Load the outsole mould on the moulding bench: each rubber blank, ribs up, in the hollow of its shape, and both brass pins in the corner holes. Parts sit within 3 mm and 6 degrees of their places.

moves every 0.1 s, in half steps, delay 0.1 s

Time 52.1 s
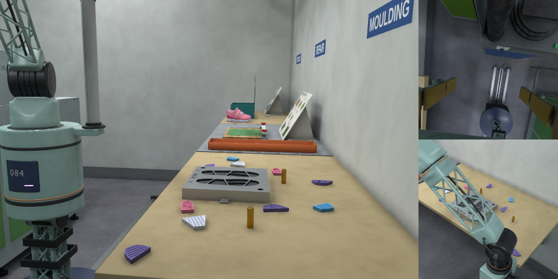C509 R366543398500600500401500513176e352382486

hold
B500500502
B500500507
B501500514
B502500520
B502500527
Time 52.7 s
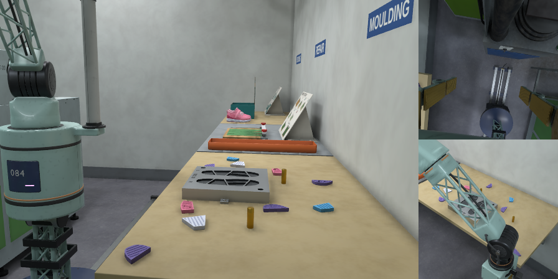C509 R372543398500600500400500510176e354382486

B502500534
B503500540
B503499546
B504499552
B504500557
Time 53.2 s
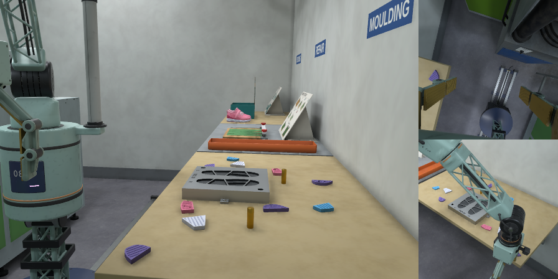C509 R406543406500600500400500493176e374382490

B505499562
B505498566
B506498570
B506498574
B506498577
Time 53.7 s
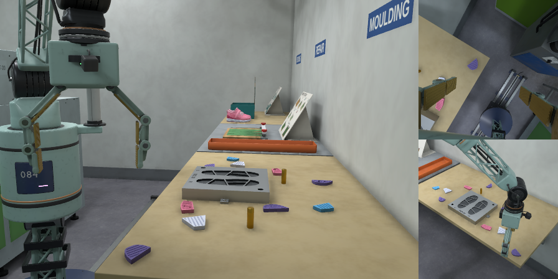C509 R453543428499600500405499468176e401382501

B506497579
B507496582
B507496583
B506495584
B506495585
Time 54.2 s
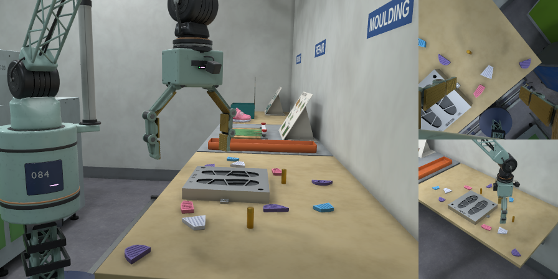C509 R495543463499600500418499443176e422382517

B506495584
B505494582
B504494581
B504494580
B504495576
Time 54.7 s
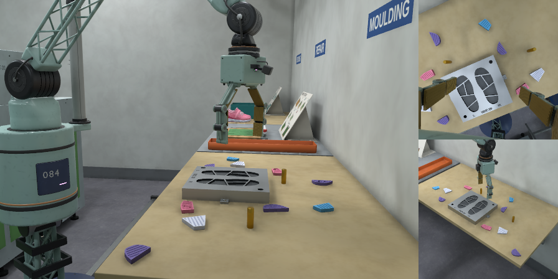C509 R529543522499600499443499418176e444382550

B503495573
B502494570
B502494567
B502495562
B501496557
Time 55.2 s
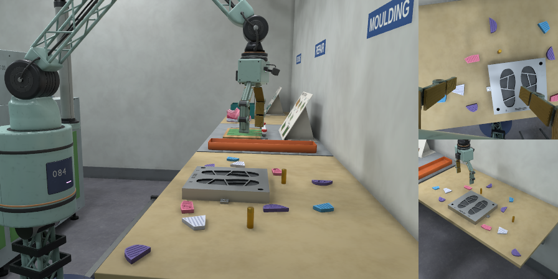C509 R539543572499600499466499406176e450382577

B501497552
B501497546
B500497540
B500497533
B500498527
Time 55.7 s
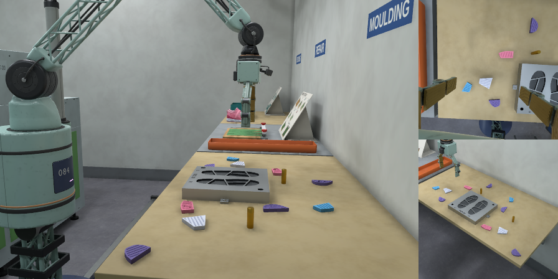C509 R538543603500600499481499402176e450382593

B500499521
B500499514
B500499507
hold
hold
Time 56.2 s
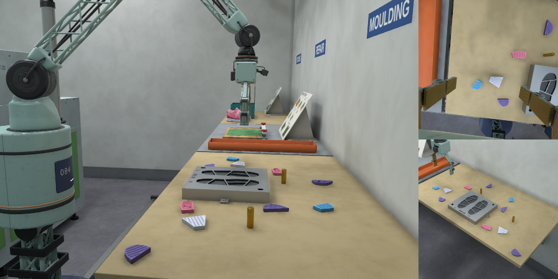C509 R537543614500600499486499401176e448382600

hold
hold
R498502498500500500460
R491506496500494500460
R482514489500488500460
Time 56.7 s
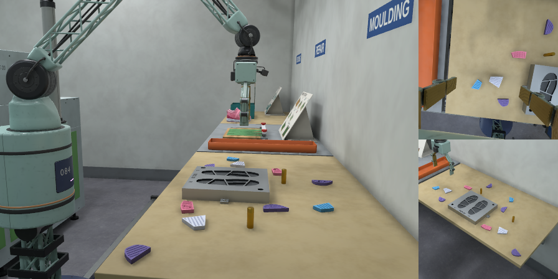C509 R537543613500600500487500401175e449382600

R465526476500478500460
R447536465500466500460
R429542454500456500460
R417546448500448500460
R413550445500446500460
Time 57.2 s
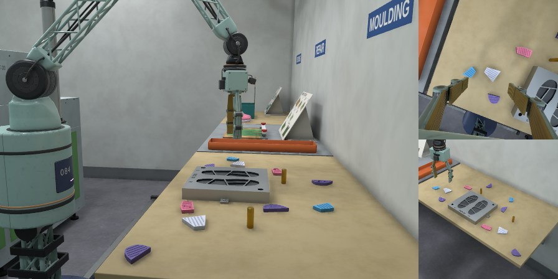C509 R520554603501600500523500403107e445378595

R417552446498448502460
R431550456498458502500
R450550468498468502500
R468546479498480502500
R482540489499488504500
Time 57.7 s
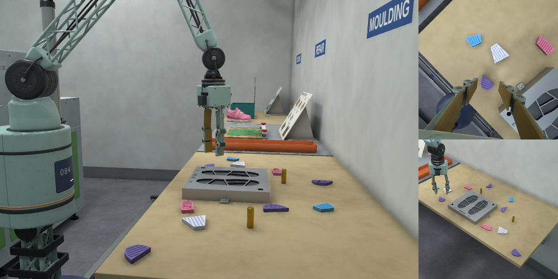C509 R504567593501600501556500417067e446378589

R493528495
R498518498
hold
R500502500
hold
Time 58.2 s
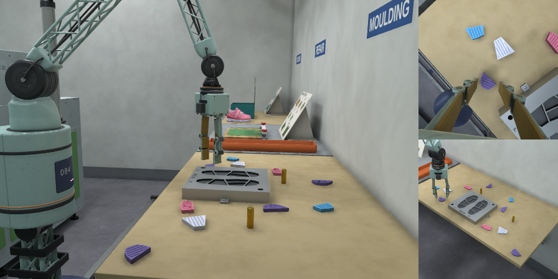C509 R503572592500600500559500419067e450382589

hold
R500508500
R500518500
R502522500
R502520500
R500516500
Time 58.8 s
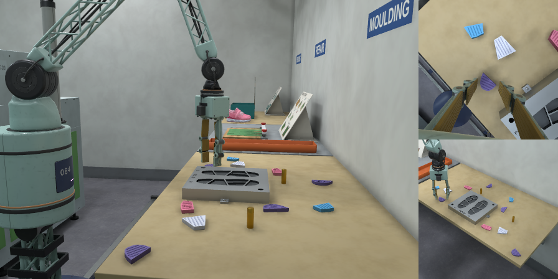C509 R503576592499600500558501419067e453385589

R500512500
hold
hold
hold
R500500500500500498480
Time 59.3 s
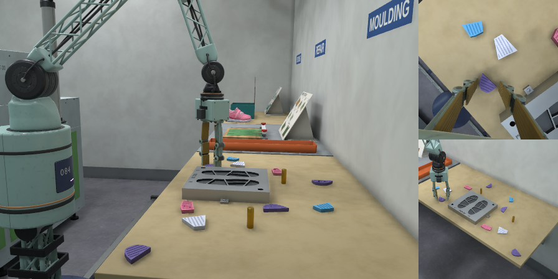C509 R503578592500600500558500419067e454386589

hold
hold
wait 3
R500500500500500500496
hold
hold
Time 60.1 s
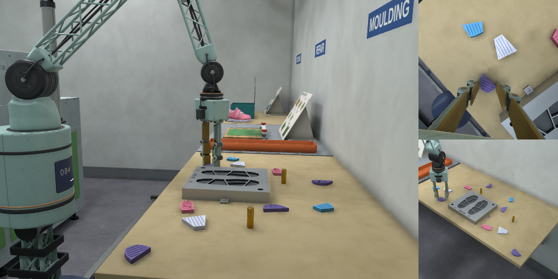C509 R503578592500600500558500419051e454386589

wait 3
R500492500
R500484500
R499474492
R498468480500502502500
R497462460500508502500
R497460440500512502500
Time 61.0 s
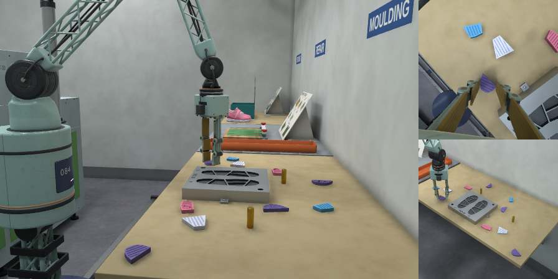C509 R502572589500600500557500418051e449381586

R496464419500514502500
R495470405498516500500
R494480397498518500500
R493486394496518501500
R493492392496518501500
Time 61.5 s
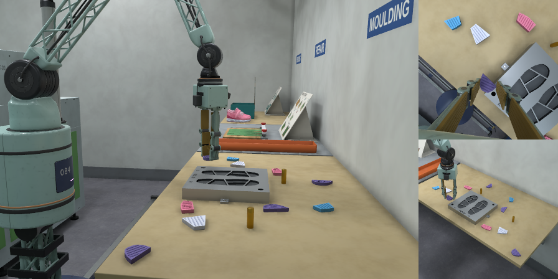C509 R501564565500600502544501410051e443376568

R493498394496518501500
R493502392496520501500
R493500394496520501500
R494500399496518501500
R495502407496516501500
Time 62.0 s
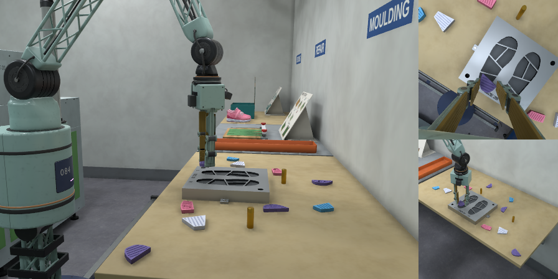C509 R498563536500600502527502404051e440377550

R496506423496512501500
R496510444496508501500
R498516466494506501500
R498520480
R499516492
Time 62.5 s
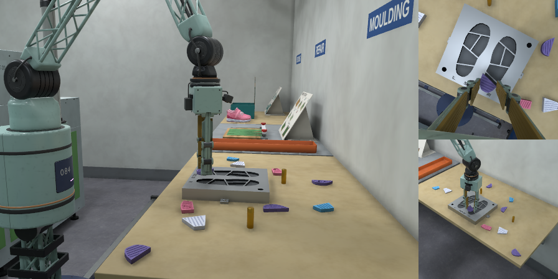C509 R497565519500600501518501402051e441381542

R500510498
hold
hold
hold
R500508500500502498500
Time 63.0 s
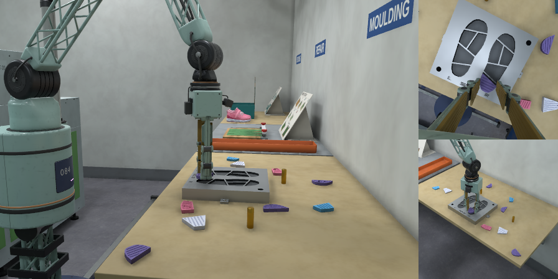C509 R497567519499600500518500402051e441381542

R502514500
R502514500
R500512502
R500510500
R500508500
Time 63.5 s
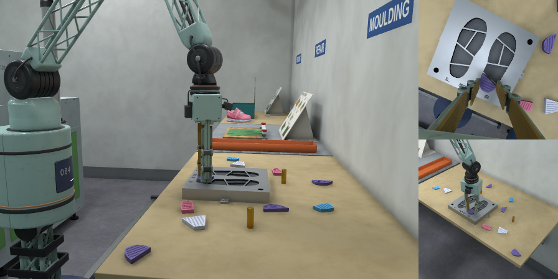C509 R497570519500600500517500402051e444383541

R500504500
R500504500500500500500
hold
hold
R500504500500500500510
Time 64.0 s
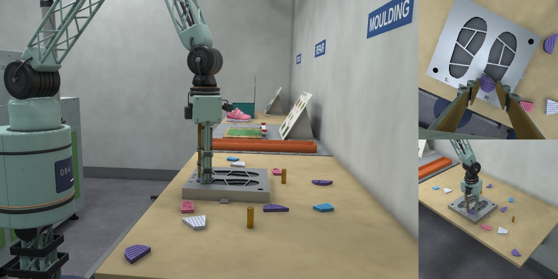C509 R497571519500600500517500402051e444383541

R500504500500500500507
hold
hold
hold
hold
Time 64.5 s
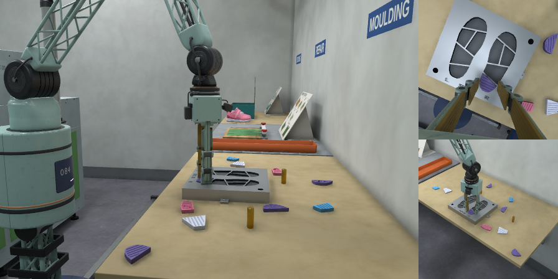C509 R497571519500600500517500402058e444383541

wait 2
R500498500
R500492498
R496482491500498500500
R494474479500494500500
R487474460500490500500
R481478438500484500500
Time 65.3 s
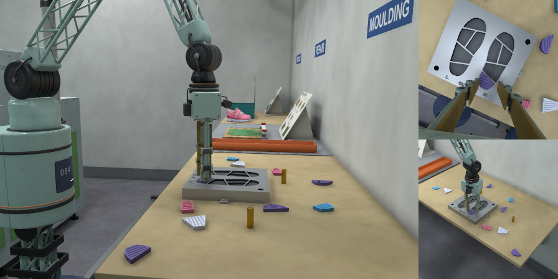C509 R497567516500600500519500402058e441381540

R475484415500480500500
R470490402500476502500
R466496392500474502500
R465498386498472500500
R463500387498472500500
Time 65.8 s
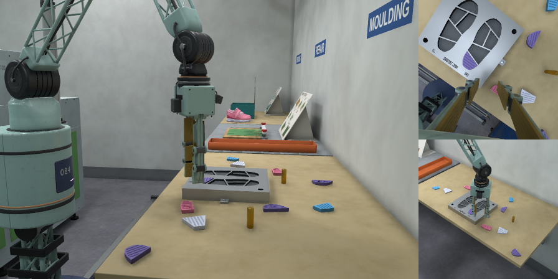C509 R489563493500600501539501408058e433381526

R464502389496472501500
R463502387496472501500
R465500386496472501500
R465500384496472501500
R465502386496472501500
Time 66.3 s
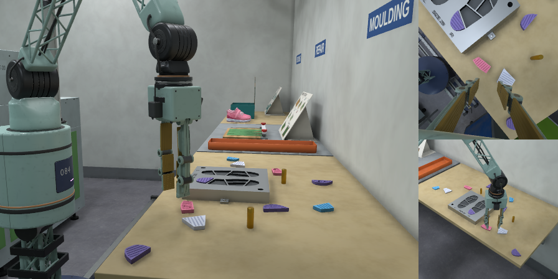C509 R478563459500600502565501424058e423386504

R463502387496472501500
R466502388496474501500
R467506394494474499500
R470512402494476499500
R476520423496482501500
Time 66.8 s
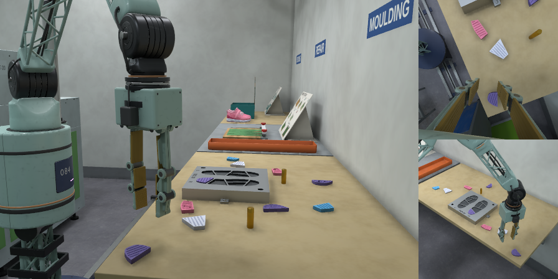C509 R468564429501600502582500443058e416393488

R483530440496486501500
R489532461494490501500
R494530479
R501522492496498501500
R500514498
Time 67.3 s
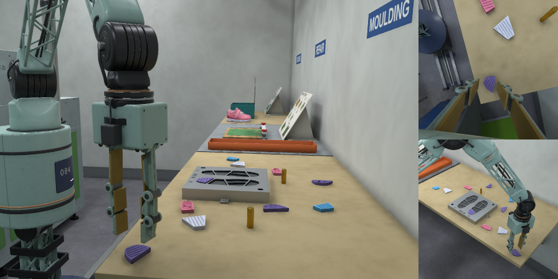C509 R464571417500600501587501451058e416400481

R500506502
hold
hold
hold
R500510498500500500496
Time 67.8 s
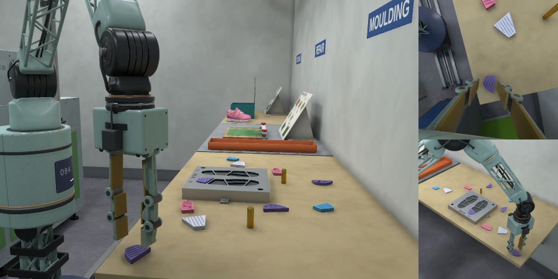C509 R464572417500600500588500452058e416400481

R502518498500498500500
R502522498
R502518498
R500514498
R500512500
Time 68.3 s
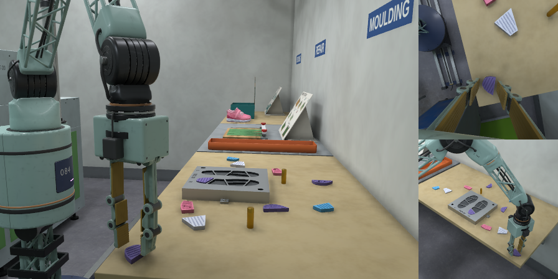C509 R464577417500600500588500453054e418404479

hold
hold
hold
R500500500500500498481
hold
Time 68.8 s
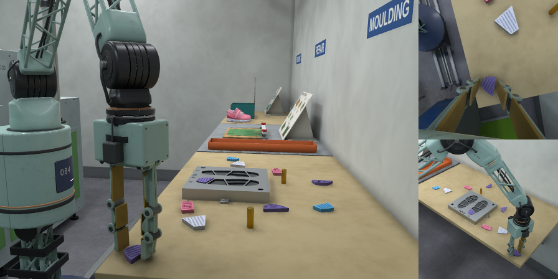C509 R464578417500600500588500453054e418404478

R500500500500500500500
R500500500
hold
hold
R500500500500500500495
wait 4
R500492500
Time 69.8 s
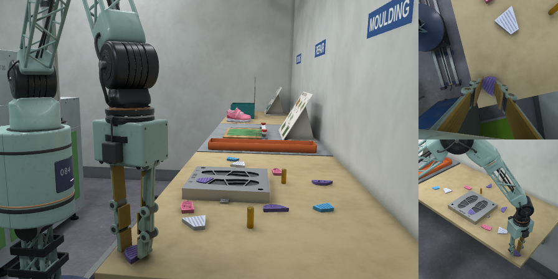C509 R464578417500600500588500453038e418404478

R500484502
R502474510500498500500
R506466521500496500500
R512458543500494502500
R518458564500490502500
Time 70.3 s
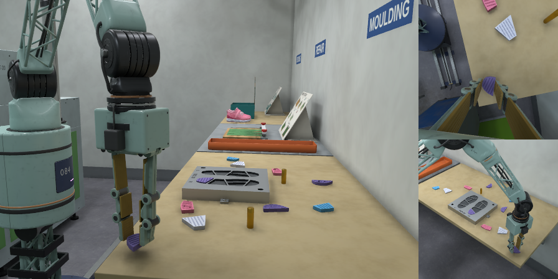C509 R466570422501600499589499455038e417397484

R521464584502488502500
R526468599502486502500
R529476606502484502500
R528484613504482501500
R529494615504482499500
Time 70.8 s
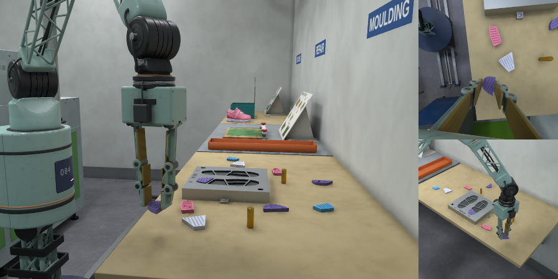C509 R473563449500600498595499468038e421386502

R531498614504482499500
R531500614504482501500
R531500614504484501500
R531500614504484499500
R529502615504482499500
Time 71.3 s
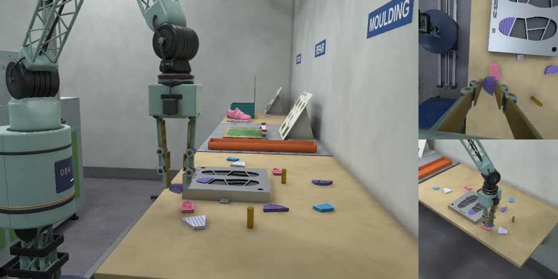C509 R482562480500600498599500484038e428380520

R531500614506482499500
R531500614506482499500
R529500615504482501500
R531502614504484499500
R531502614504484499500
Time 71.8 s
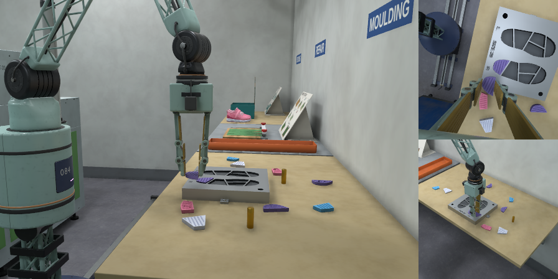C509 R489562508500600498600500500038e433377535

R530500612504482499500
R530498608504484501500
R526500599504486499500
R523506581506488499500
R517510560506490499500
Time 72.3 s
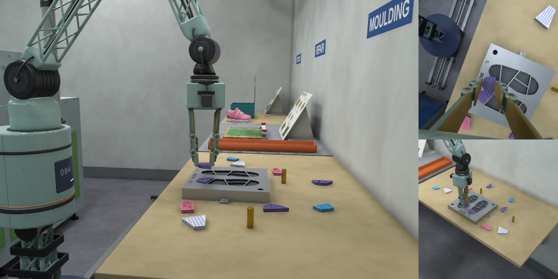C509 R498563539500600498599500515038e440376556

R511518539
R506522521504496499500
R503520508
R500512502
R500504500
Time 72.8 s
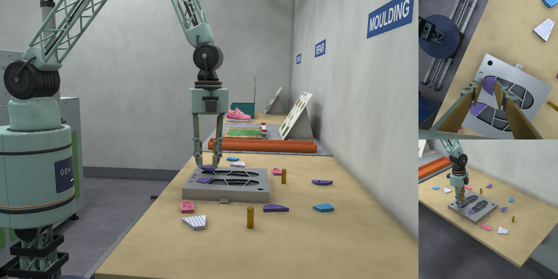C509 R499567545500600500598500519038e444379558

hold
hold
R500506500
R500512500
R502514500
R500512500
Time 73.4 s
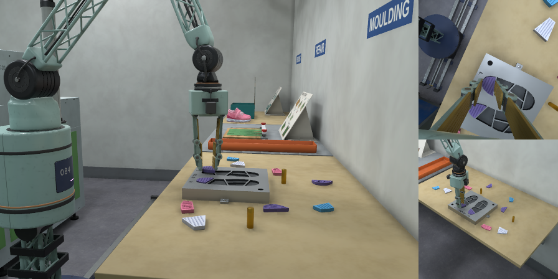C509 R499569545500600500598500519038e445380557

R500512500
R500510500
hold
hold
R500504500500500500510
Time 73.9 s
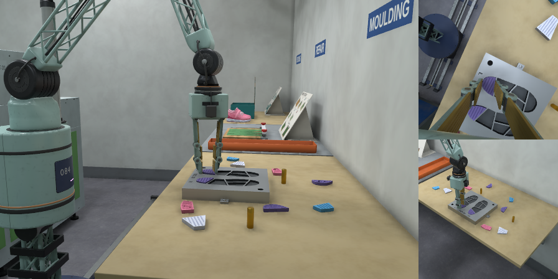C509 R499571545500600500598500519038e447381557

R500504500500500500508
hold
hold
hold
hold
R500496500
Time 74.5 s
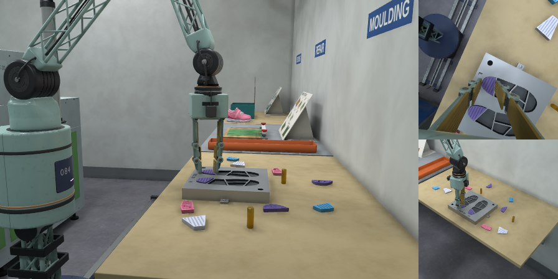C509 R499571545500600500598500519046e447382557

R500488498
R498476490
R496468478500502500500
R491466459
R487470439500502500500
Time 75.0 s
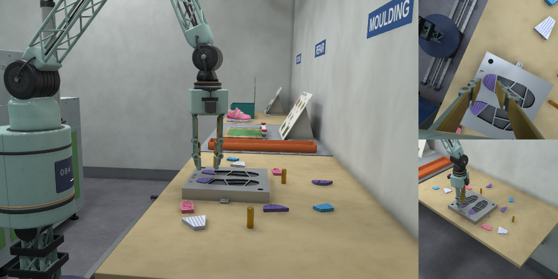C509 R499565541500600500598500518046e441377555

R485478417500504500500
R481486404500504500500
R479494394500504500500
R480498390498504500500
R478500388496504503500
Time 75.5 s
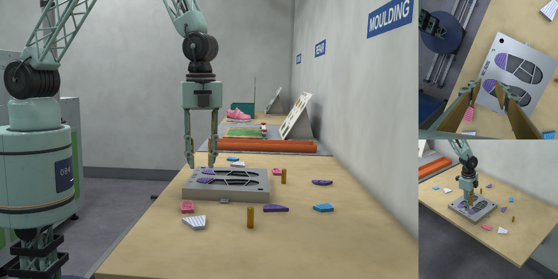C509 R494561517501600501599499515046e435377539

R476502390496504503500
R479508396496506501500
R481516406
R486526423496502501500
R489534441496502501500
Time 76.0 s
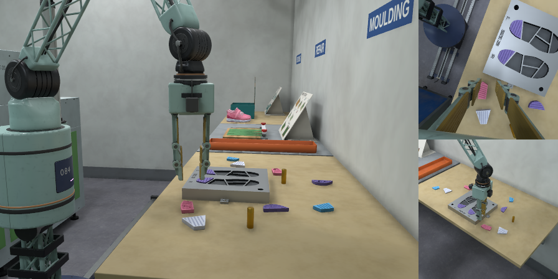C509 R488562491500600502599499512046e432380525

R493540463
R496538478
R499530492
R500518500
R500508502
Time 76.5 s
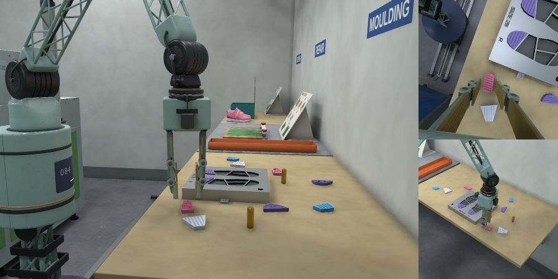C509 R486572481500600501599500511046e435387516

hold
hold
hold
R500508500500502500500
R500518500
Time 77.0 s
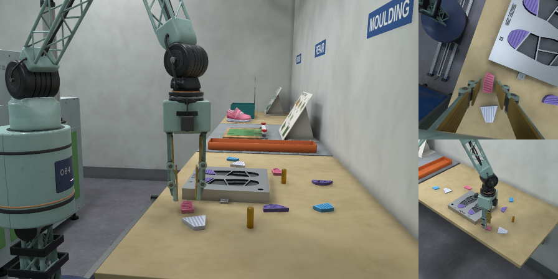C509 R486573481500600500599500511046e435387517

R502522498500502500500
R500518500
R500514500
R500508500
R500504500
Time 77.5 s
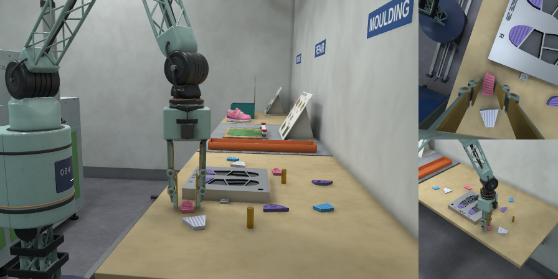C509 R486578481500600500600500509046e438391515

hold
hold
hold
R500500500500500500482
hold
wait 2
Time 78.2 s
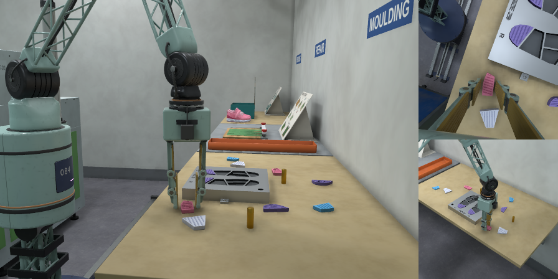C509 R486578481500600500600500509040e438391515

hold
hold
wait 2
R500494500
R502486500500502500500
R505476505500506500500
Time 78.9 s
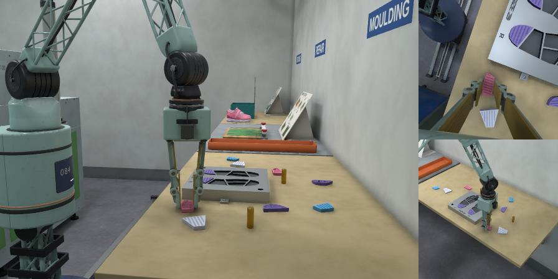C509 R486576481500600500600500509032e437390515

R510468512500512500500
R518464523500524500500
R528466532500538500500
R538468544500550500500
R546472553500558502500
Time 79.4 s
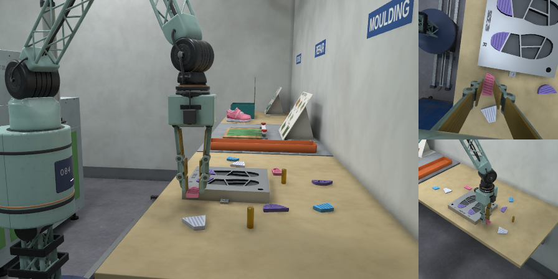C509 R493567489500600499598499479032e436385523

R551480556502562500500
R553488557502564500500
R553494559502568498500
R553498559502568498500
R553500557502566498500
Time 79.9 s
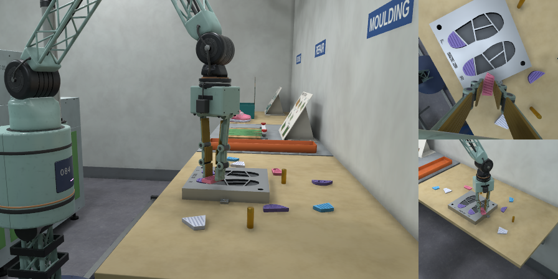C509 R506564503499600499571500430032e441385533

R553502557502566498500
R551502556502564498500
R544500551502558498500
R536500540502546498500
R528506532502536498500
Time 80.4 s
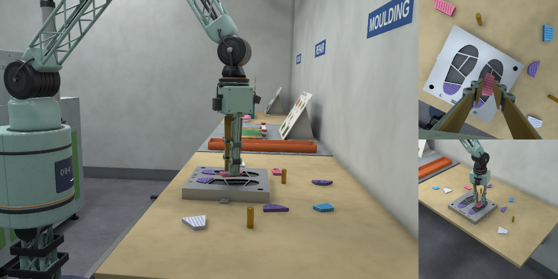C509 R520564518499600499516499401032e450388544

R518512519504524497500
R510514510502512498500
R505512503502504498500
R500508502
hold
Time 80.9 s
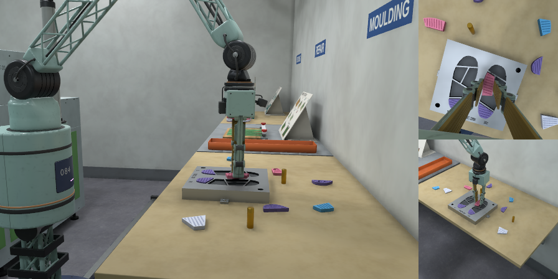C509 R523567521500600500504500400032e453390545

R500500500500500500500
hold
hold
R500506500
R502512500
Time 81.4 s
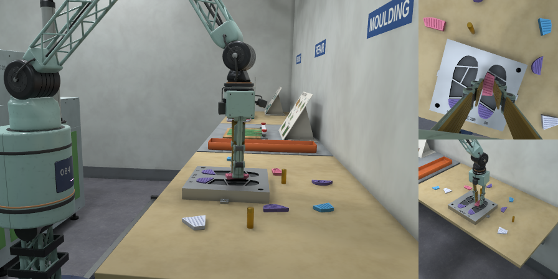C509 R523568521500600500504500400032e453391545

R502514500
R500512500
R498510500
R498510500
hold
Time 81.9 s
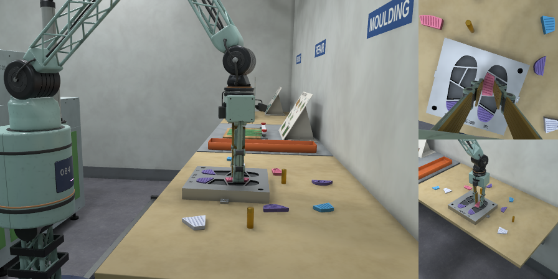C509 R523571521500600500504500400032e454392544

hold
R500502500500500500510
R500502500500500500507
hold
hold
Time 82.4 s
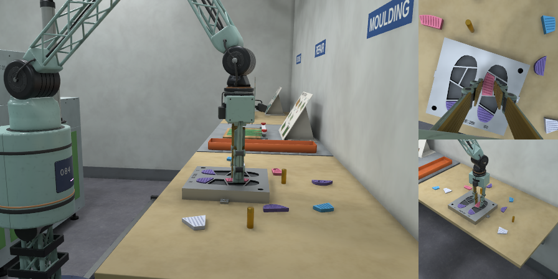C509 R523571521500600500504500400039e454393544

hold
hold
R500496500500500500527
R502488500
R507474495500494500500
R514466489500488500500
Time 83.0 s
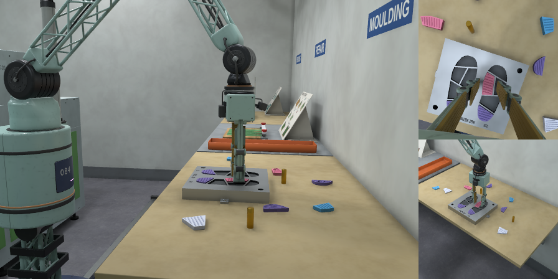C509 R523569521500600500505500400061e454392544

R529466479500476500500
R545470467500464500500
R561478454500454500500
R572486446500444500500
R577496441498438500500
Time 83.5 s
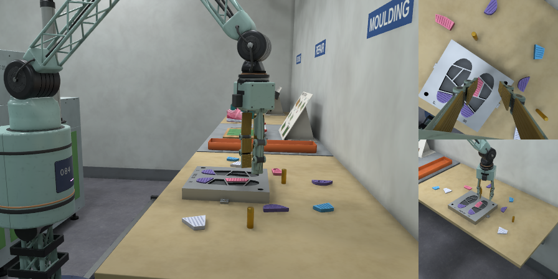C509 R537560511500600501542501409066e456396540

R580500439498436498500
R582502438499436496500
R580504439499436496500
R582504438497436496500
R582504438497436496500
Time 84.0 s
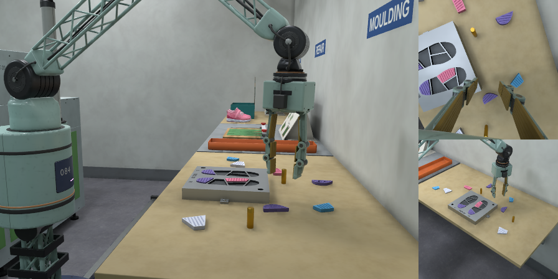C509 R558560494498600501587502451066e467414531

R577510441499440496500
R572518446499444494500
R559530457497454494500
R545538467497466494500
R529542479497480494500
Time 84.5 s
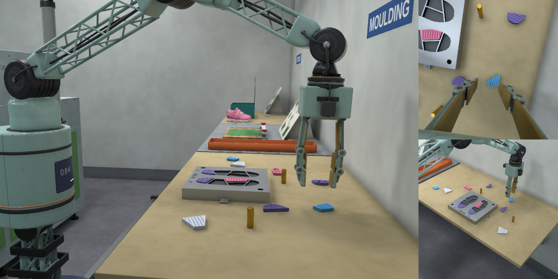C509 R574564482498600501600502494066e475432525

R516540485497488494500
R507530493
R502520498
R500508500
hold
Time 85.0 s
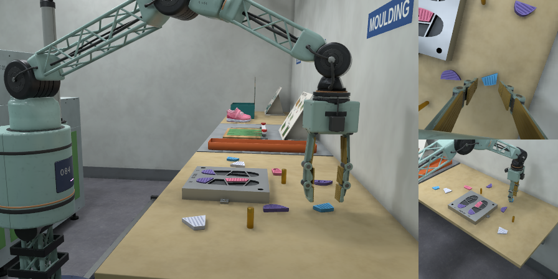C509 R578572479500600500600500502066e478441522

R500500500500500500500
hold
R500502500
hold
hold
R500510500
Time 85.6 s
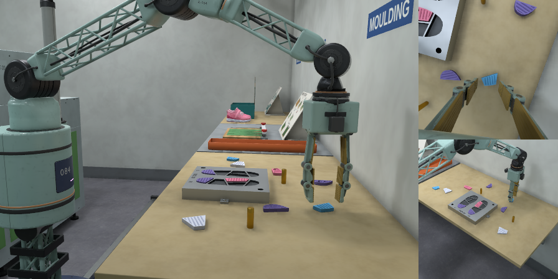C509 R577572479500600500600500502066e478441522

R502518500500498500500
R502522500
R500518500
R500514500
R500512500
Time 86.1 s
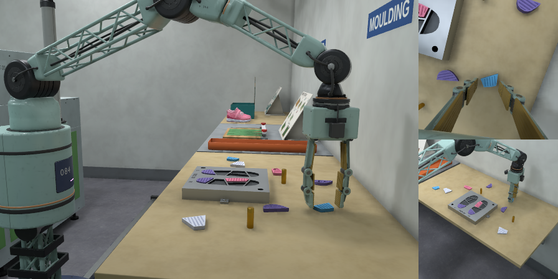C509 R578577479500600500600500503066e479444522

hold
hold
hold
R502500500500500500481
hold
hold
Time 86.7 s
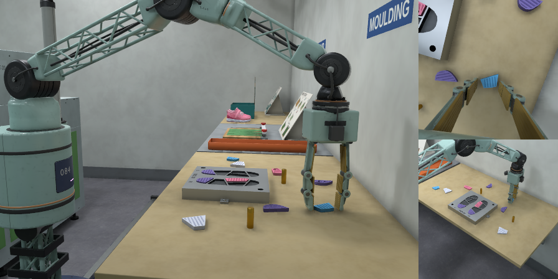C509 R578578479500600500600500503062e479444522

hold
hold
hold
R498500500500500500496
hold
hold
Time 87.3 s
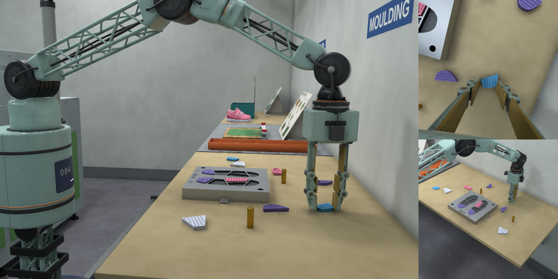C509 R578578479500600500600500503050e479444522

hold
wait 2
R502494500
R500486500
R491474504500502500500
R479466510500504500500
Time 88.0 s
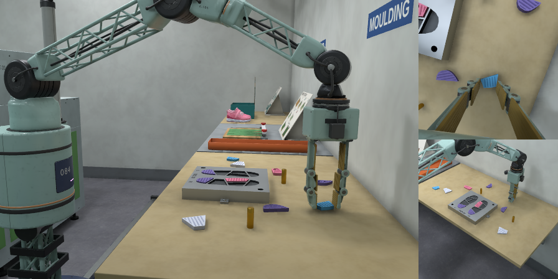C509 R577576479500600500600500503050e479443522

R463458519500506500500
R444460528500510502500
R424464540500514502500
R411468547502518502500
R401476550503520504500
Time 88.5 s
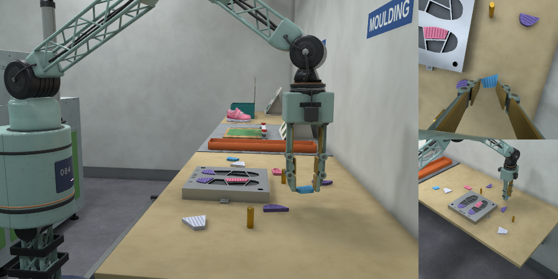C509 R563566487502600499600498493050e470422527

R397482551503520506500
R398492553503518508500
R400498553503518508500
R405502550503518506500
R413500546503518506500
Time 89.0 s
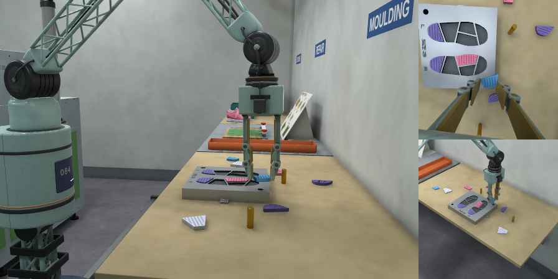C509 R533563502503600499596497473050e454395536

R428502539503514506500
R446508530503510506500
R467514518503506506500
R481518509503504504500
R494516503
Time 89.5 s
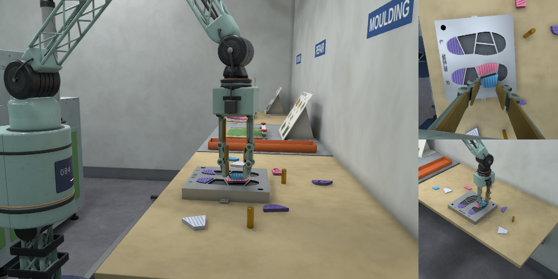C509 R520565510501600500594499465050e449389538

R500510500500500502500
R500504500
R500502500
hold
hold
R500506500
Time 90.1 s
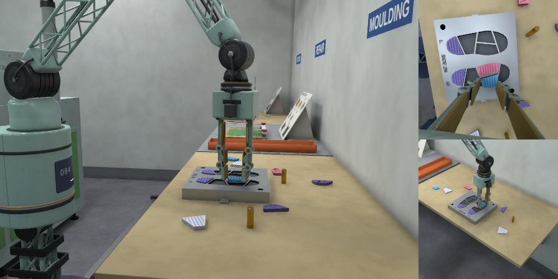C509 R520567510500600500593500465050e451391538

R500512500
R500514500
R500514500
R500512500
R500510500
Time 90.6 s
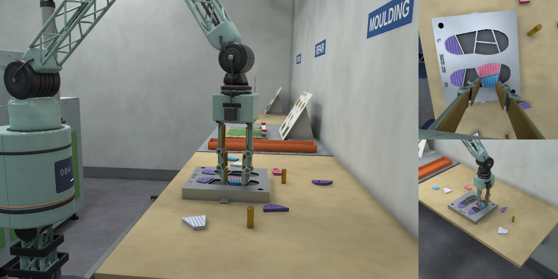C509 R520570510500600500593500465050e452393537

hold
hold
R500502500500500500510
R500502500500500500507
hold
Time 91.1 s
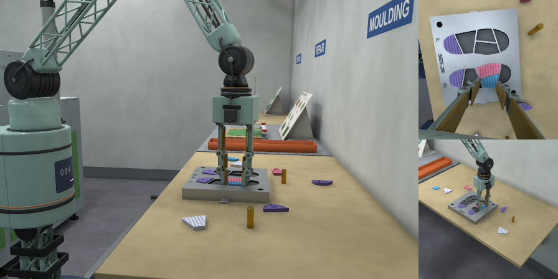C509 R520571510500600500594500465050e452393537

hold
hold
hold
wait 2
R500496500500500500525
R502490498
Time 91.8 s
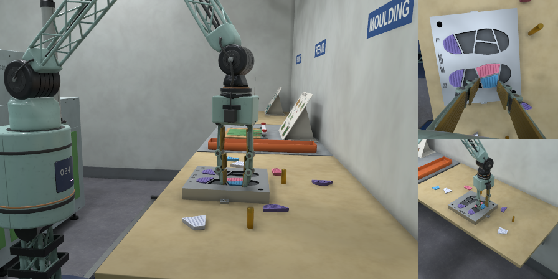C509 R520571510500600500594500465057e452393537

R507482493
R514478485500496500500
R527482471500492500500
R541488456500490500500
R557496443500486500500
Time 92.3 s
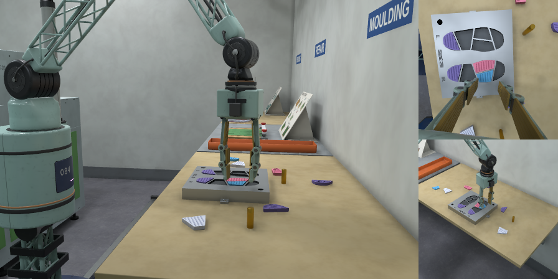C509 R524566505500600500595500468070e451393536

R565500433500484500500
R566506429500484500500
R565510431500484498500
R553514444497486496500
R541520456497490496500
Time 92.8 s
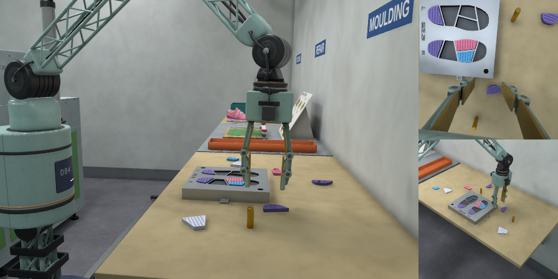C509 R541567487498600501598502483082e459406526

R526524473497494496500
R514524485497496496500
R505516495
R502512500497500496500
hold
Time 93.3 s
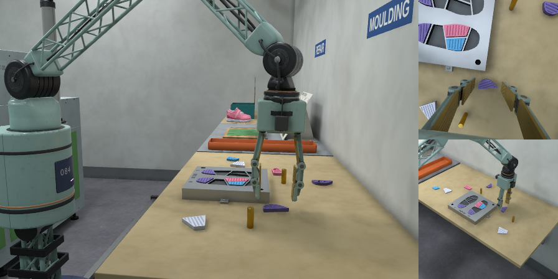C509 R546572482499600501599501487082e463415522

hold
hold
R502508500
R502518500
R502522498
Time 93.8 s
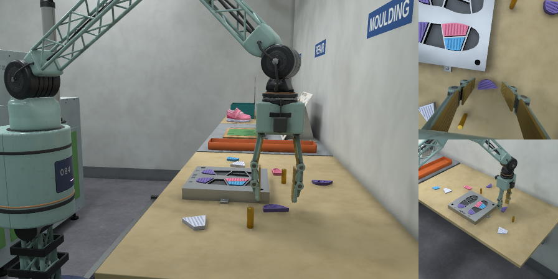C509 R546574482500600500599500487082e464415522

R500518498
R500514500
R500510502500498500500
hold
R500502500
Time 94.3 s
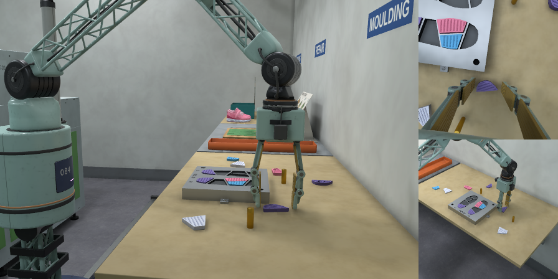C509 R546578482500600500599500488082e465417521

hold
hold
R500500500500500500481
hold
hold
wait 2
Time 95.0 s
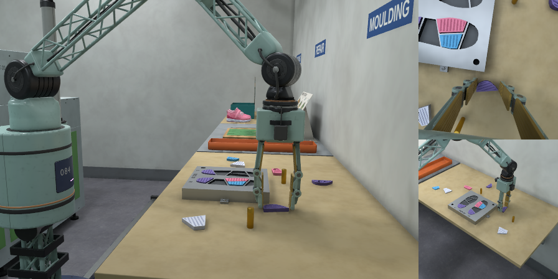C509 R546578482500600500599500488066e465418521

hold
hold
R500500500500500500496
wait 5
R500490500
R498480500500502500500
R496466503500506500500
R497458507500514500500
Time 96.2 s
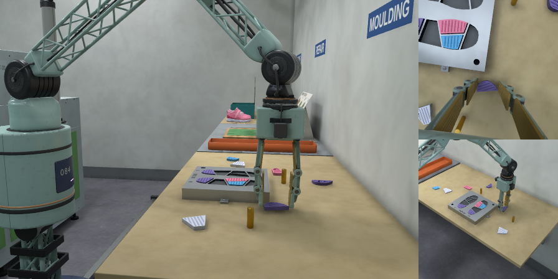C509 R546575482500600500599500487065e463415522

R495450515500528500500
R492450522500540502500
R489456528500554502500
R488462533500564502500
R486472537502568502500
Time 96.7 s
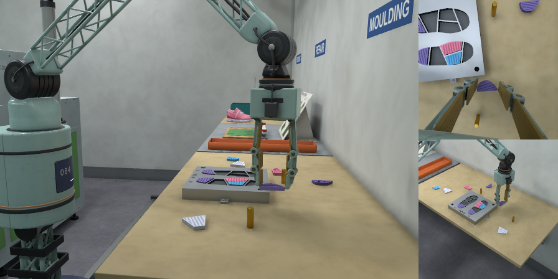C509 R544563486501600499590499457065e459406526

R487480539502570502500
R487492539502572502500
R485496539502574502500
R484500537502574502500
R485500539502574502500
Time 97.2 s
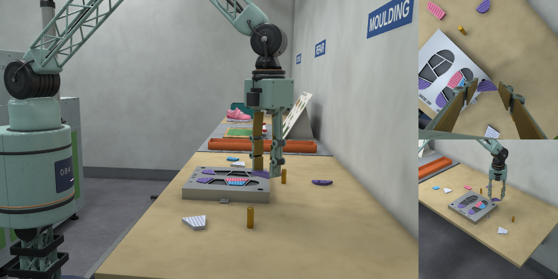C509 R540559497501600500542499409065e456399533

R485500539500572502500
R487500539500572500500
R486506537500570500500
R488510533502562502500
R489518526502550502500
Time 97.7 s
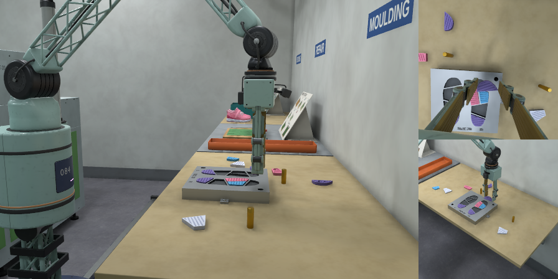C509 R536559507501600499474499404065e455395539

R491524520502538502500
R494526513502524500500
R497526507502514500500
R498520502
R500514500500502500500
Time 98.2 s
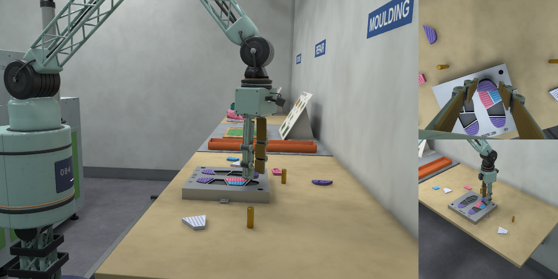C509 R534565512500600500444500417065e457397540

R500506500
hold
hold
hold
R502504500
R502510498
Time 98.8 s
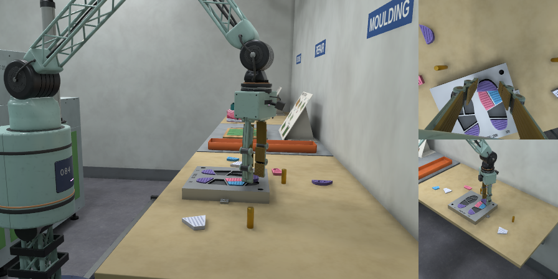C509 R534567513500600500444500417065e458398540

R500514498
R500514500
R500510500
R500508500
hold
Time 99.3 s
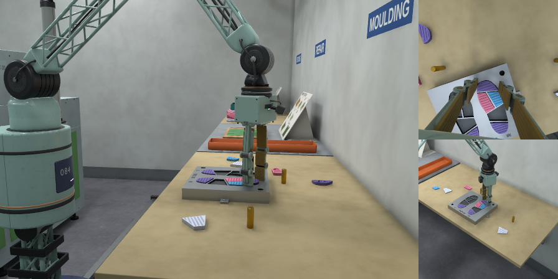C509 R535571512500600500444500417065e459400539

R500502500
hold
hold
R500502500500500500510
R500502500500500500507
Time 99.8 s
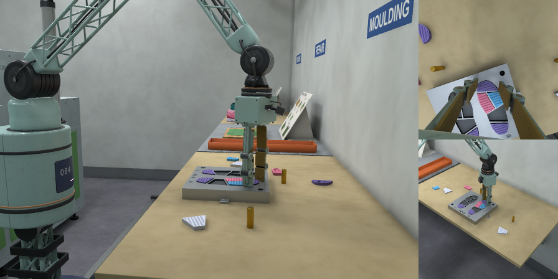C509 R535571512500600500444500417065e459400540

hold
hold
hold
hold
R500496500
R500490500
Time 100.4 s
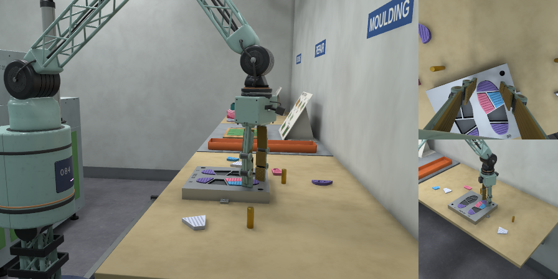C509 R535571512500600500444500417073e459400540

R509482504500498500500
R520478511500496500500
R540478519500492500500
R558480528500488500500
R578486539500484500500
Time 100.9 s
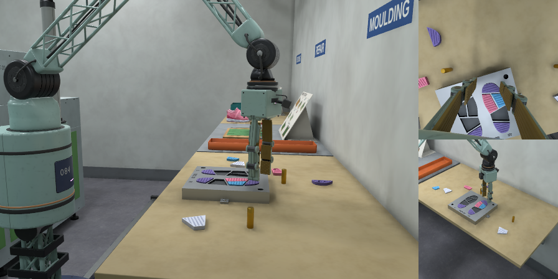C509 R543565516500600500449500414073e461400543

R589492545500480500500
R600498549500478498500
R605502550500478498500
R607502552499478496500
R605504552499478496500
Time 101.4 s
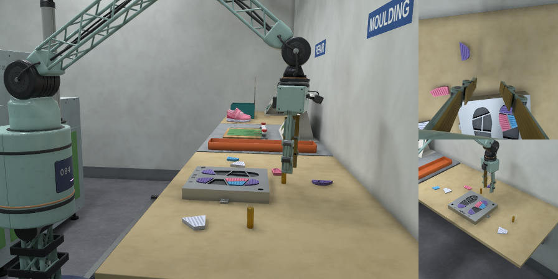C509 R567564528498600500465499406073e471412550

R600506549501480496500
R593514544501482496500
R575520535501484496500
R558526528501488494500
R538530518501492494500
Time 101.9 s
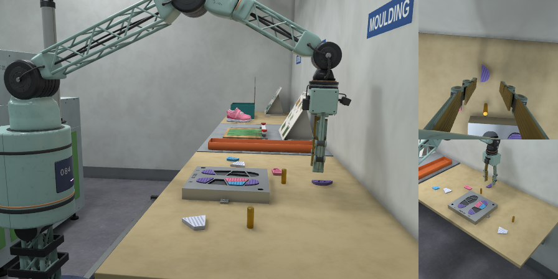C509 R591566539498600500482500402073e485433557

R520530511
R509522503499498496500
R502514500
hold
hold
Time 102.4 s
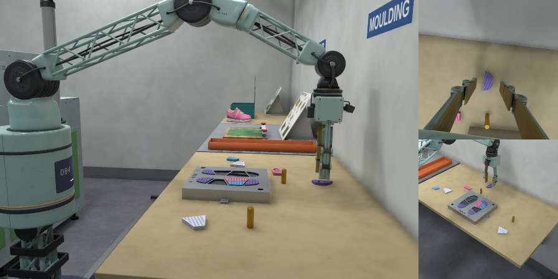C509 R595572541499600500485500401073e489441559

hold
hold
R500510500500500500474
R502518500
R502524498
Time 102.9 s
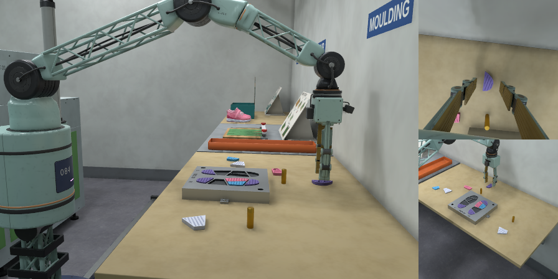C509 R595573541500600500485500401072e488440559

R500520498
R500514500
R502510500
hold
hold
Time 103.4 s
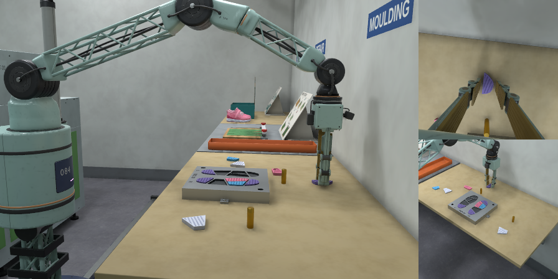C509 R595578541500600500485500401047e490444558

hold
R500500502500498500481
hold
hold
hold
hold
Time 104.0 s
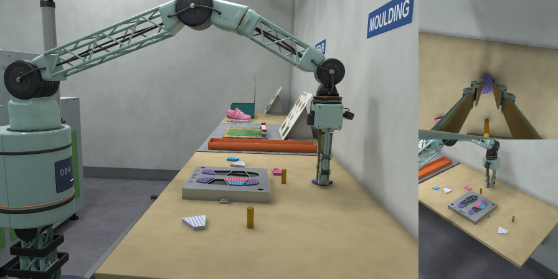C509 R595578541500600500485500401032e490444558

hold
R500500498500500500495
hold
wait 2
R500492500
R498482500
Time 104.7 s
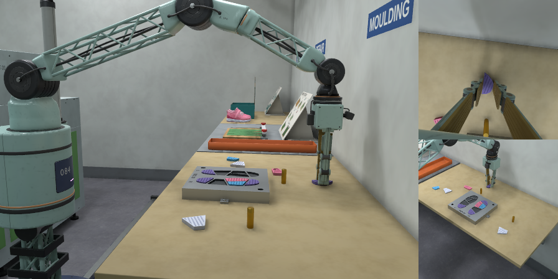C509 R595578541500600500485500401031e490444558

R492470501500494500500
R484462501500486500500
R467456500500472500500
R453454498500458502500
R439456499500444502500
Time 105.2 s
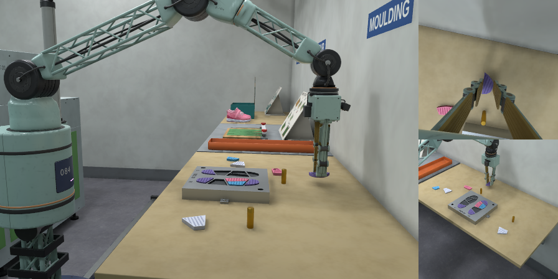C509 R590569541501600499502499400031e483429559

R427464499501434504500
R419472500501428504500
R417482501501426504500
R414492499499424506500
R414498499499424506500
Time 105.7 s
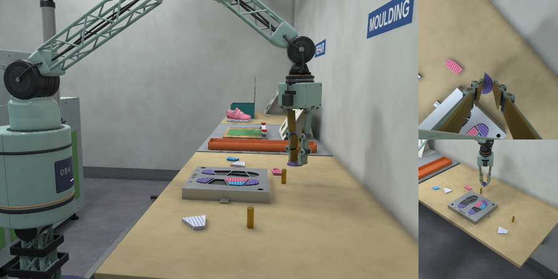C509 R572561541503600500557498418031e473411559

R416500499501424506500
R416500497501424504500
R420500498501428504500
R427500499499434504500
R443504500499446504500
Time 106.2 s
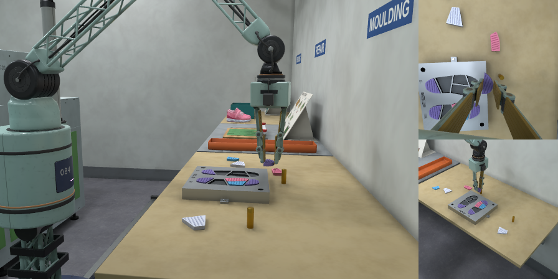C509 R549561541502600500597498476031e462397558

R455512500501460504500
R471522499501474504500
R484528499501486504500
R494524501
R500516500
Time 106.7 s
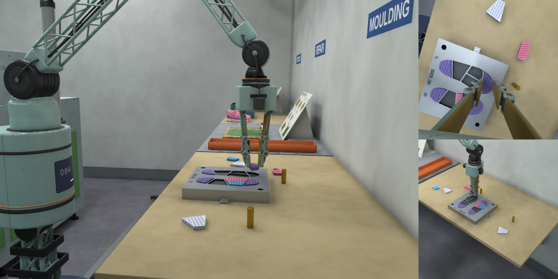C509 R538566541500600500599500511031e460395557

hold
hold
hold
R500506500
R500512500500498500500
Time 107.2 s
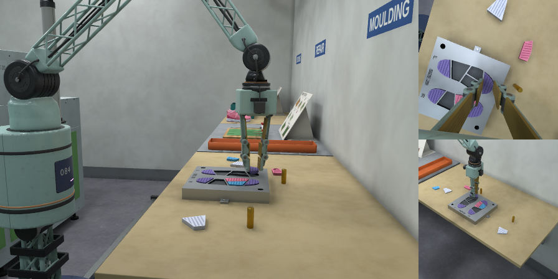C509 R538567541500600500599500511031e460395557

R500514500
R500514500
R500512500
R500508500
hold
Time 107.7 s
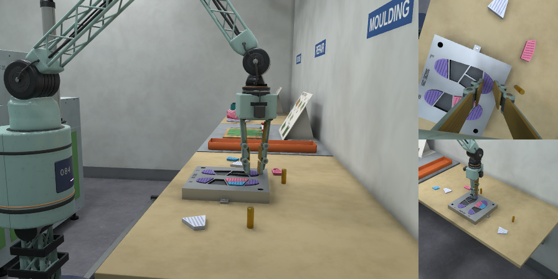C509 R538571541500600500599500512031e462397557

R500502500
hold
hold
R500502500500500500510
R500502500500500500508
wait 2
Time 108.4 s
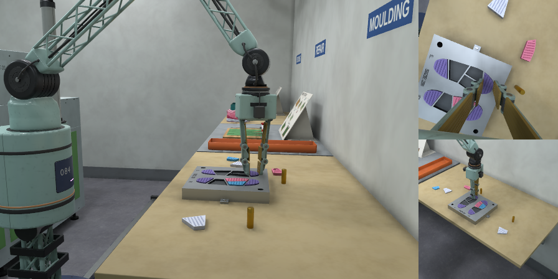C509 R538571541500600500599500512031e462397557

hold
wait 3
R500498500500500500510
R498490500
R497480509500498500500
R498474521500494500500
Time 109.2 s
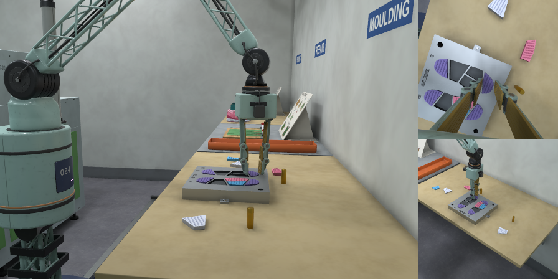C509 R538570541500600500599500512040e461397557

R495476541500488500500
R491478561500484500500
R486482580500478500500
R484490594500474502500
R482496605500472502500
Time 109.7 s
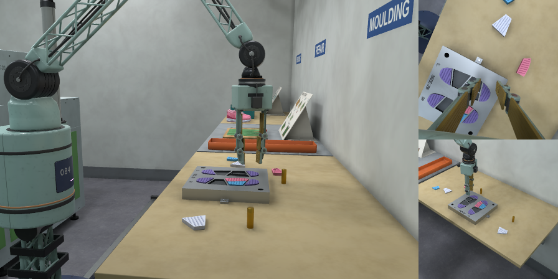C509 R535564556501600500596499527049e457390569

R483498609500470502500
R483498609502468500500
R481500609502470502500
R481500609502470502500
R483500611502470502500
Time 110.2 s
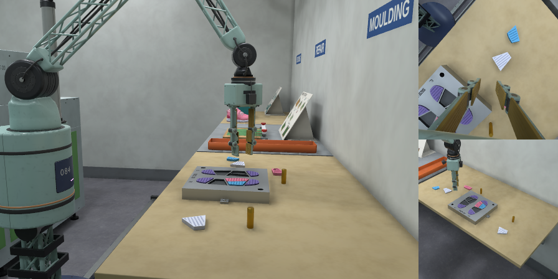C509 R531563586501600499585500553049e455387588

R483500609502470502500
R483502607504470501500
R484506602504472501500
R484510594504474501500
R488520577502478500500
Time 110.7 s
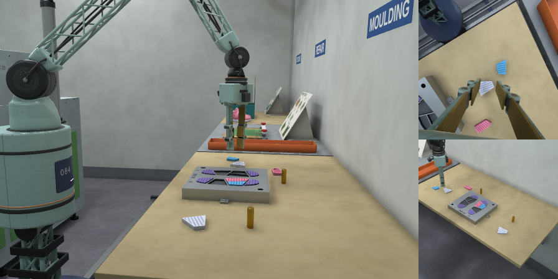C509 R526564616500600499566501575049e454387605

R492528554502484500500
R494532536504490501500
R498530521
R499522508504498499500
R500514502
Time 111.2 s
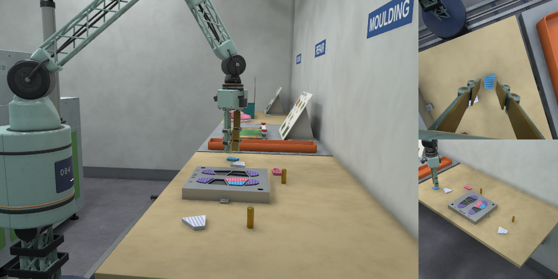C509 R525571627500600499558501582049e456391611

hold
hold
hold
R500510500
R500518500500502500500
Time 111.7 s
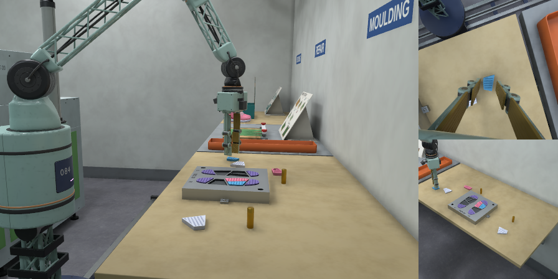C509 R525572627500600500557500582049e457392611

R500522500
R498518500
R500514500
R500508500
R500504500
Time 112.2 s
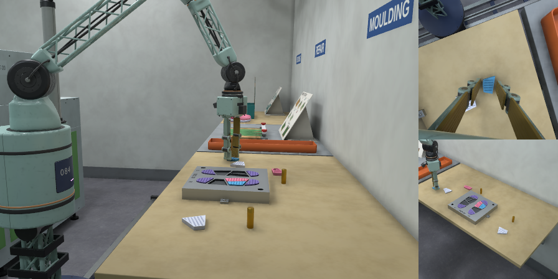C509 R525578627500600500558500581049e460395612

hold
hold
hold
R500500500500500500481
hold
hold
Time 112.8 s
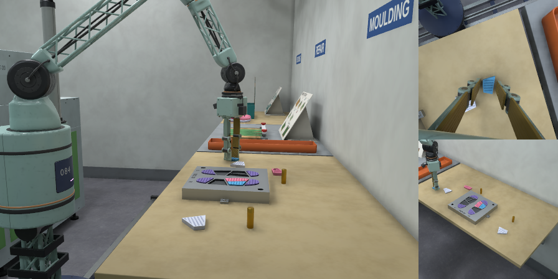C509 R525578627500600500558500581041e460396612

hold
hold
R500500500500500500495
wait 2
R500492500
R500484498500502500500
R499472494500506500500
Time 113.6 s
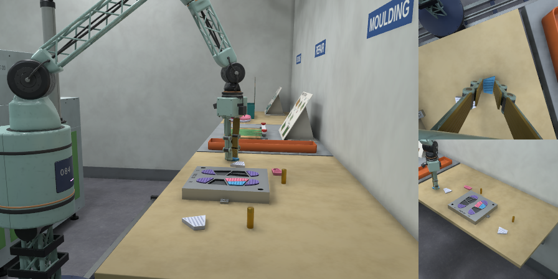C509 R525577627500600500558500581033e460395612

R501466486500514500500
R501460473500526502500
R501462461500540502500
R503464447500552502500
R503468436500562500500
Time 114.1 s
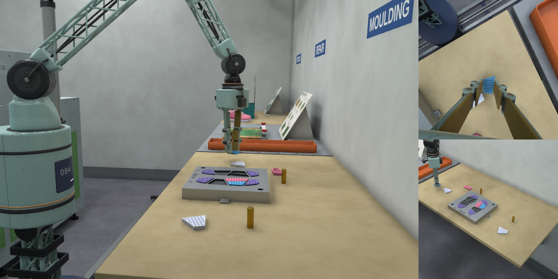C509 R525567620501600500577499564033e454388605

R504478430498568502500
R501486429498570502500
R503494426498572500500
R503498428498572500500
R503500428498572500500
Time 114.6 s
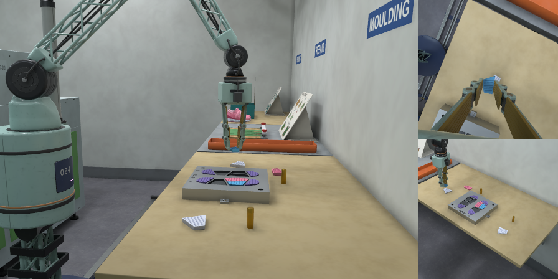C509 R525563601500600501600500503033e453385592

R503500428496570501500
R503500428496570501500
R503500428498570500500
R503500426498572500500
R501500429498572500500
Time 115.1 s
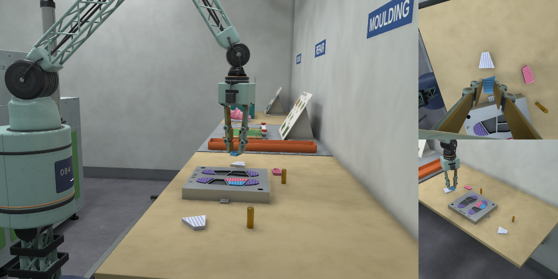C509 R526563583500600501583500444033e453385583

R502500431498572500500
R503500428498572500500
R503500428498570500500
R503500428498570500500
R502500433498566500500
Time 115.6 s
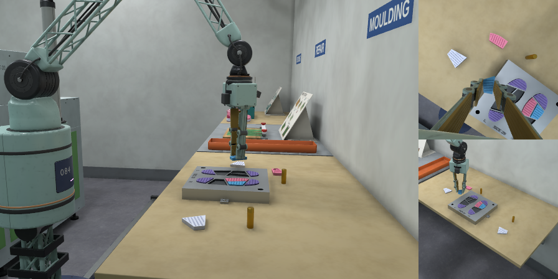C509 R526562564500600501528501404033e453386570

R503500438498562500500
R503504451496550499500
R501508461496538499500
R500516476498524500500
R500520488498512500500
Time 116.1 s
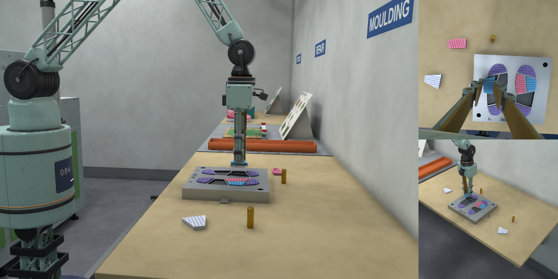C509 R527564548500600500473501404033e454388561

R501518496
R500512500
R500506500
R498502500500502500500
hold
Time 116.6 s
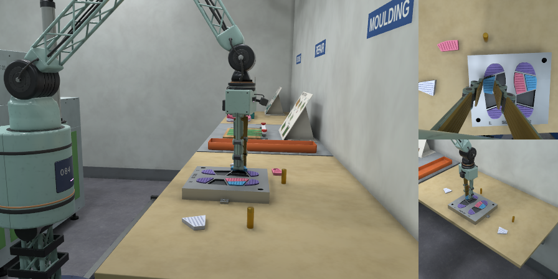C509 R527567547500600500470500405033e456390560

hold
R502506500500498500500
R502512500
R500514500
R500512500
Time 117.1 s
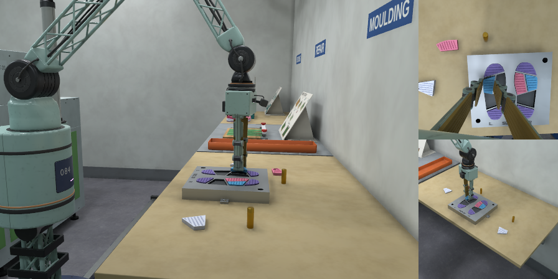C509 R527569547500600500470500405033e457391560

R500510500
R500508500
hold
hold
R500502500500500500510
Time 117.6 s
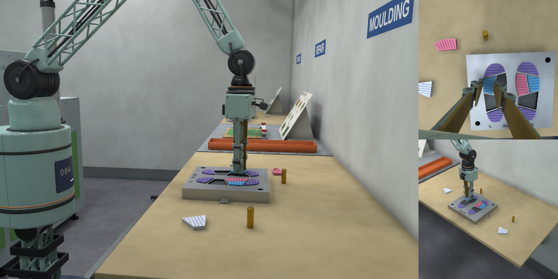C509 R527571547500600500470500405033e458391560

R500502500500500500507
hold
hold
hold
hold
R500496500500500500535
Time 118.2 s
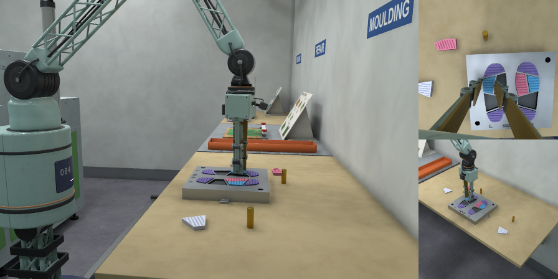C509 R527571546500600500470500405040e457391560

R500488502
R501476508
R502468520
R503468538
R502472557500502500500
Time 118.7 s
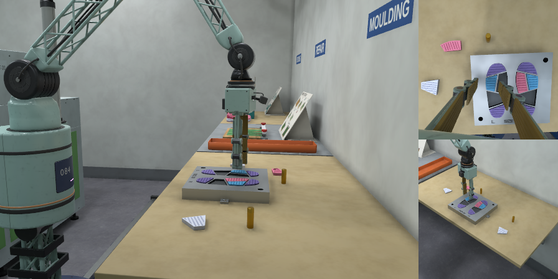C509 R527565549501600500470500405072e455389562

R503480575
R504484589500502500500
R507494596500502502500
R506500601502502502500
R506502603502502500500
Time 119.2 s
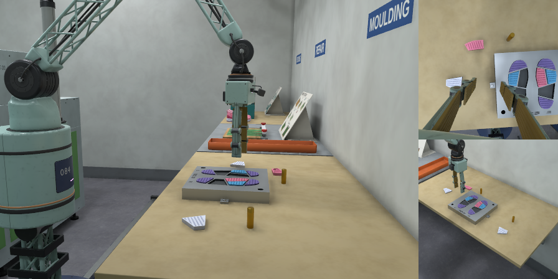C509 R529561575500600499467499405075e454385578

R504500601502502500500
R503506597502502500500
R504514589504502501500
R503524573504502501500
R503532552
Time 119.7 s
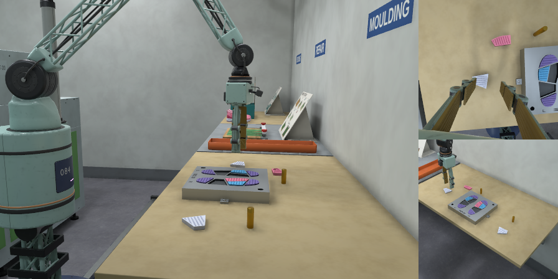C509 R530563598500600499465499406075e455387592

R502538532
R501536518
R501526508
R500516502502502498500
R500510498
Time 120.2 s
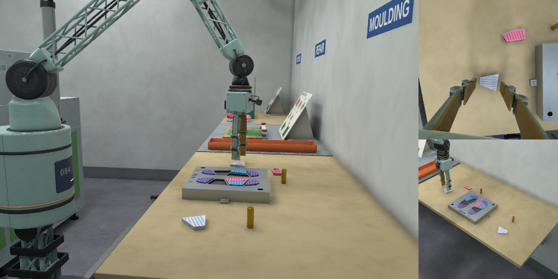C509 R531572605500600500465499406075e460393597

hold
hold
hold
R498508500
R498516500
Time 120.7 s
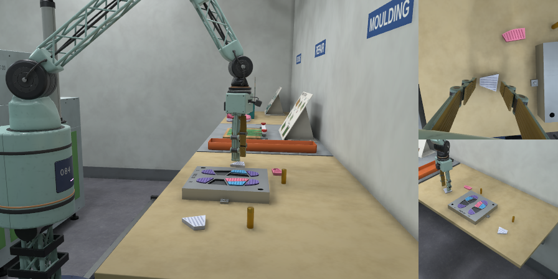C509 R530573605501600500464500407075e461393597

R500520500
R500518500
R500514500
R500510500
hold
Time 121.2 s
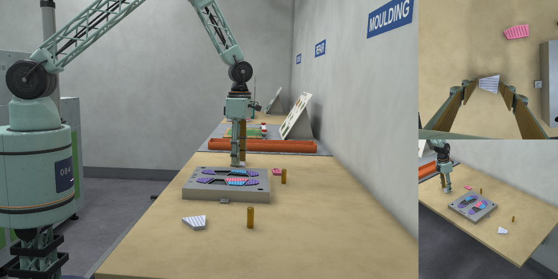C509 R530577605500600500464500407076e463396597

hold
hold
R500500500500498500480
hold
hold
hold
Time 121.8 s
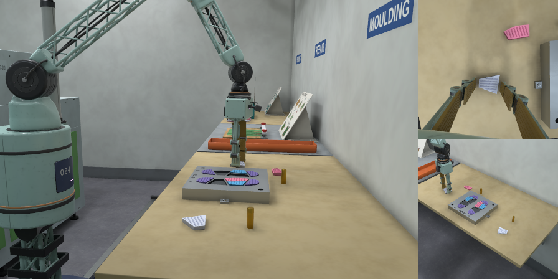C509 R530578605500600500465500406066e463396597

hold
hold
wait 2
R500494500
R500484498
R496472491
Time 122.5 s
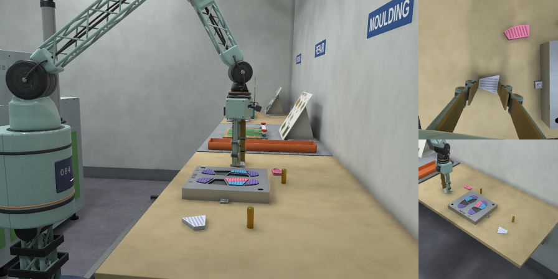C509 R530577605500600500465500406059e462395597

R494464479
R491460459500498502500
R485458440
R481462418500496502500
R475466405
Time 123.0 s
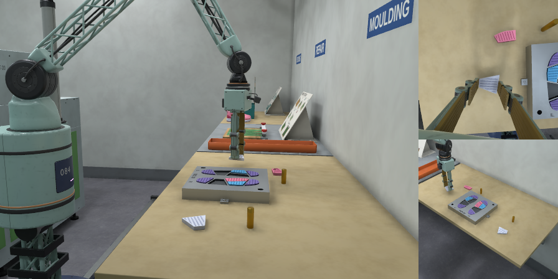C509 R528568596501600500466500406059e457389591

R473478395498496500500
R472486391498494502500
R474494389496494503500
R474498389496496503500
R472500391496496501500
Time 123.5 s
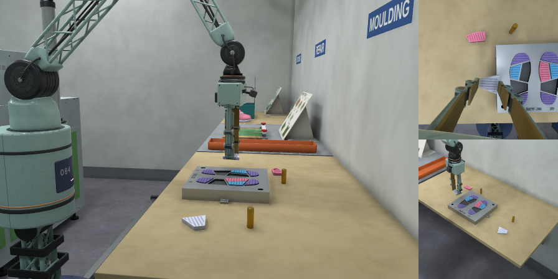C509 R521562568501600501471502404059e450382573

R472500391496494501500
R472500391496494501500
R472502391496496501500
R475502397496496503500
R477500405496496503500
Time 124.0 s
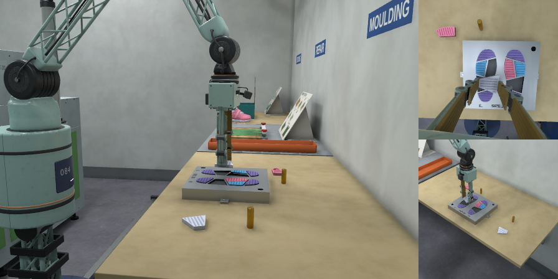C509 R512562535501600501476502403059e445381551

R482504422496496501500
R485510442
R491518463
R496524480
R499520492
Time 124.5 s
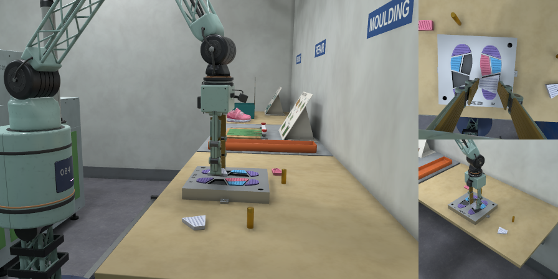C509 R507565518500600501478501402059e444384542

R500512498498498500500
hold
hold
hold
R500506500
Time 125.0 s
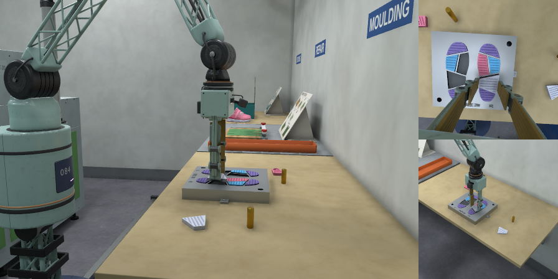C509 R507567518500600500479500402059e445385542

R502512500500502500500
R502516500
R500514500
R500512500
R500508500
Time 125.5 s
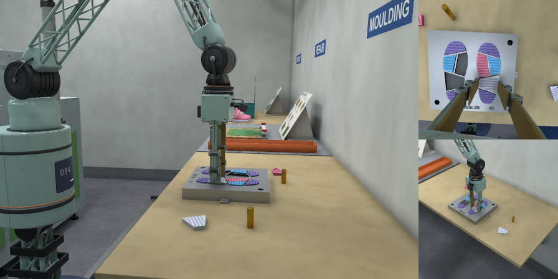C509 R507570518500600500478500402059e447386541

R500504500
hold
hold
R500502500500500500510
R500502500500500500507
hold
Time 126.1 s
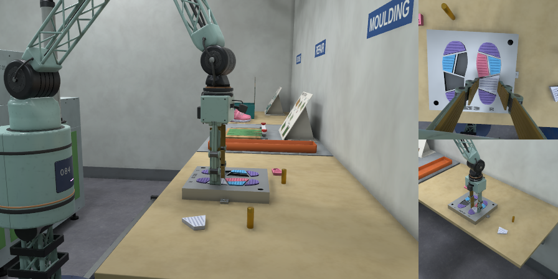C509 R507571518500600500478500402059e447387541

hold
hold
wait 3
R500494500500500500509
R500486498
R498474490500498500500
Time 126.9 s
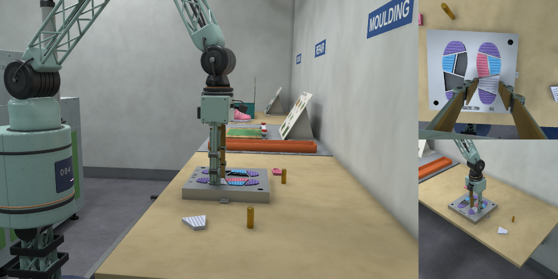C509 R507570518500600500478500402066e447387541

R496468478500494500500
R493468461500490500500
R489472441500486500500
R487478419500480500500
R483486404500476502500
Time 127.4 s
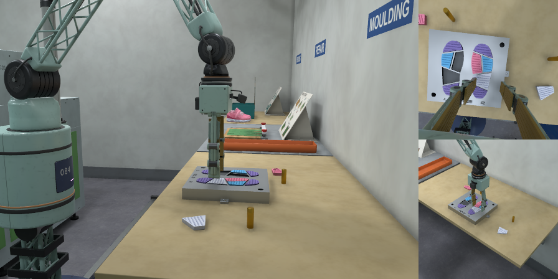C509 R505562507501600500488500401075e440383535

R483494393500474502500
R482500391498474500500
R482500389498474498500
R480502392496474501500
R481508396496476501500
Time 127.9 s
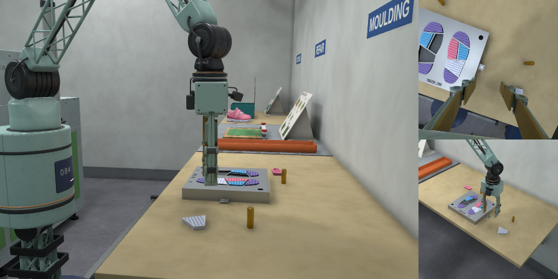C509 R500560478500600502513501401075e435387517

R483514406496478501500
R488526421496482499500
R491536441496486499500
R494540465496492501500
R497538482496496501500
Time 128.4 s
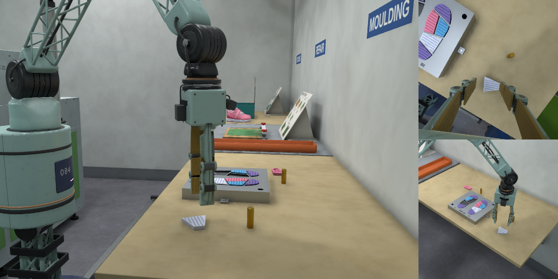C509 R496566457500600502530502405075e434394506

R499528492496498499500
R500518498
R500508500
hold
R500500500
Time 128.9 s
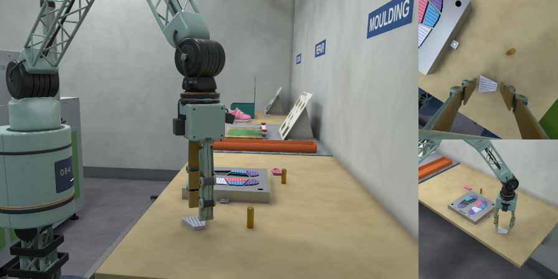C509 R496572455500600500532500405075e436398503

hold
hold
R500508500
R500518500500498500500
R500522500
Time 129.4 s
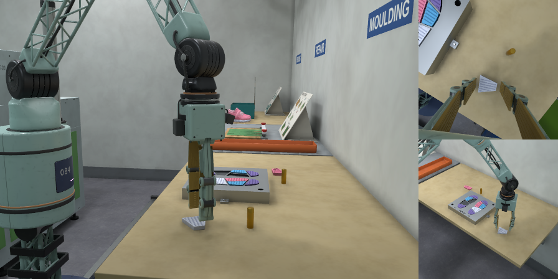C509 R496574455501600500532500405075e437399502

R500518500
R500514500
R500512500
hold
hold
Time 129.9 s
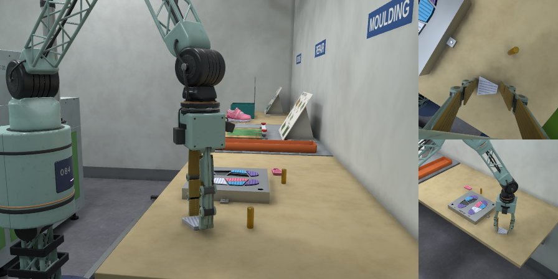C509 R496578455500600500533500406075e439401501

hold
R500500500500500500481
hold
hold
hold
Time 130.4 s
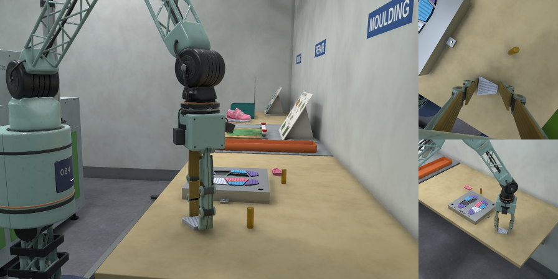C509 R496578455500600500533500406060e439401501

hold
hold
R500500500500500500496
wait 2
R500492500
R500484502
R502472510
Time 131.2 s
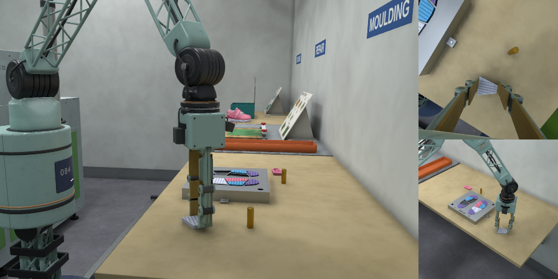C509 R496577455501600500533500406059e438400502

R504466522500502500500
R507460541500506502500
R511458563500508502500
R517462584500510502500
R518468598502510502500
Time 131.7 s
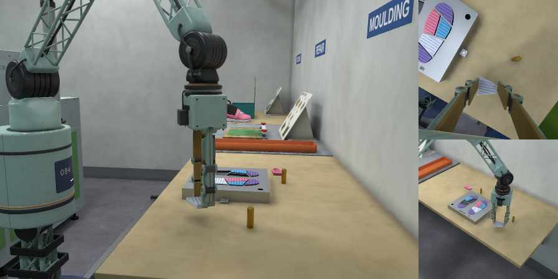C509 R498567466501600499528499404059e436393510

R521478606502512502500
R522486612504514501500
R523492614504514501500
R521498614504512501500
R520502612504512499500
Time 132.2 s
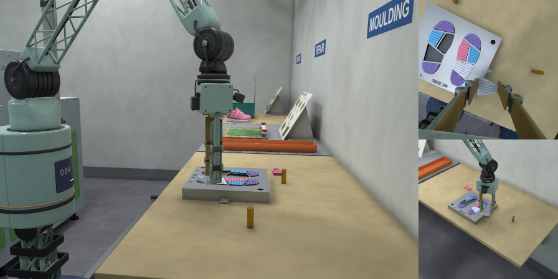C509 R504562496500600498516498401059e439385529

R522500612504514499500
R521498614504514499500
R520500612504512501500
R519502606504512501500
R520502598504512499500
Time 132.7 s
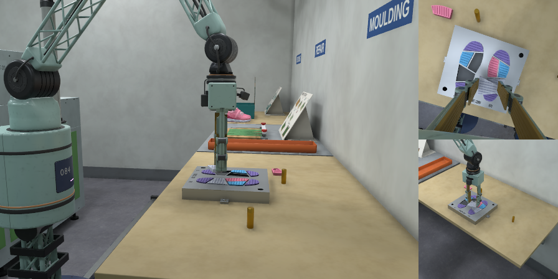C509 R510562526500600498503498400059e444382547

R517506580504508499500
R511510559504506499500
R507518537
R504522522504502499500
R503520508
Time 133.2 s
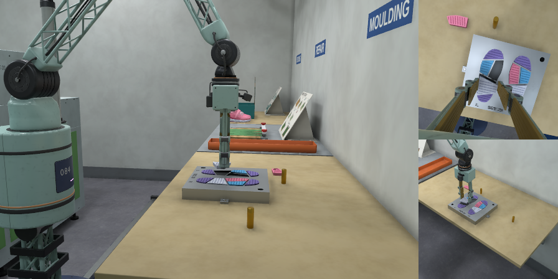C509 R514565544500600499497499400059e449383559

R500512500502502500500
R500504500
R500502500
hold
hold
R500506500
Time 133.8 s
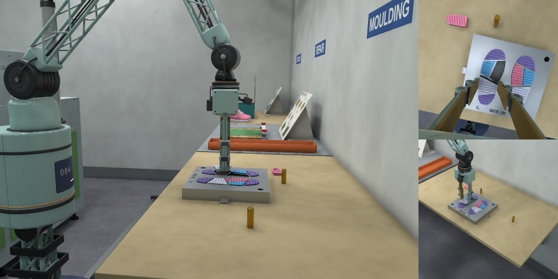C509 R514567544500600500496500400059e450384558

R500512498
R502516498
R500514500
R500512500
R500508500
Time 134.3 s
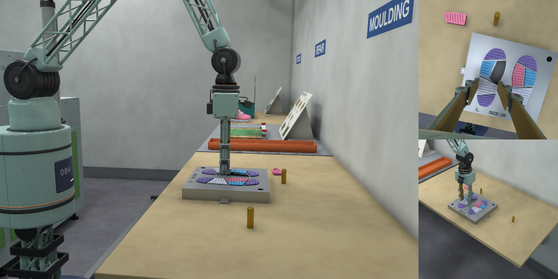C509 R514570544500600500496500400059e452386557

hold
hold
R500502500500498500510
R500502500500498500507
R500502500500500500500
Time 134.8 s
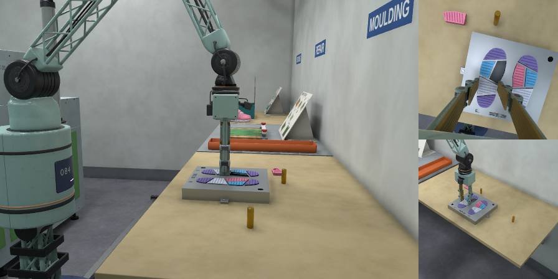C509 R514571544500600500497500400065e452387557

hold
hold
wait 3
R500496500
R500486502
R505474505500494500500
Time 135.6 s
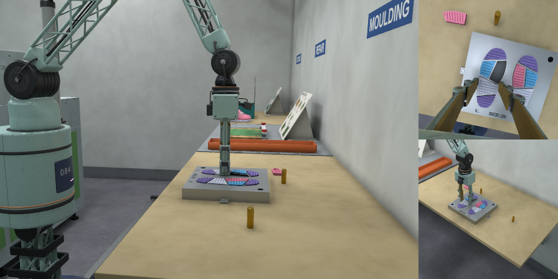C509 R514570544500600500496500400066e451386558

R514468510500488500500
R528470517500476500500
R541472525500464500500
R555478535500452500500
R564488541500444500500
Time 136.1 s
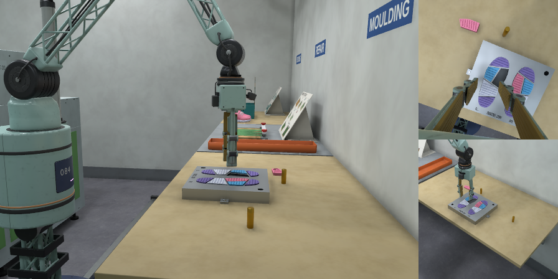C509 R521562548500600500519500402066e451384562

R569496546500440500500
R572500548500436500500
R574500548500436498500
R572502548502436498500
R572500548502436498500
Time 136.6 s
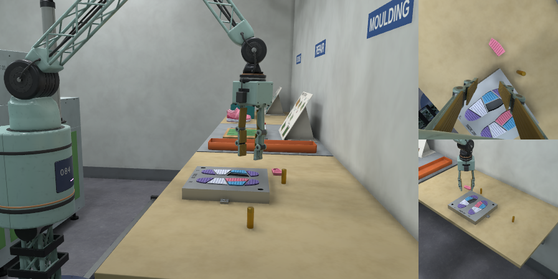C509 R538561559499600499567500425066e458391569

R574502548501436496500
R569508544501440496500
R562516542502444498500
R553526533501454496500
R539534525501468496500
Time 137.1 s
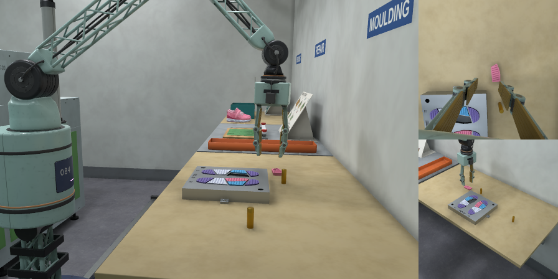C509 R558562572498600499597501476066e468402577

R523536514501480496500
R514538508501488496500
R505528503
R502518500
hold
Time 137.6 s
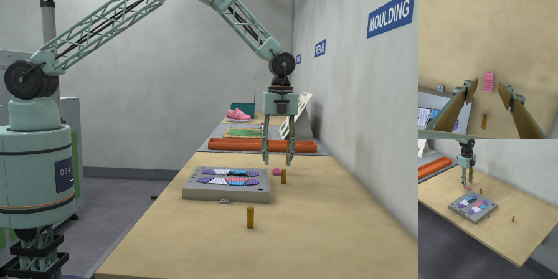C509 R564571576499600500600501495066e474410579

hold
R500500500
hold
R500502500500500500482
R500508500
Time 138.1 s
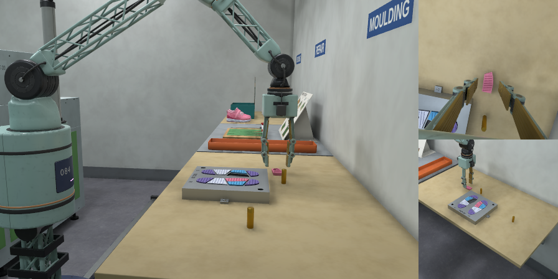C509 R564572576500600500600500495066e474410579

R500516500
R500522500
R500520500
R500516500
R500510500
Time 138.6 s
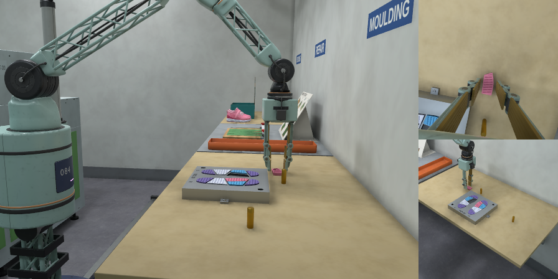C509 R564577576500600500600500495048e476413579

hold
hold
hold
R500500500500500500481
hold
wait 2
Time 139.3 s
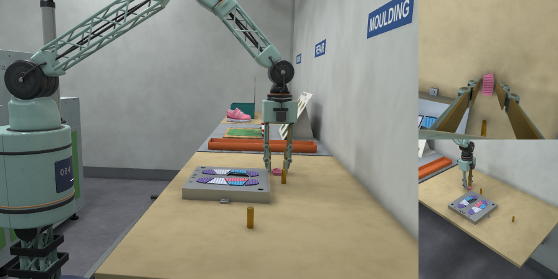C509 R564578576500600500600500495044e476413579

hold
hold
R500500500500500500495
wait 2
R500494500
R498486500
R495476495500506500500
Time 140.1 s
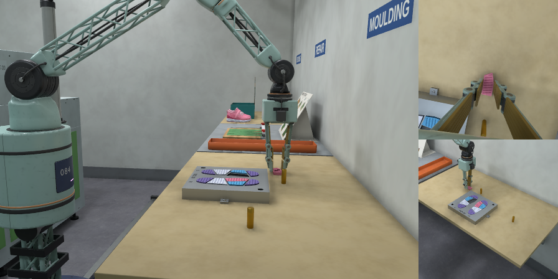C509 R564576576500600500600500495032e476413579

R490468490500516500500
R478464480500528502500
R468462469500540502500
R458466457500556502500
R452470450500566502500
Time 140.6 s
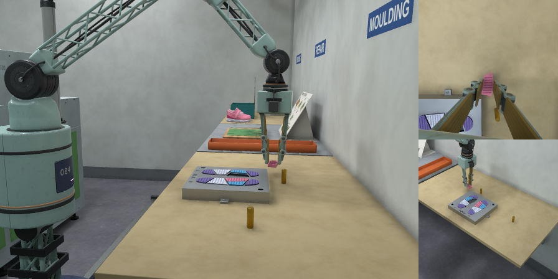C509 R557567569501600500593499462032e469403575

R445480445500572502500
R443486443501574504500
R445494441501574504500
R443498441501576504500
R443500441498576502500
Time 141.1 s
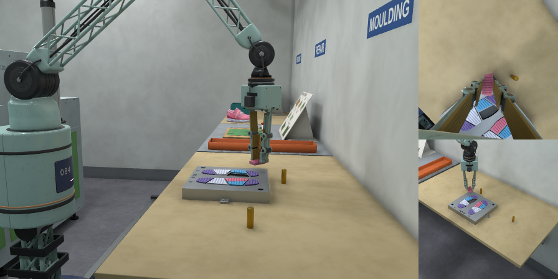C509 R543564555501600501552500414032e462395567

R443498443498574502500
R448500446498570502500
R452502450499566504500
R462502458499554504500
R470506469498540502500
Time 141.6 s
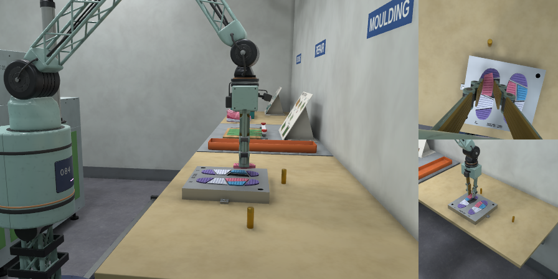C509 R529564541501600501487501401032e455389557

R480512481498524502500
R490514490498514502500
R497512496
R498508500
hold
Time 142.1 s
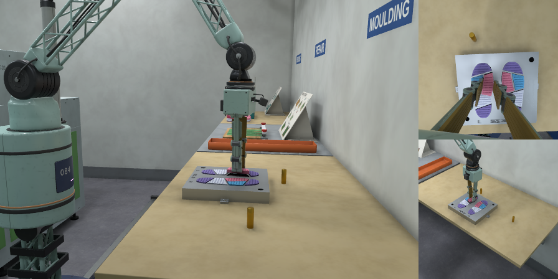C509 R525567537499600500470500405032e454390554

R500502500500500498500
hold
hold
R500504500
R500508500
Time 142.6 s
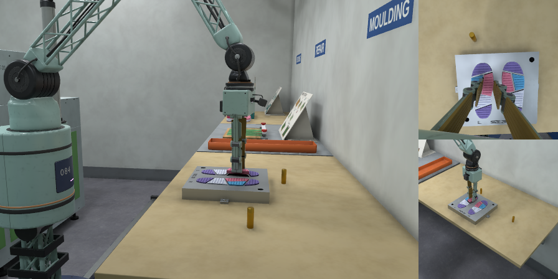C509 R525568537500600500470500405032e454390554

R500510500
R500508500
R500508500
R502506500
R502504500
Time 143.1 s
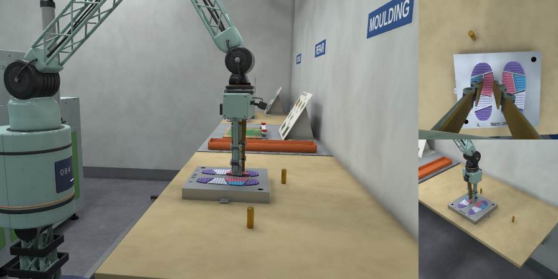C509 R525570537500600500470500405032e456391554

hold
hold
R500500500500500500510
R500500500500500500507
hold
hold
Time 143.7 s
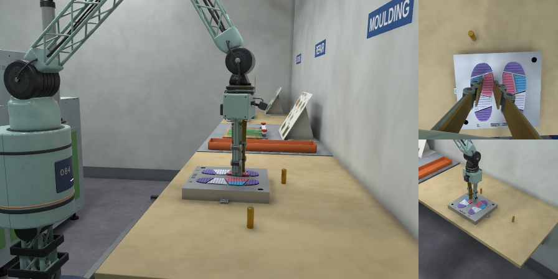C509 R525570537500600500470500405039e456391554

hold
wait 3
R500496500
R500488500
R508478501
R521474504
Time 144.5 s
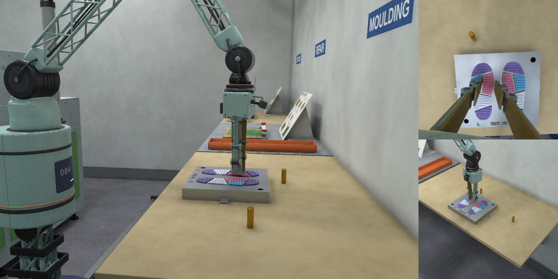C509 R525568537500600500470500405039e455390554

R540474507
R561476511
R582484514
R595490517
R599498517
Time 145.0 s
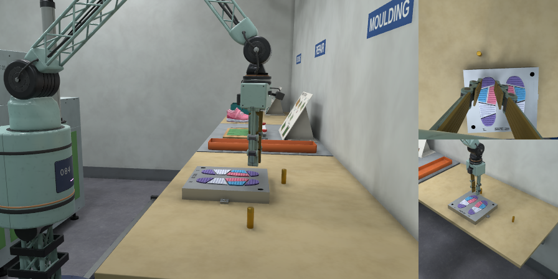C509 R543562540499600500470500405039e461395557

R594500516
R580504514
R559508510
R538510505
R521512504
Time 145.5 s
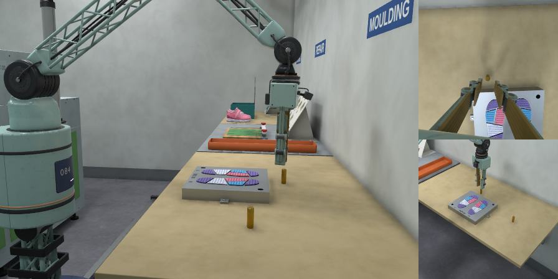C509 R562563543498600500470500405039e470407559

R509508503499498496500
R502506500
R500504500
hold
hold
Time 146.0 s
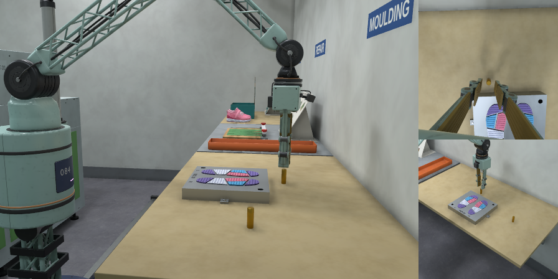C509 R563564543500600500471500404039e471408560

R500508498
R500518498
R500526498
R500528498
R500526498
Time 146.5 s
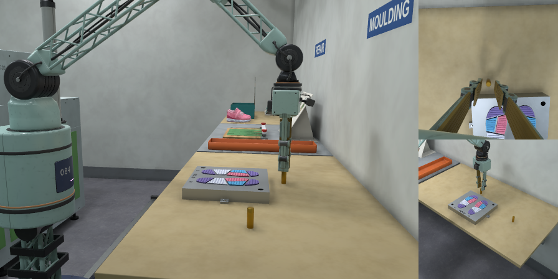C509 R563569542500600500471500404039e473411559

R500522500
R500516500
R500510500
hold
R500500500
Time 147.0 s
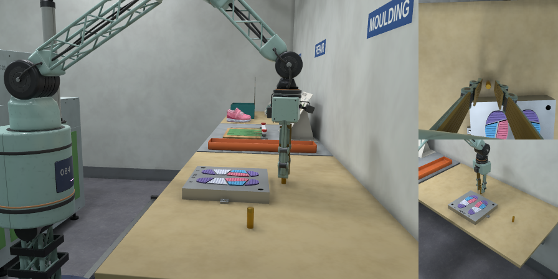C509 R563573542500600500471500404039e474413559

hold
hold
R500500500500500500470
hold
hold
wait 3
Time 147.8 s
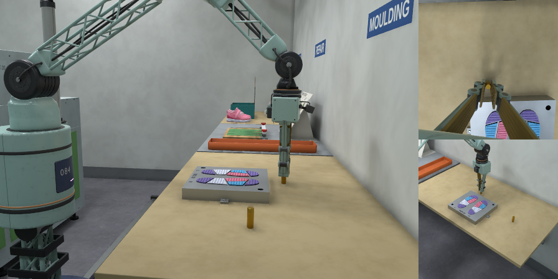C509 R563573542500600500471500404015e474413559

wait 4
R500494500
R500486498
R495476493
R491468481
R479464465
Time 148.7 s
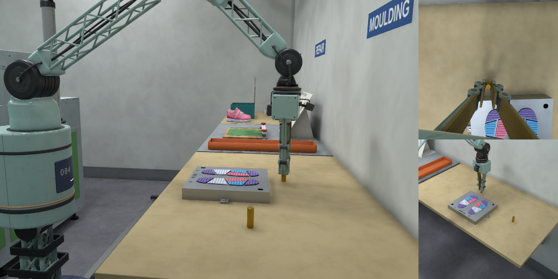C509 R563570542500600500471500404015e473411559

R470462448
R459468430
R454470417
R449480410
R447486408
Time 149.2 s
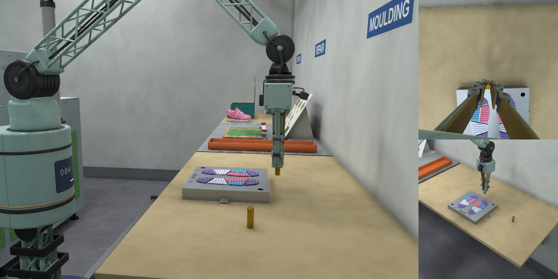C509 R552560524501600500471500404015e462401547

R448494412
R455498419
R464502433
R473506450
R482510469
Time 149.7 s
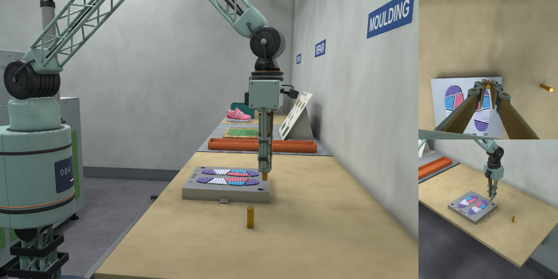C509 R541559504501600501471501404015e456398536

R491512481
R497510492
R498508498
hold
R500500502
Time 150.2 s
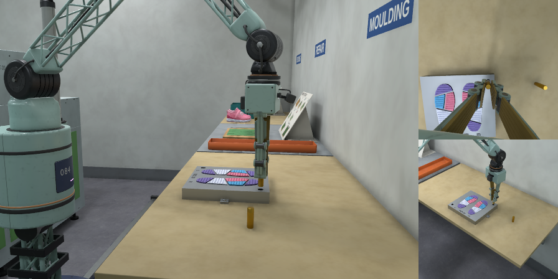C509 R538562499500600500471500404015e456399533

hold
hold
R500506500
R500510500
R500512498
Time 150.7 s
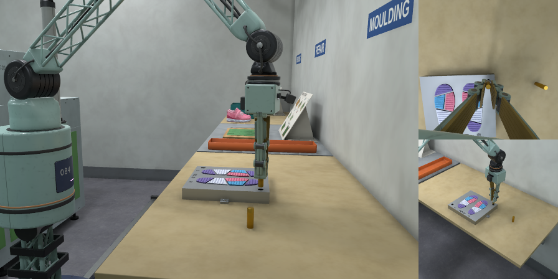C509 R538563499500600500471500404015e457400533

R500510500
R500510500
R500508500
R500504500
hold
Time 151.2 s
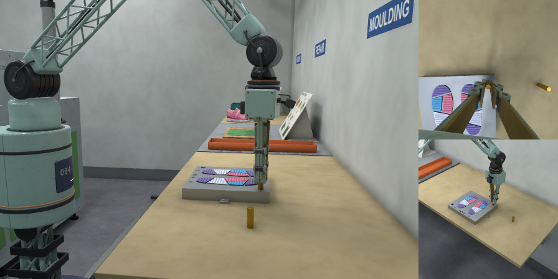C509 R538566499500600500471500404015e458401533

hold
R500506500
R500512500
R500516500
R500516500
R500514500
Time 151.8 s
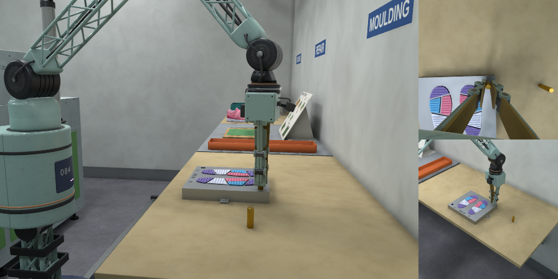C509 R538568499500600500471500404015e459403532

R500512500
hold
hold
R500502500500500500515
hold
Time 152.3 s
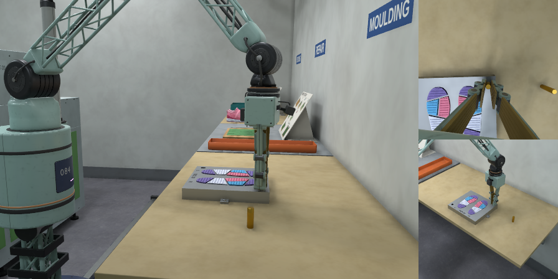C509 R538570499500600500471500404015e459404532

hold
hold
hold
hold
R500492500500500500508
R500482498
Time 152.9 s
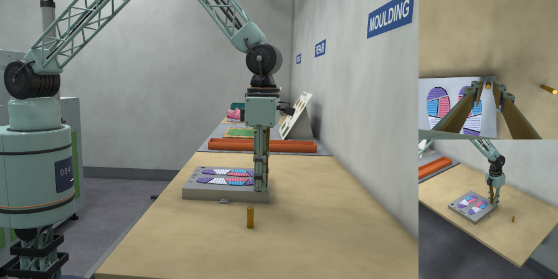C509 R538570499500600500471500404030e460404532

R497468492
R494462481
R491460461
R487464441
R482474422
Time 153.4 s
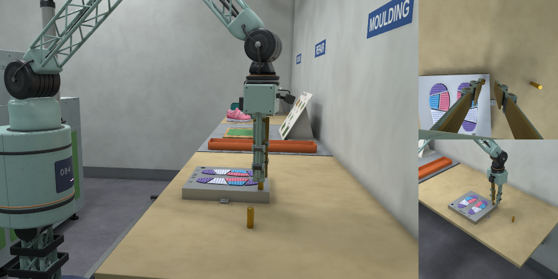C509 R536560491500600500471500404038e454399529

R478482411
R476494401
R476498399
R476502403
R478502411
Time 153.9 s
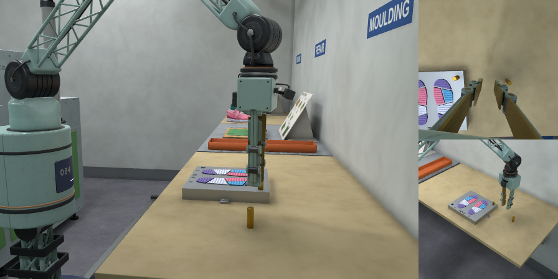C509 R529558465500600501471501404038e449402514

R483504426
R486512446
R492522465
R494526481
R499520494
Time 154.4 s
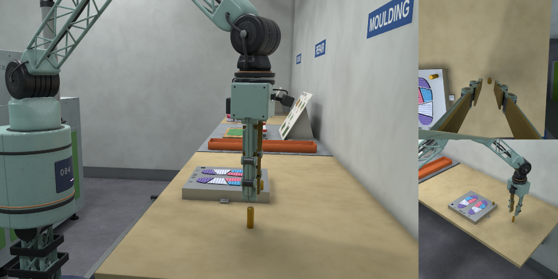C509 R525562451500600501471501404038e448407506

R500514500
hold
R500504500
hold
hold
R500508500
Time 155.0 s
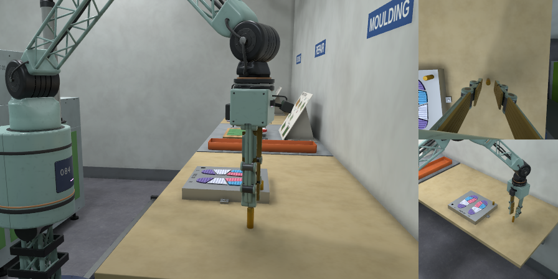C509 R525564451500600500471500404038e448408506

R500516500
R500526500
R500528500
R500526500
R500522500
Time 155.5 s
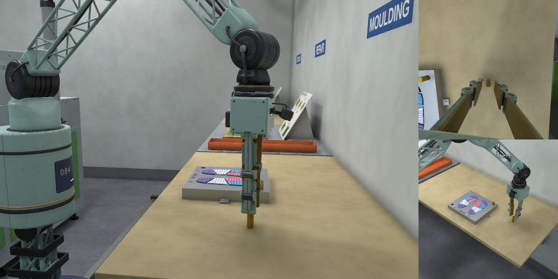C509 R525569451500600500471500404038e450411505

R500516500
R500510500
R500504500
hold
hold
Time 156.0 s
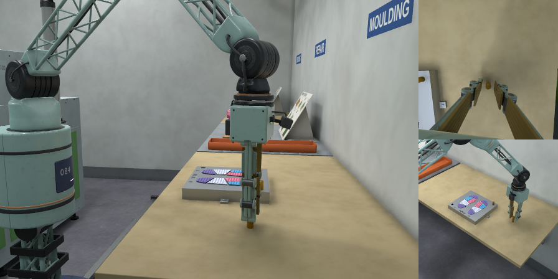C509 R525573451500600500471500404038e451413504

R500500500500500500471
hold
hold
hold
hold
hold
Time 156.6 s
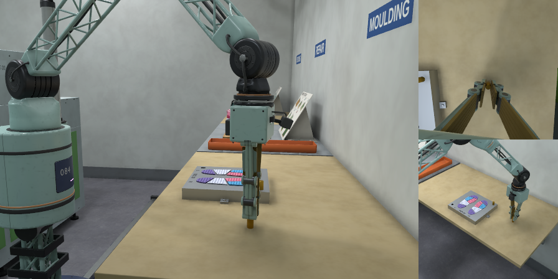C509 R525573451500600500471500404015e451413504

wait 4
R500492500
R500484502
R497472509
R494466521
R487458541
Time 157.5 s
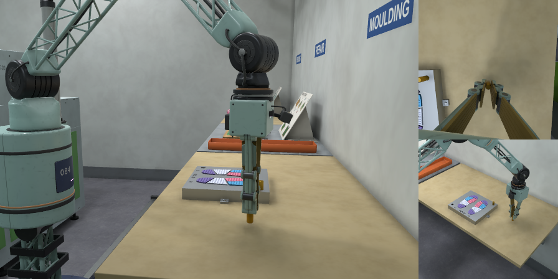C509 R525569452500600500471500404015e450411505

R482458560
R478462579
R474468594
R470476603
R468484605
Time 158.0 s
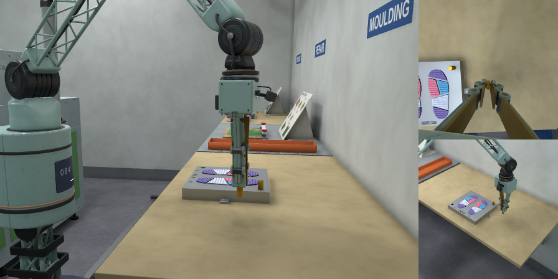C509 R520559473502600498470499404015e445396517

R469492607
R471496609
R469500609
R469500609
R469500607
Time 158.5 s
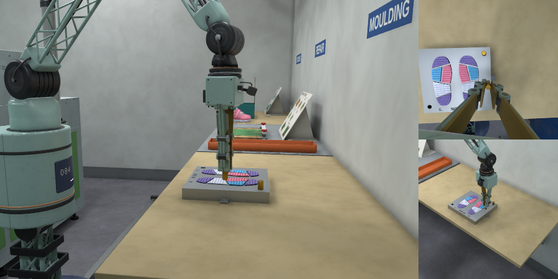C509 R511558505501600498471498404015e441382538

R469500607
R469500607
R469500609
R469500609
R471500607
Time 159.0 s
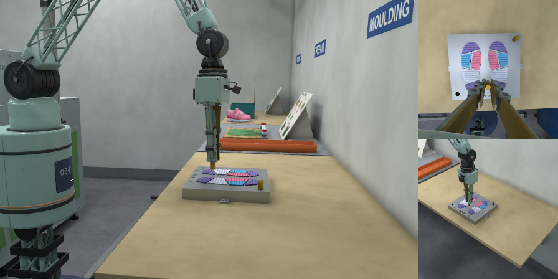C509 R503558532501600498470498404015e439376551

R472500603
R474502592
R479504575
R484508556
R490518536
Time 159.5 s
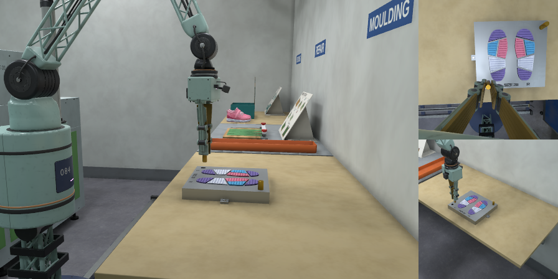C509 R496558558501600498471498404015e437372568

R496522521
R499520508
R500512502
hold
hold
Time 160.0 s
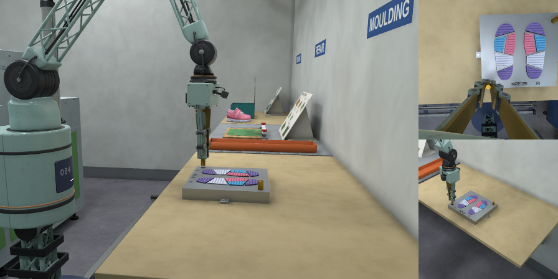C509 R496563561500600500471500404015e440374569

hold
R500504500
R500510500
R500512500
R500510500
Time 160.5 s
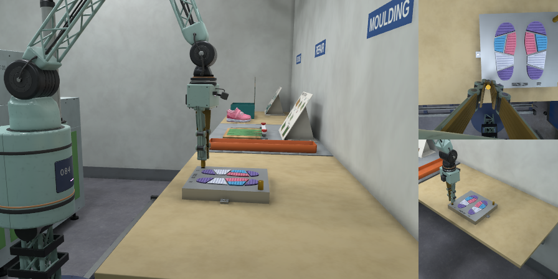C509 R496564561500600500471500404015e441375569

R500508500
R500508500
hold
hold
hold
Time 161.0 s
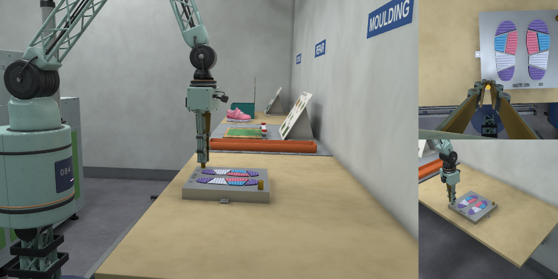C509 R496566561500600500471500404015e443376568

R500506500
R500512500
R500516500
R500516500
R500516500
R500512500
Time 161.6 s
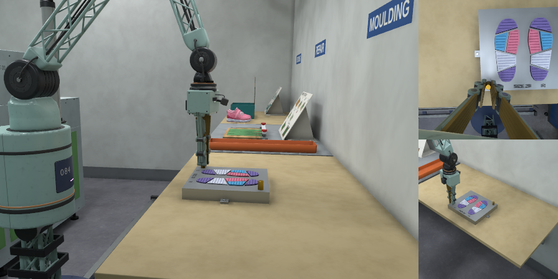C509 R496569561500600500471500404015e445378568

R500506500
hold
hold
R500502500500500500515
hold
hold
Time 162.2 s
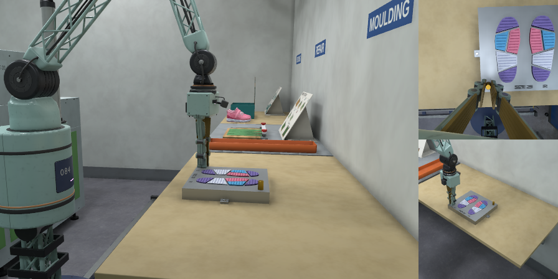C509 R496570561500600500471500404015e446379568

hold
hold
hold
hold
hold
R500490500500500500540
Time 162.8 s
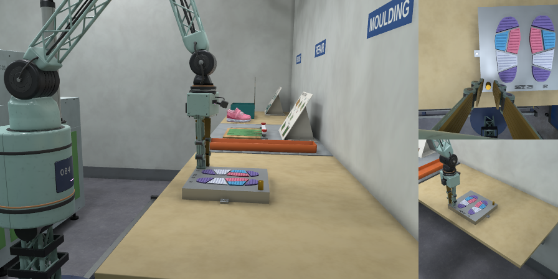C509 R495571561500600500471500404030e446379568

R500476500500500500540
R500460500500500500540
R500450498500498500540
R497442496500498500540
R495440493500500502540
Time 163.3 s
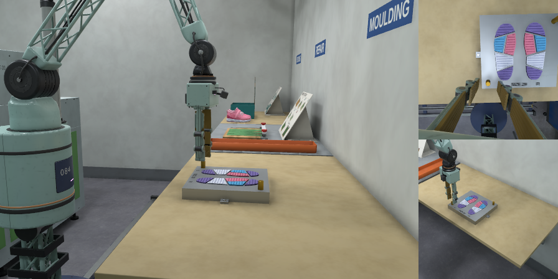C509 R495561561501600500471500404065e440374569

R493442485500502502528
R490442477
R488440476
R490440477
R493446485
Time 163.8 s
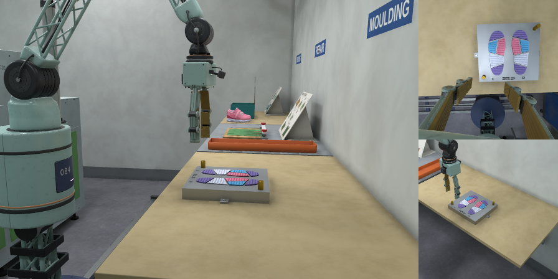C509 R492543555501600500471500404100e423363568

R497454492
R500468498
R500480498
R502492500
hold
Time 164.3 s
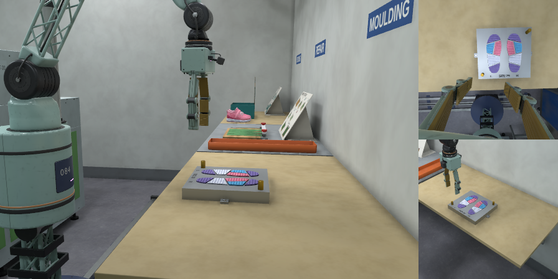C509 R492535554501600500471500404100e418359568

R500500500
hold
hold
hold
hold
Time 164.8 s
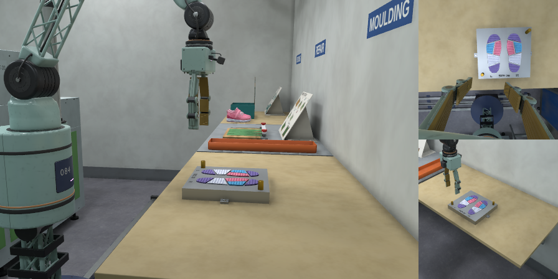C509 R492535554500600500471500404100e418359568

hold
hold
hold
hold
hold
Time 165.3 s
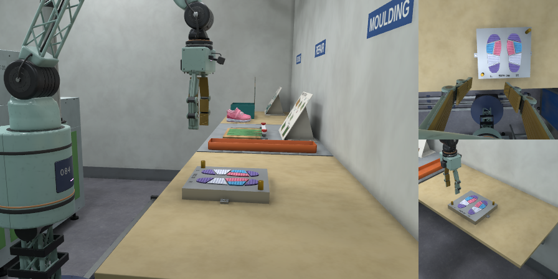C509 R492535554500600500471500404100e418359568

done
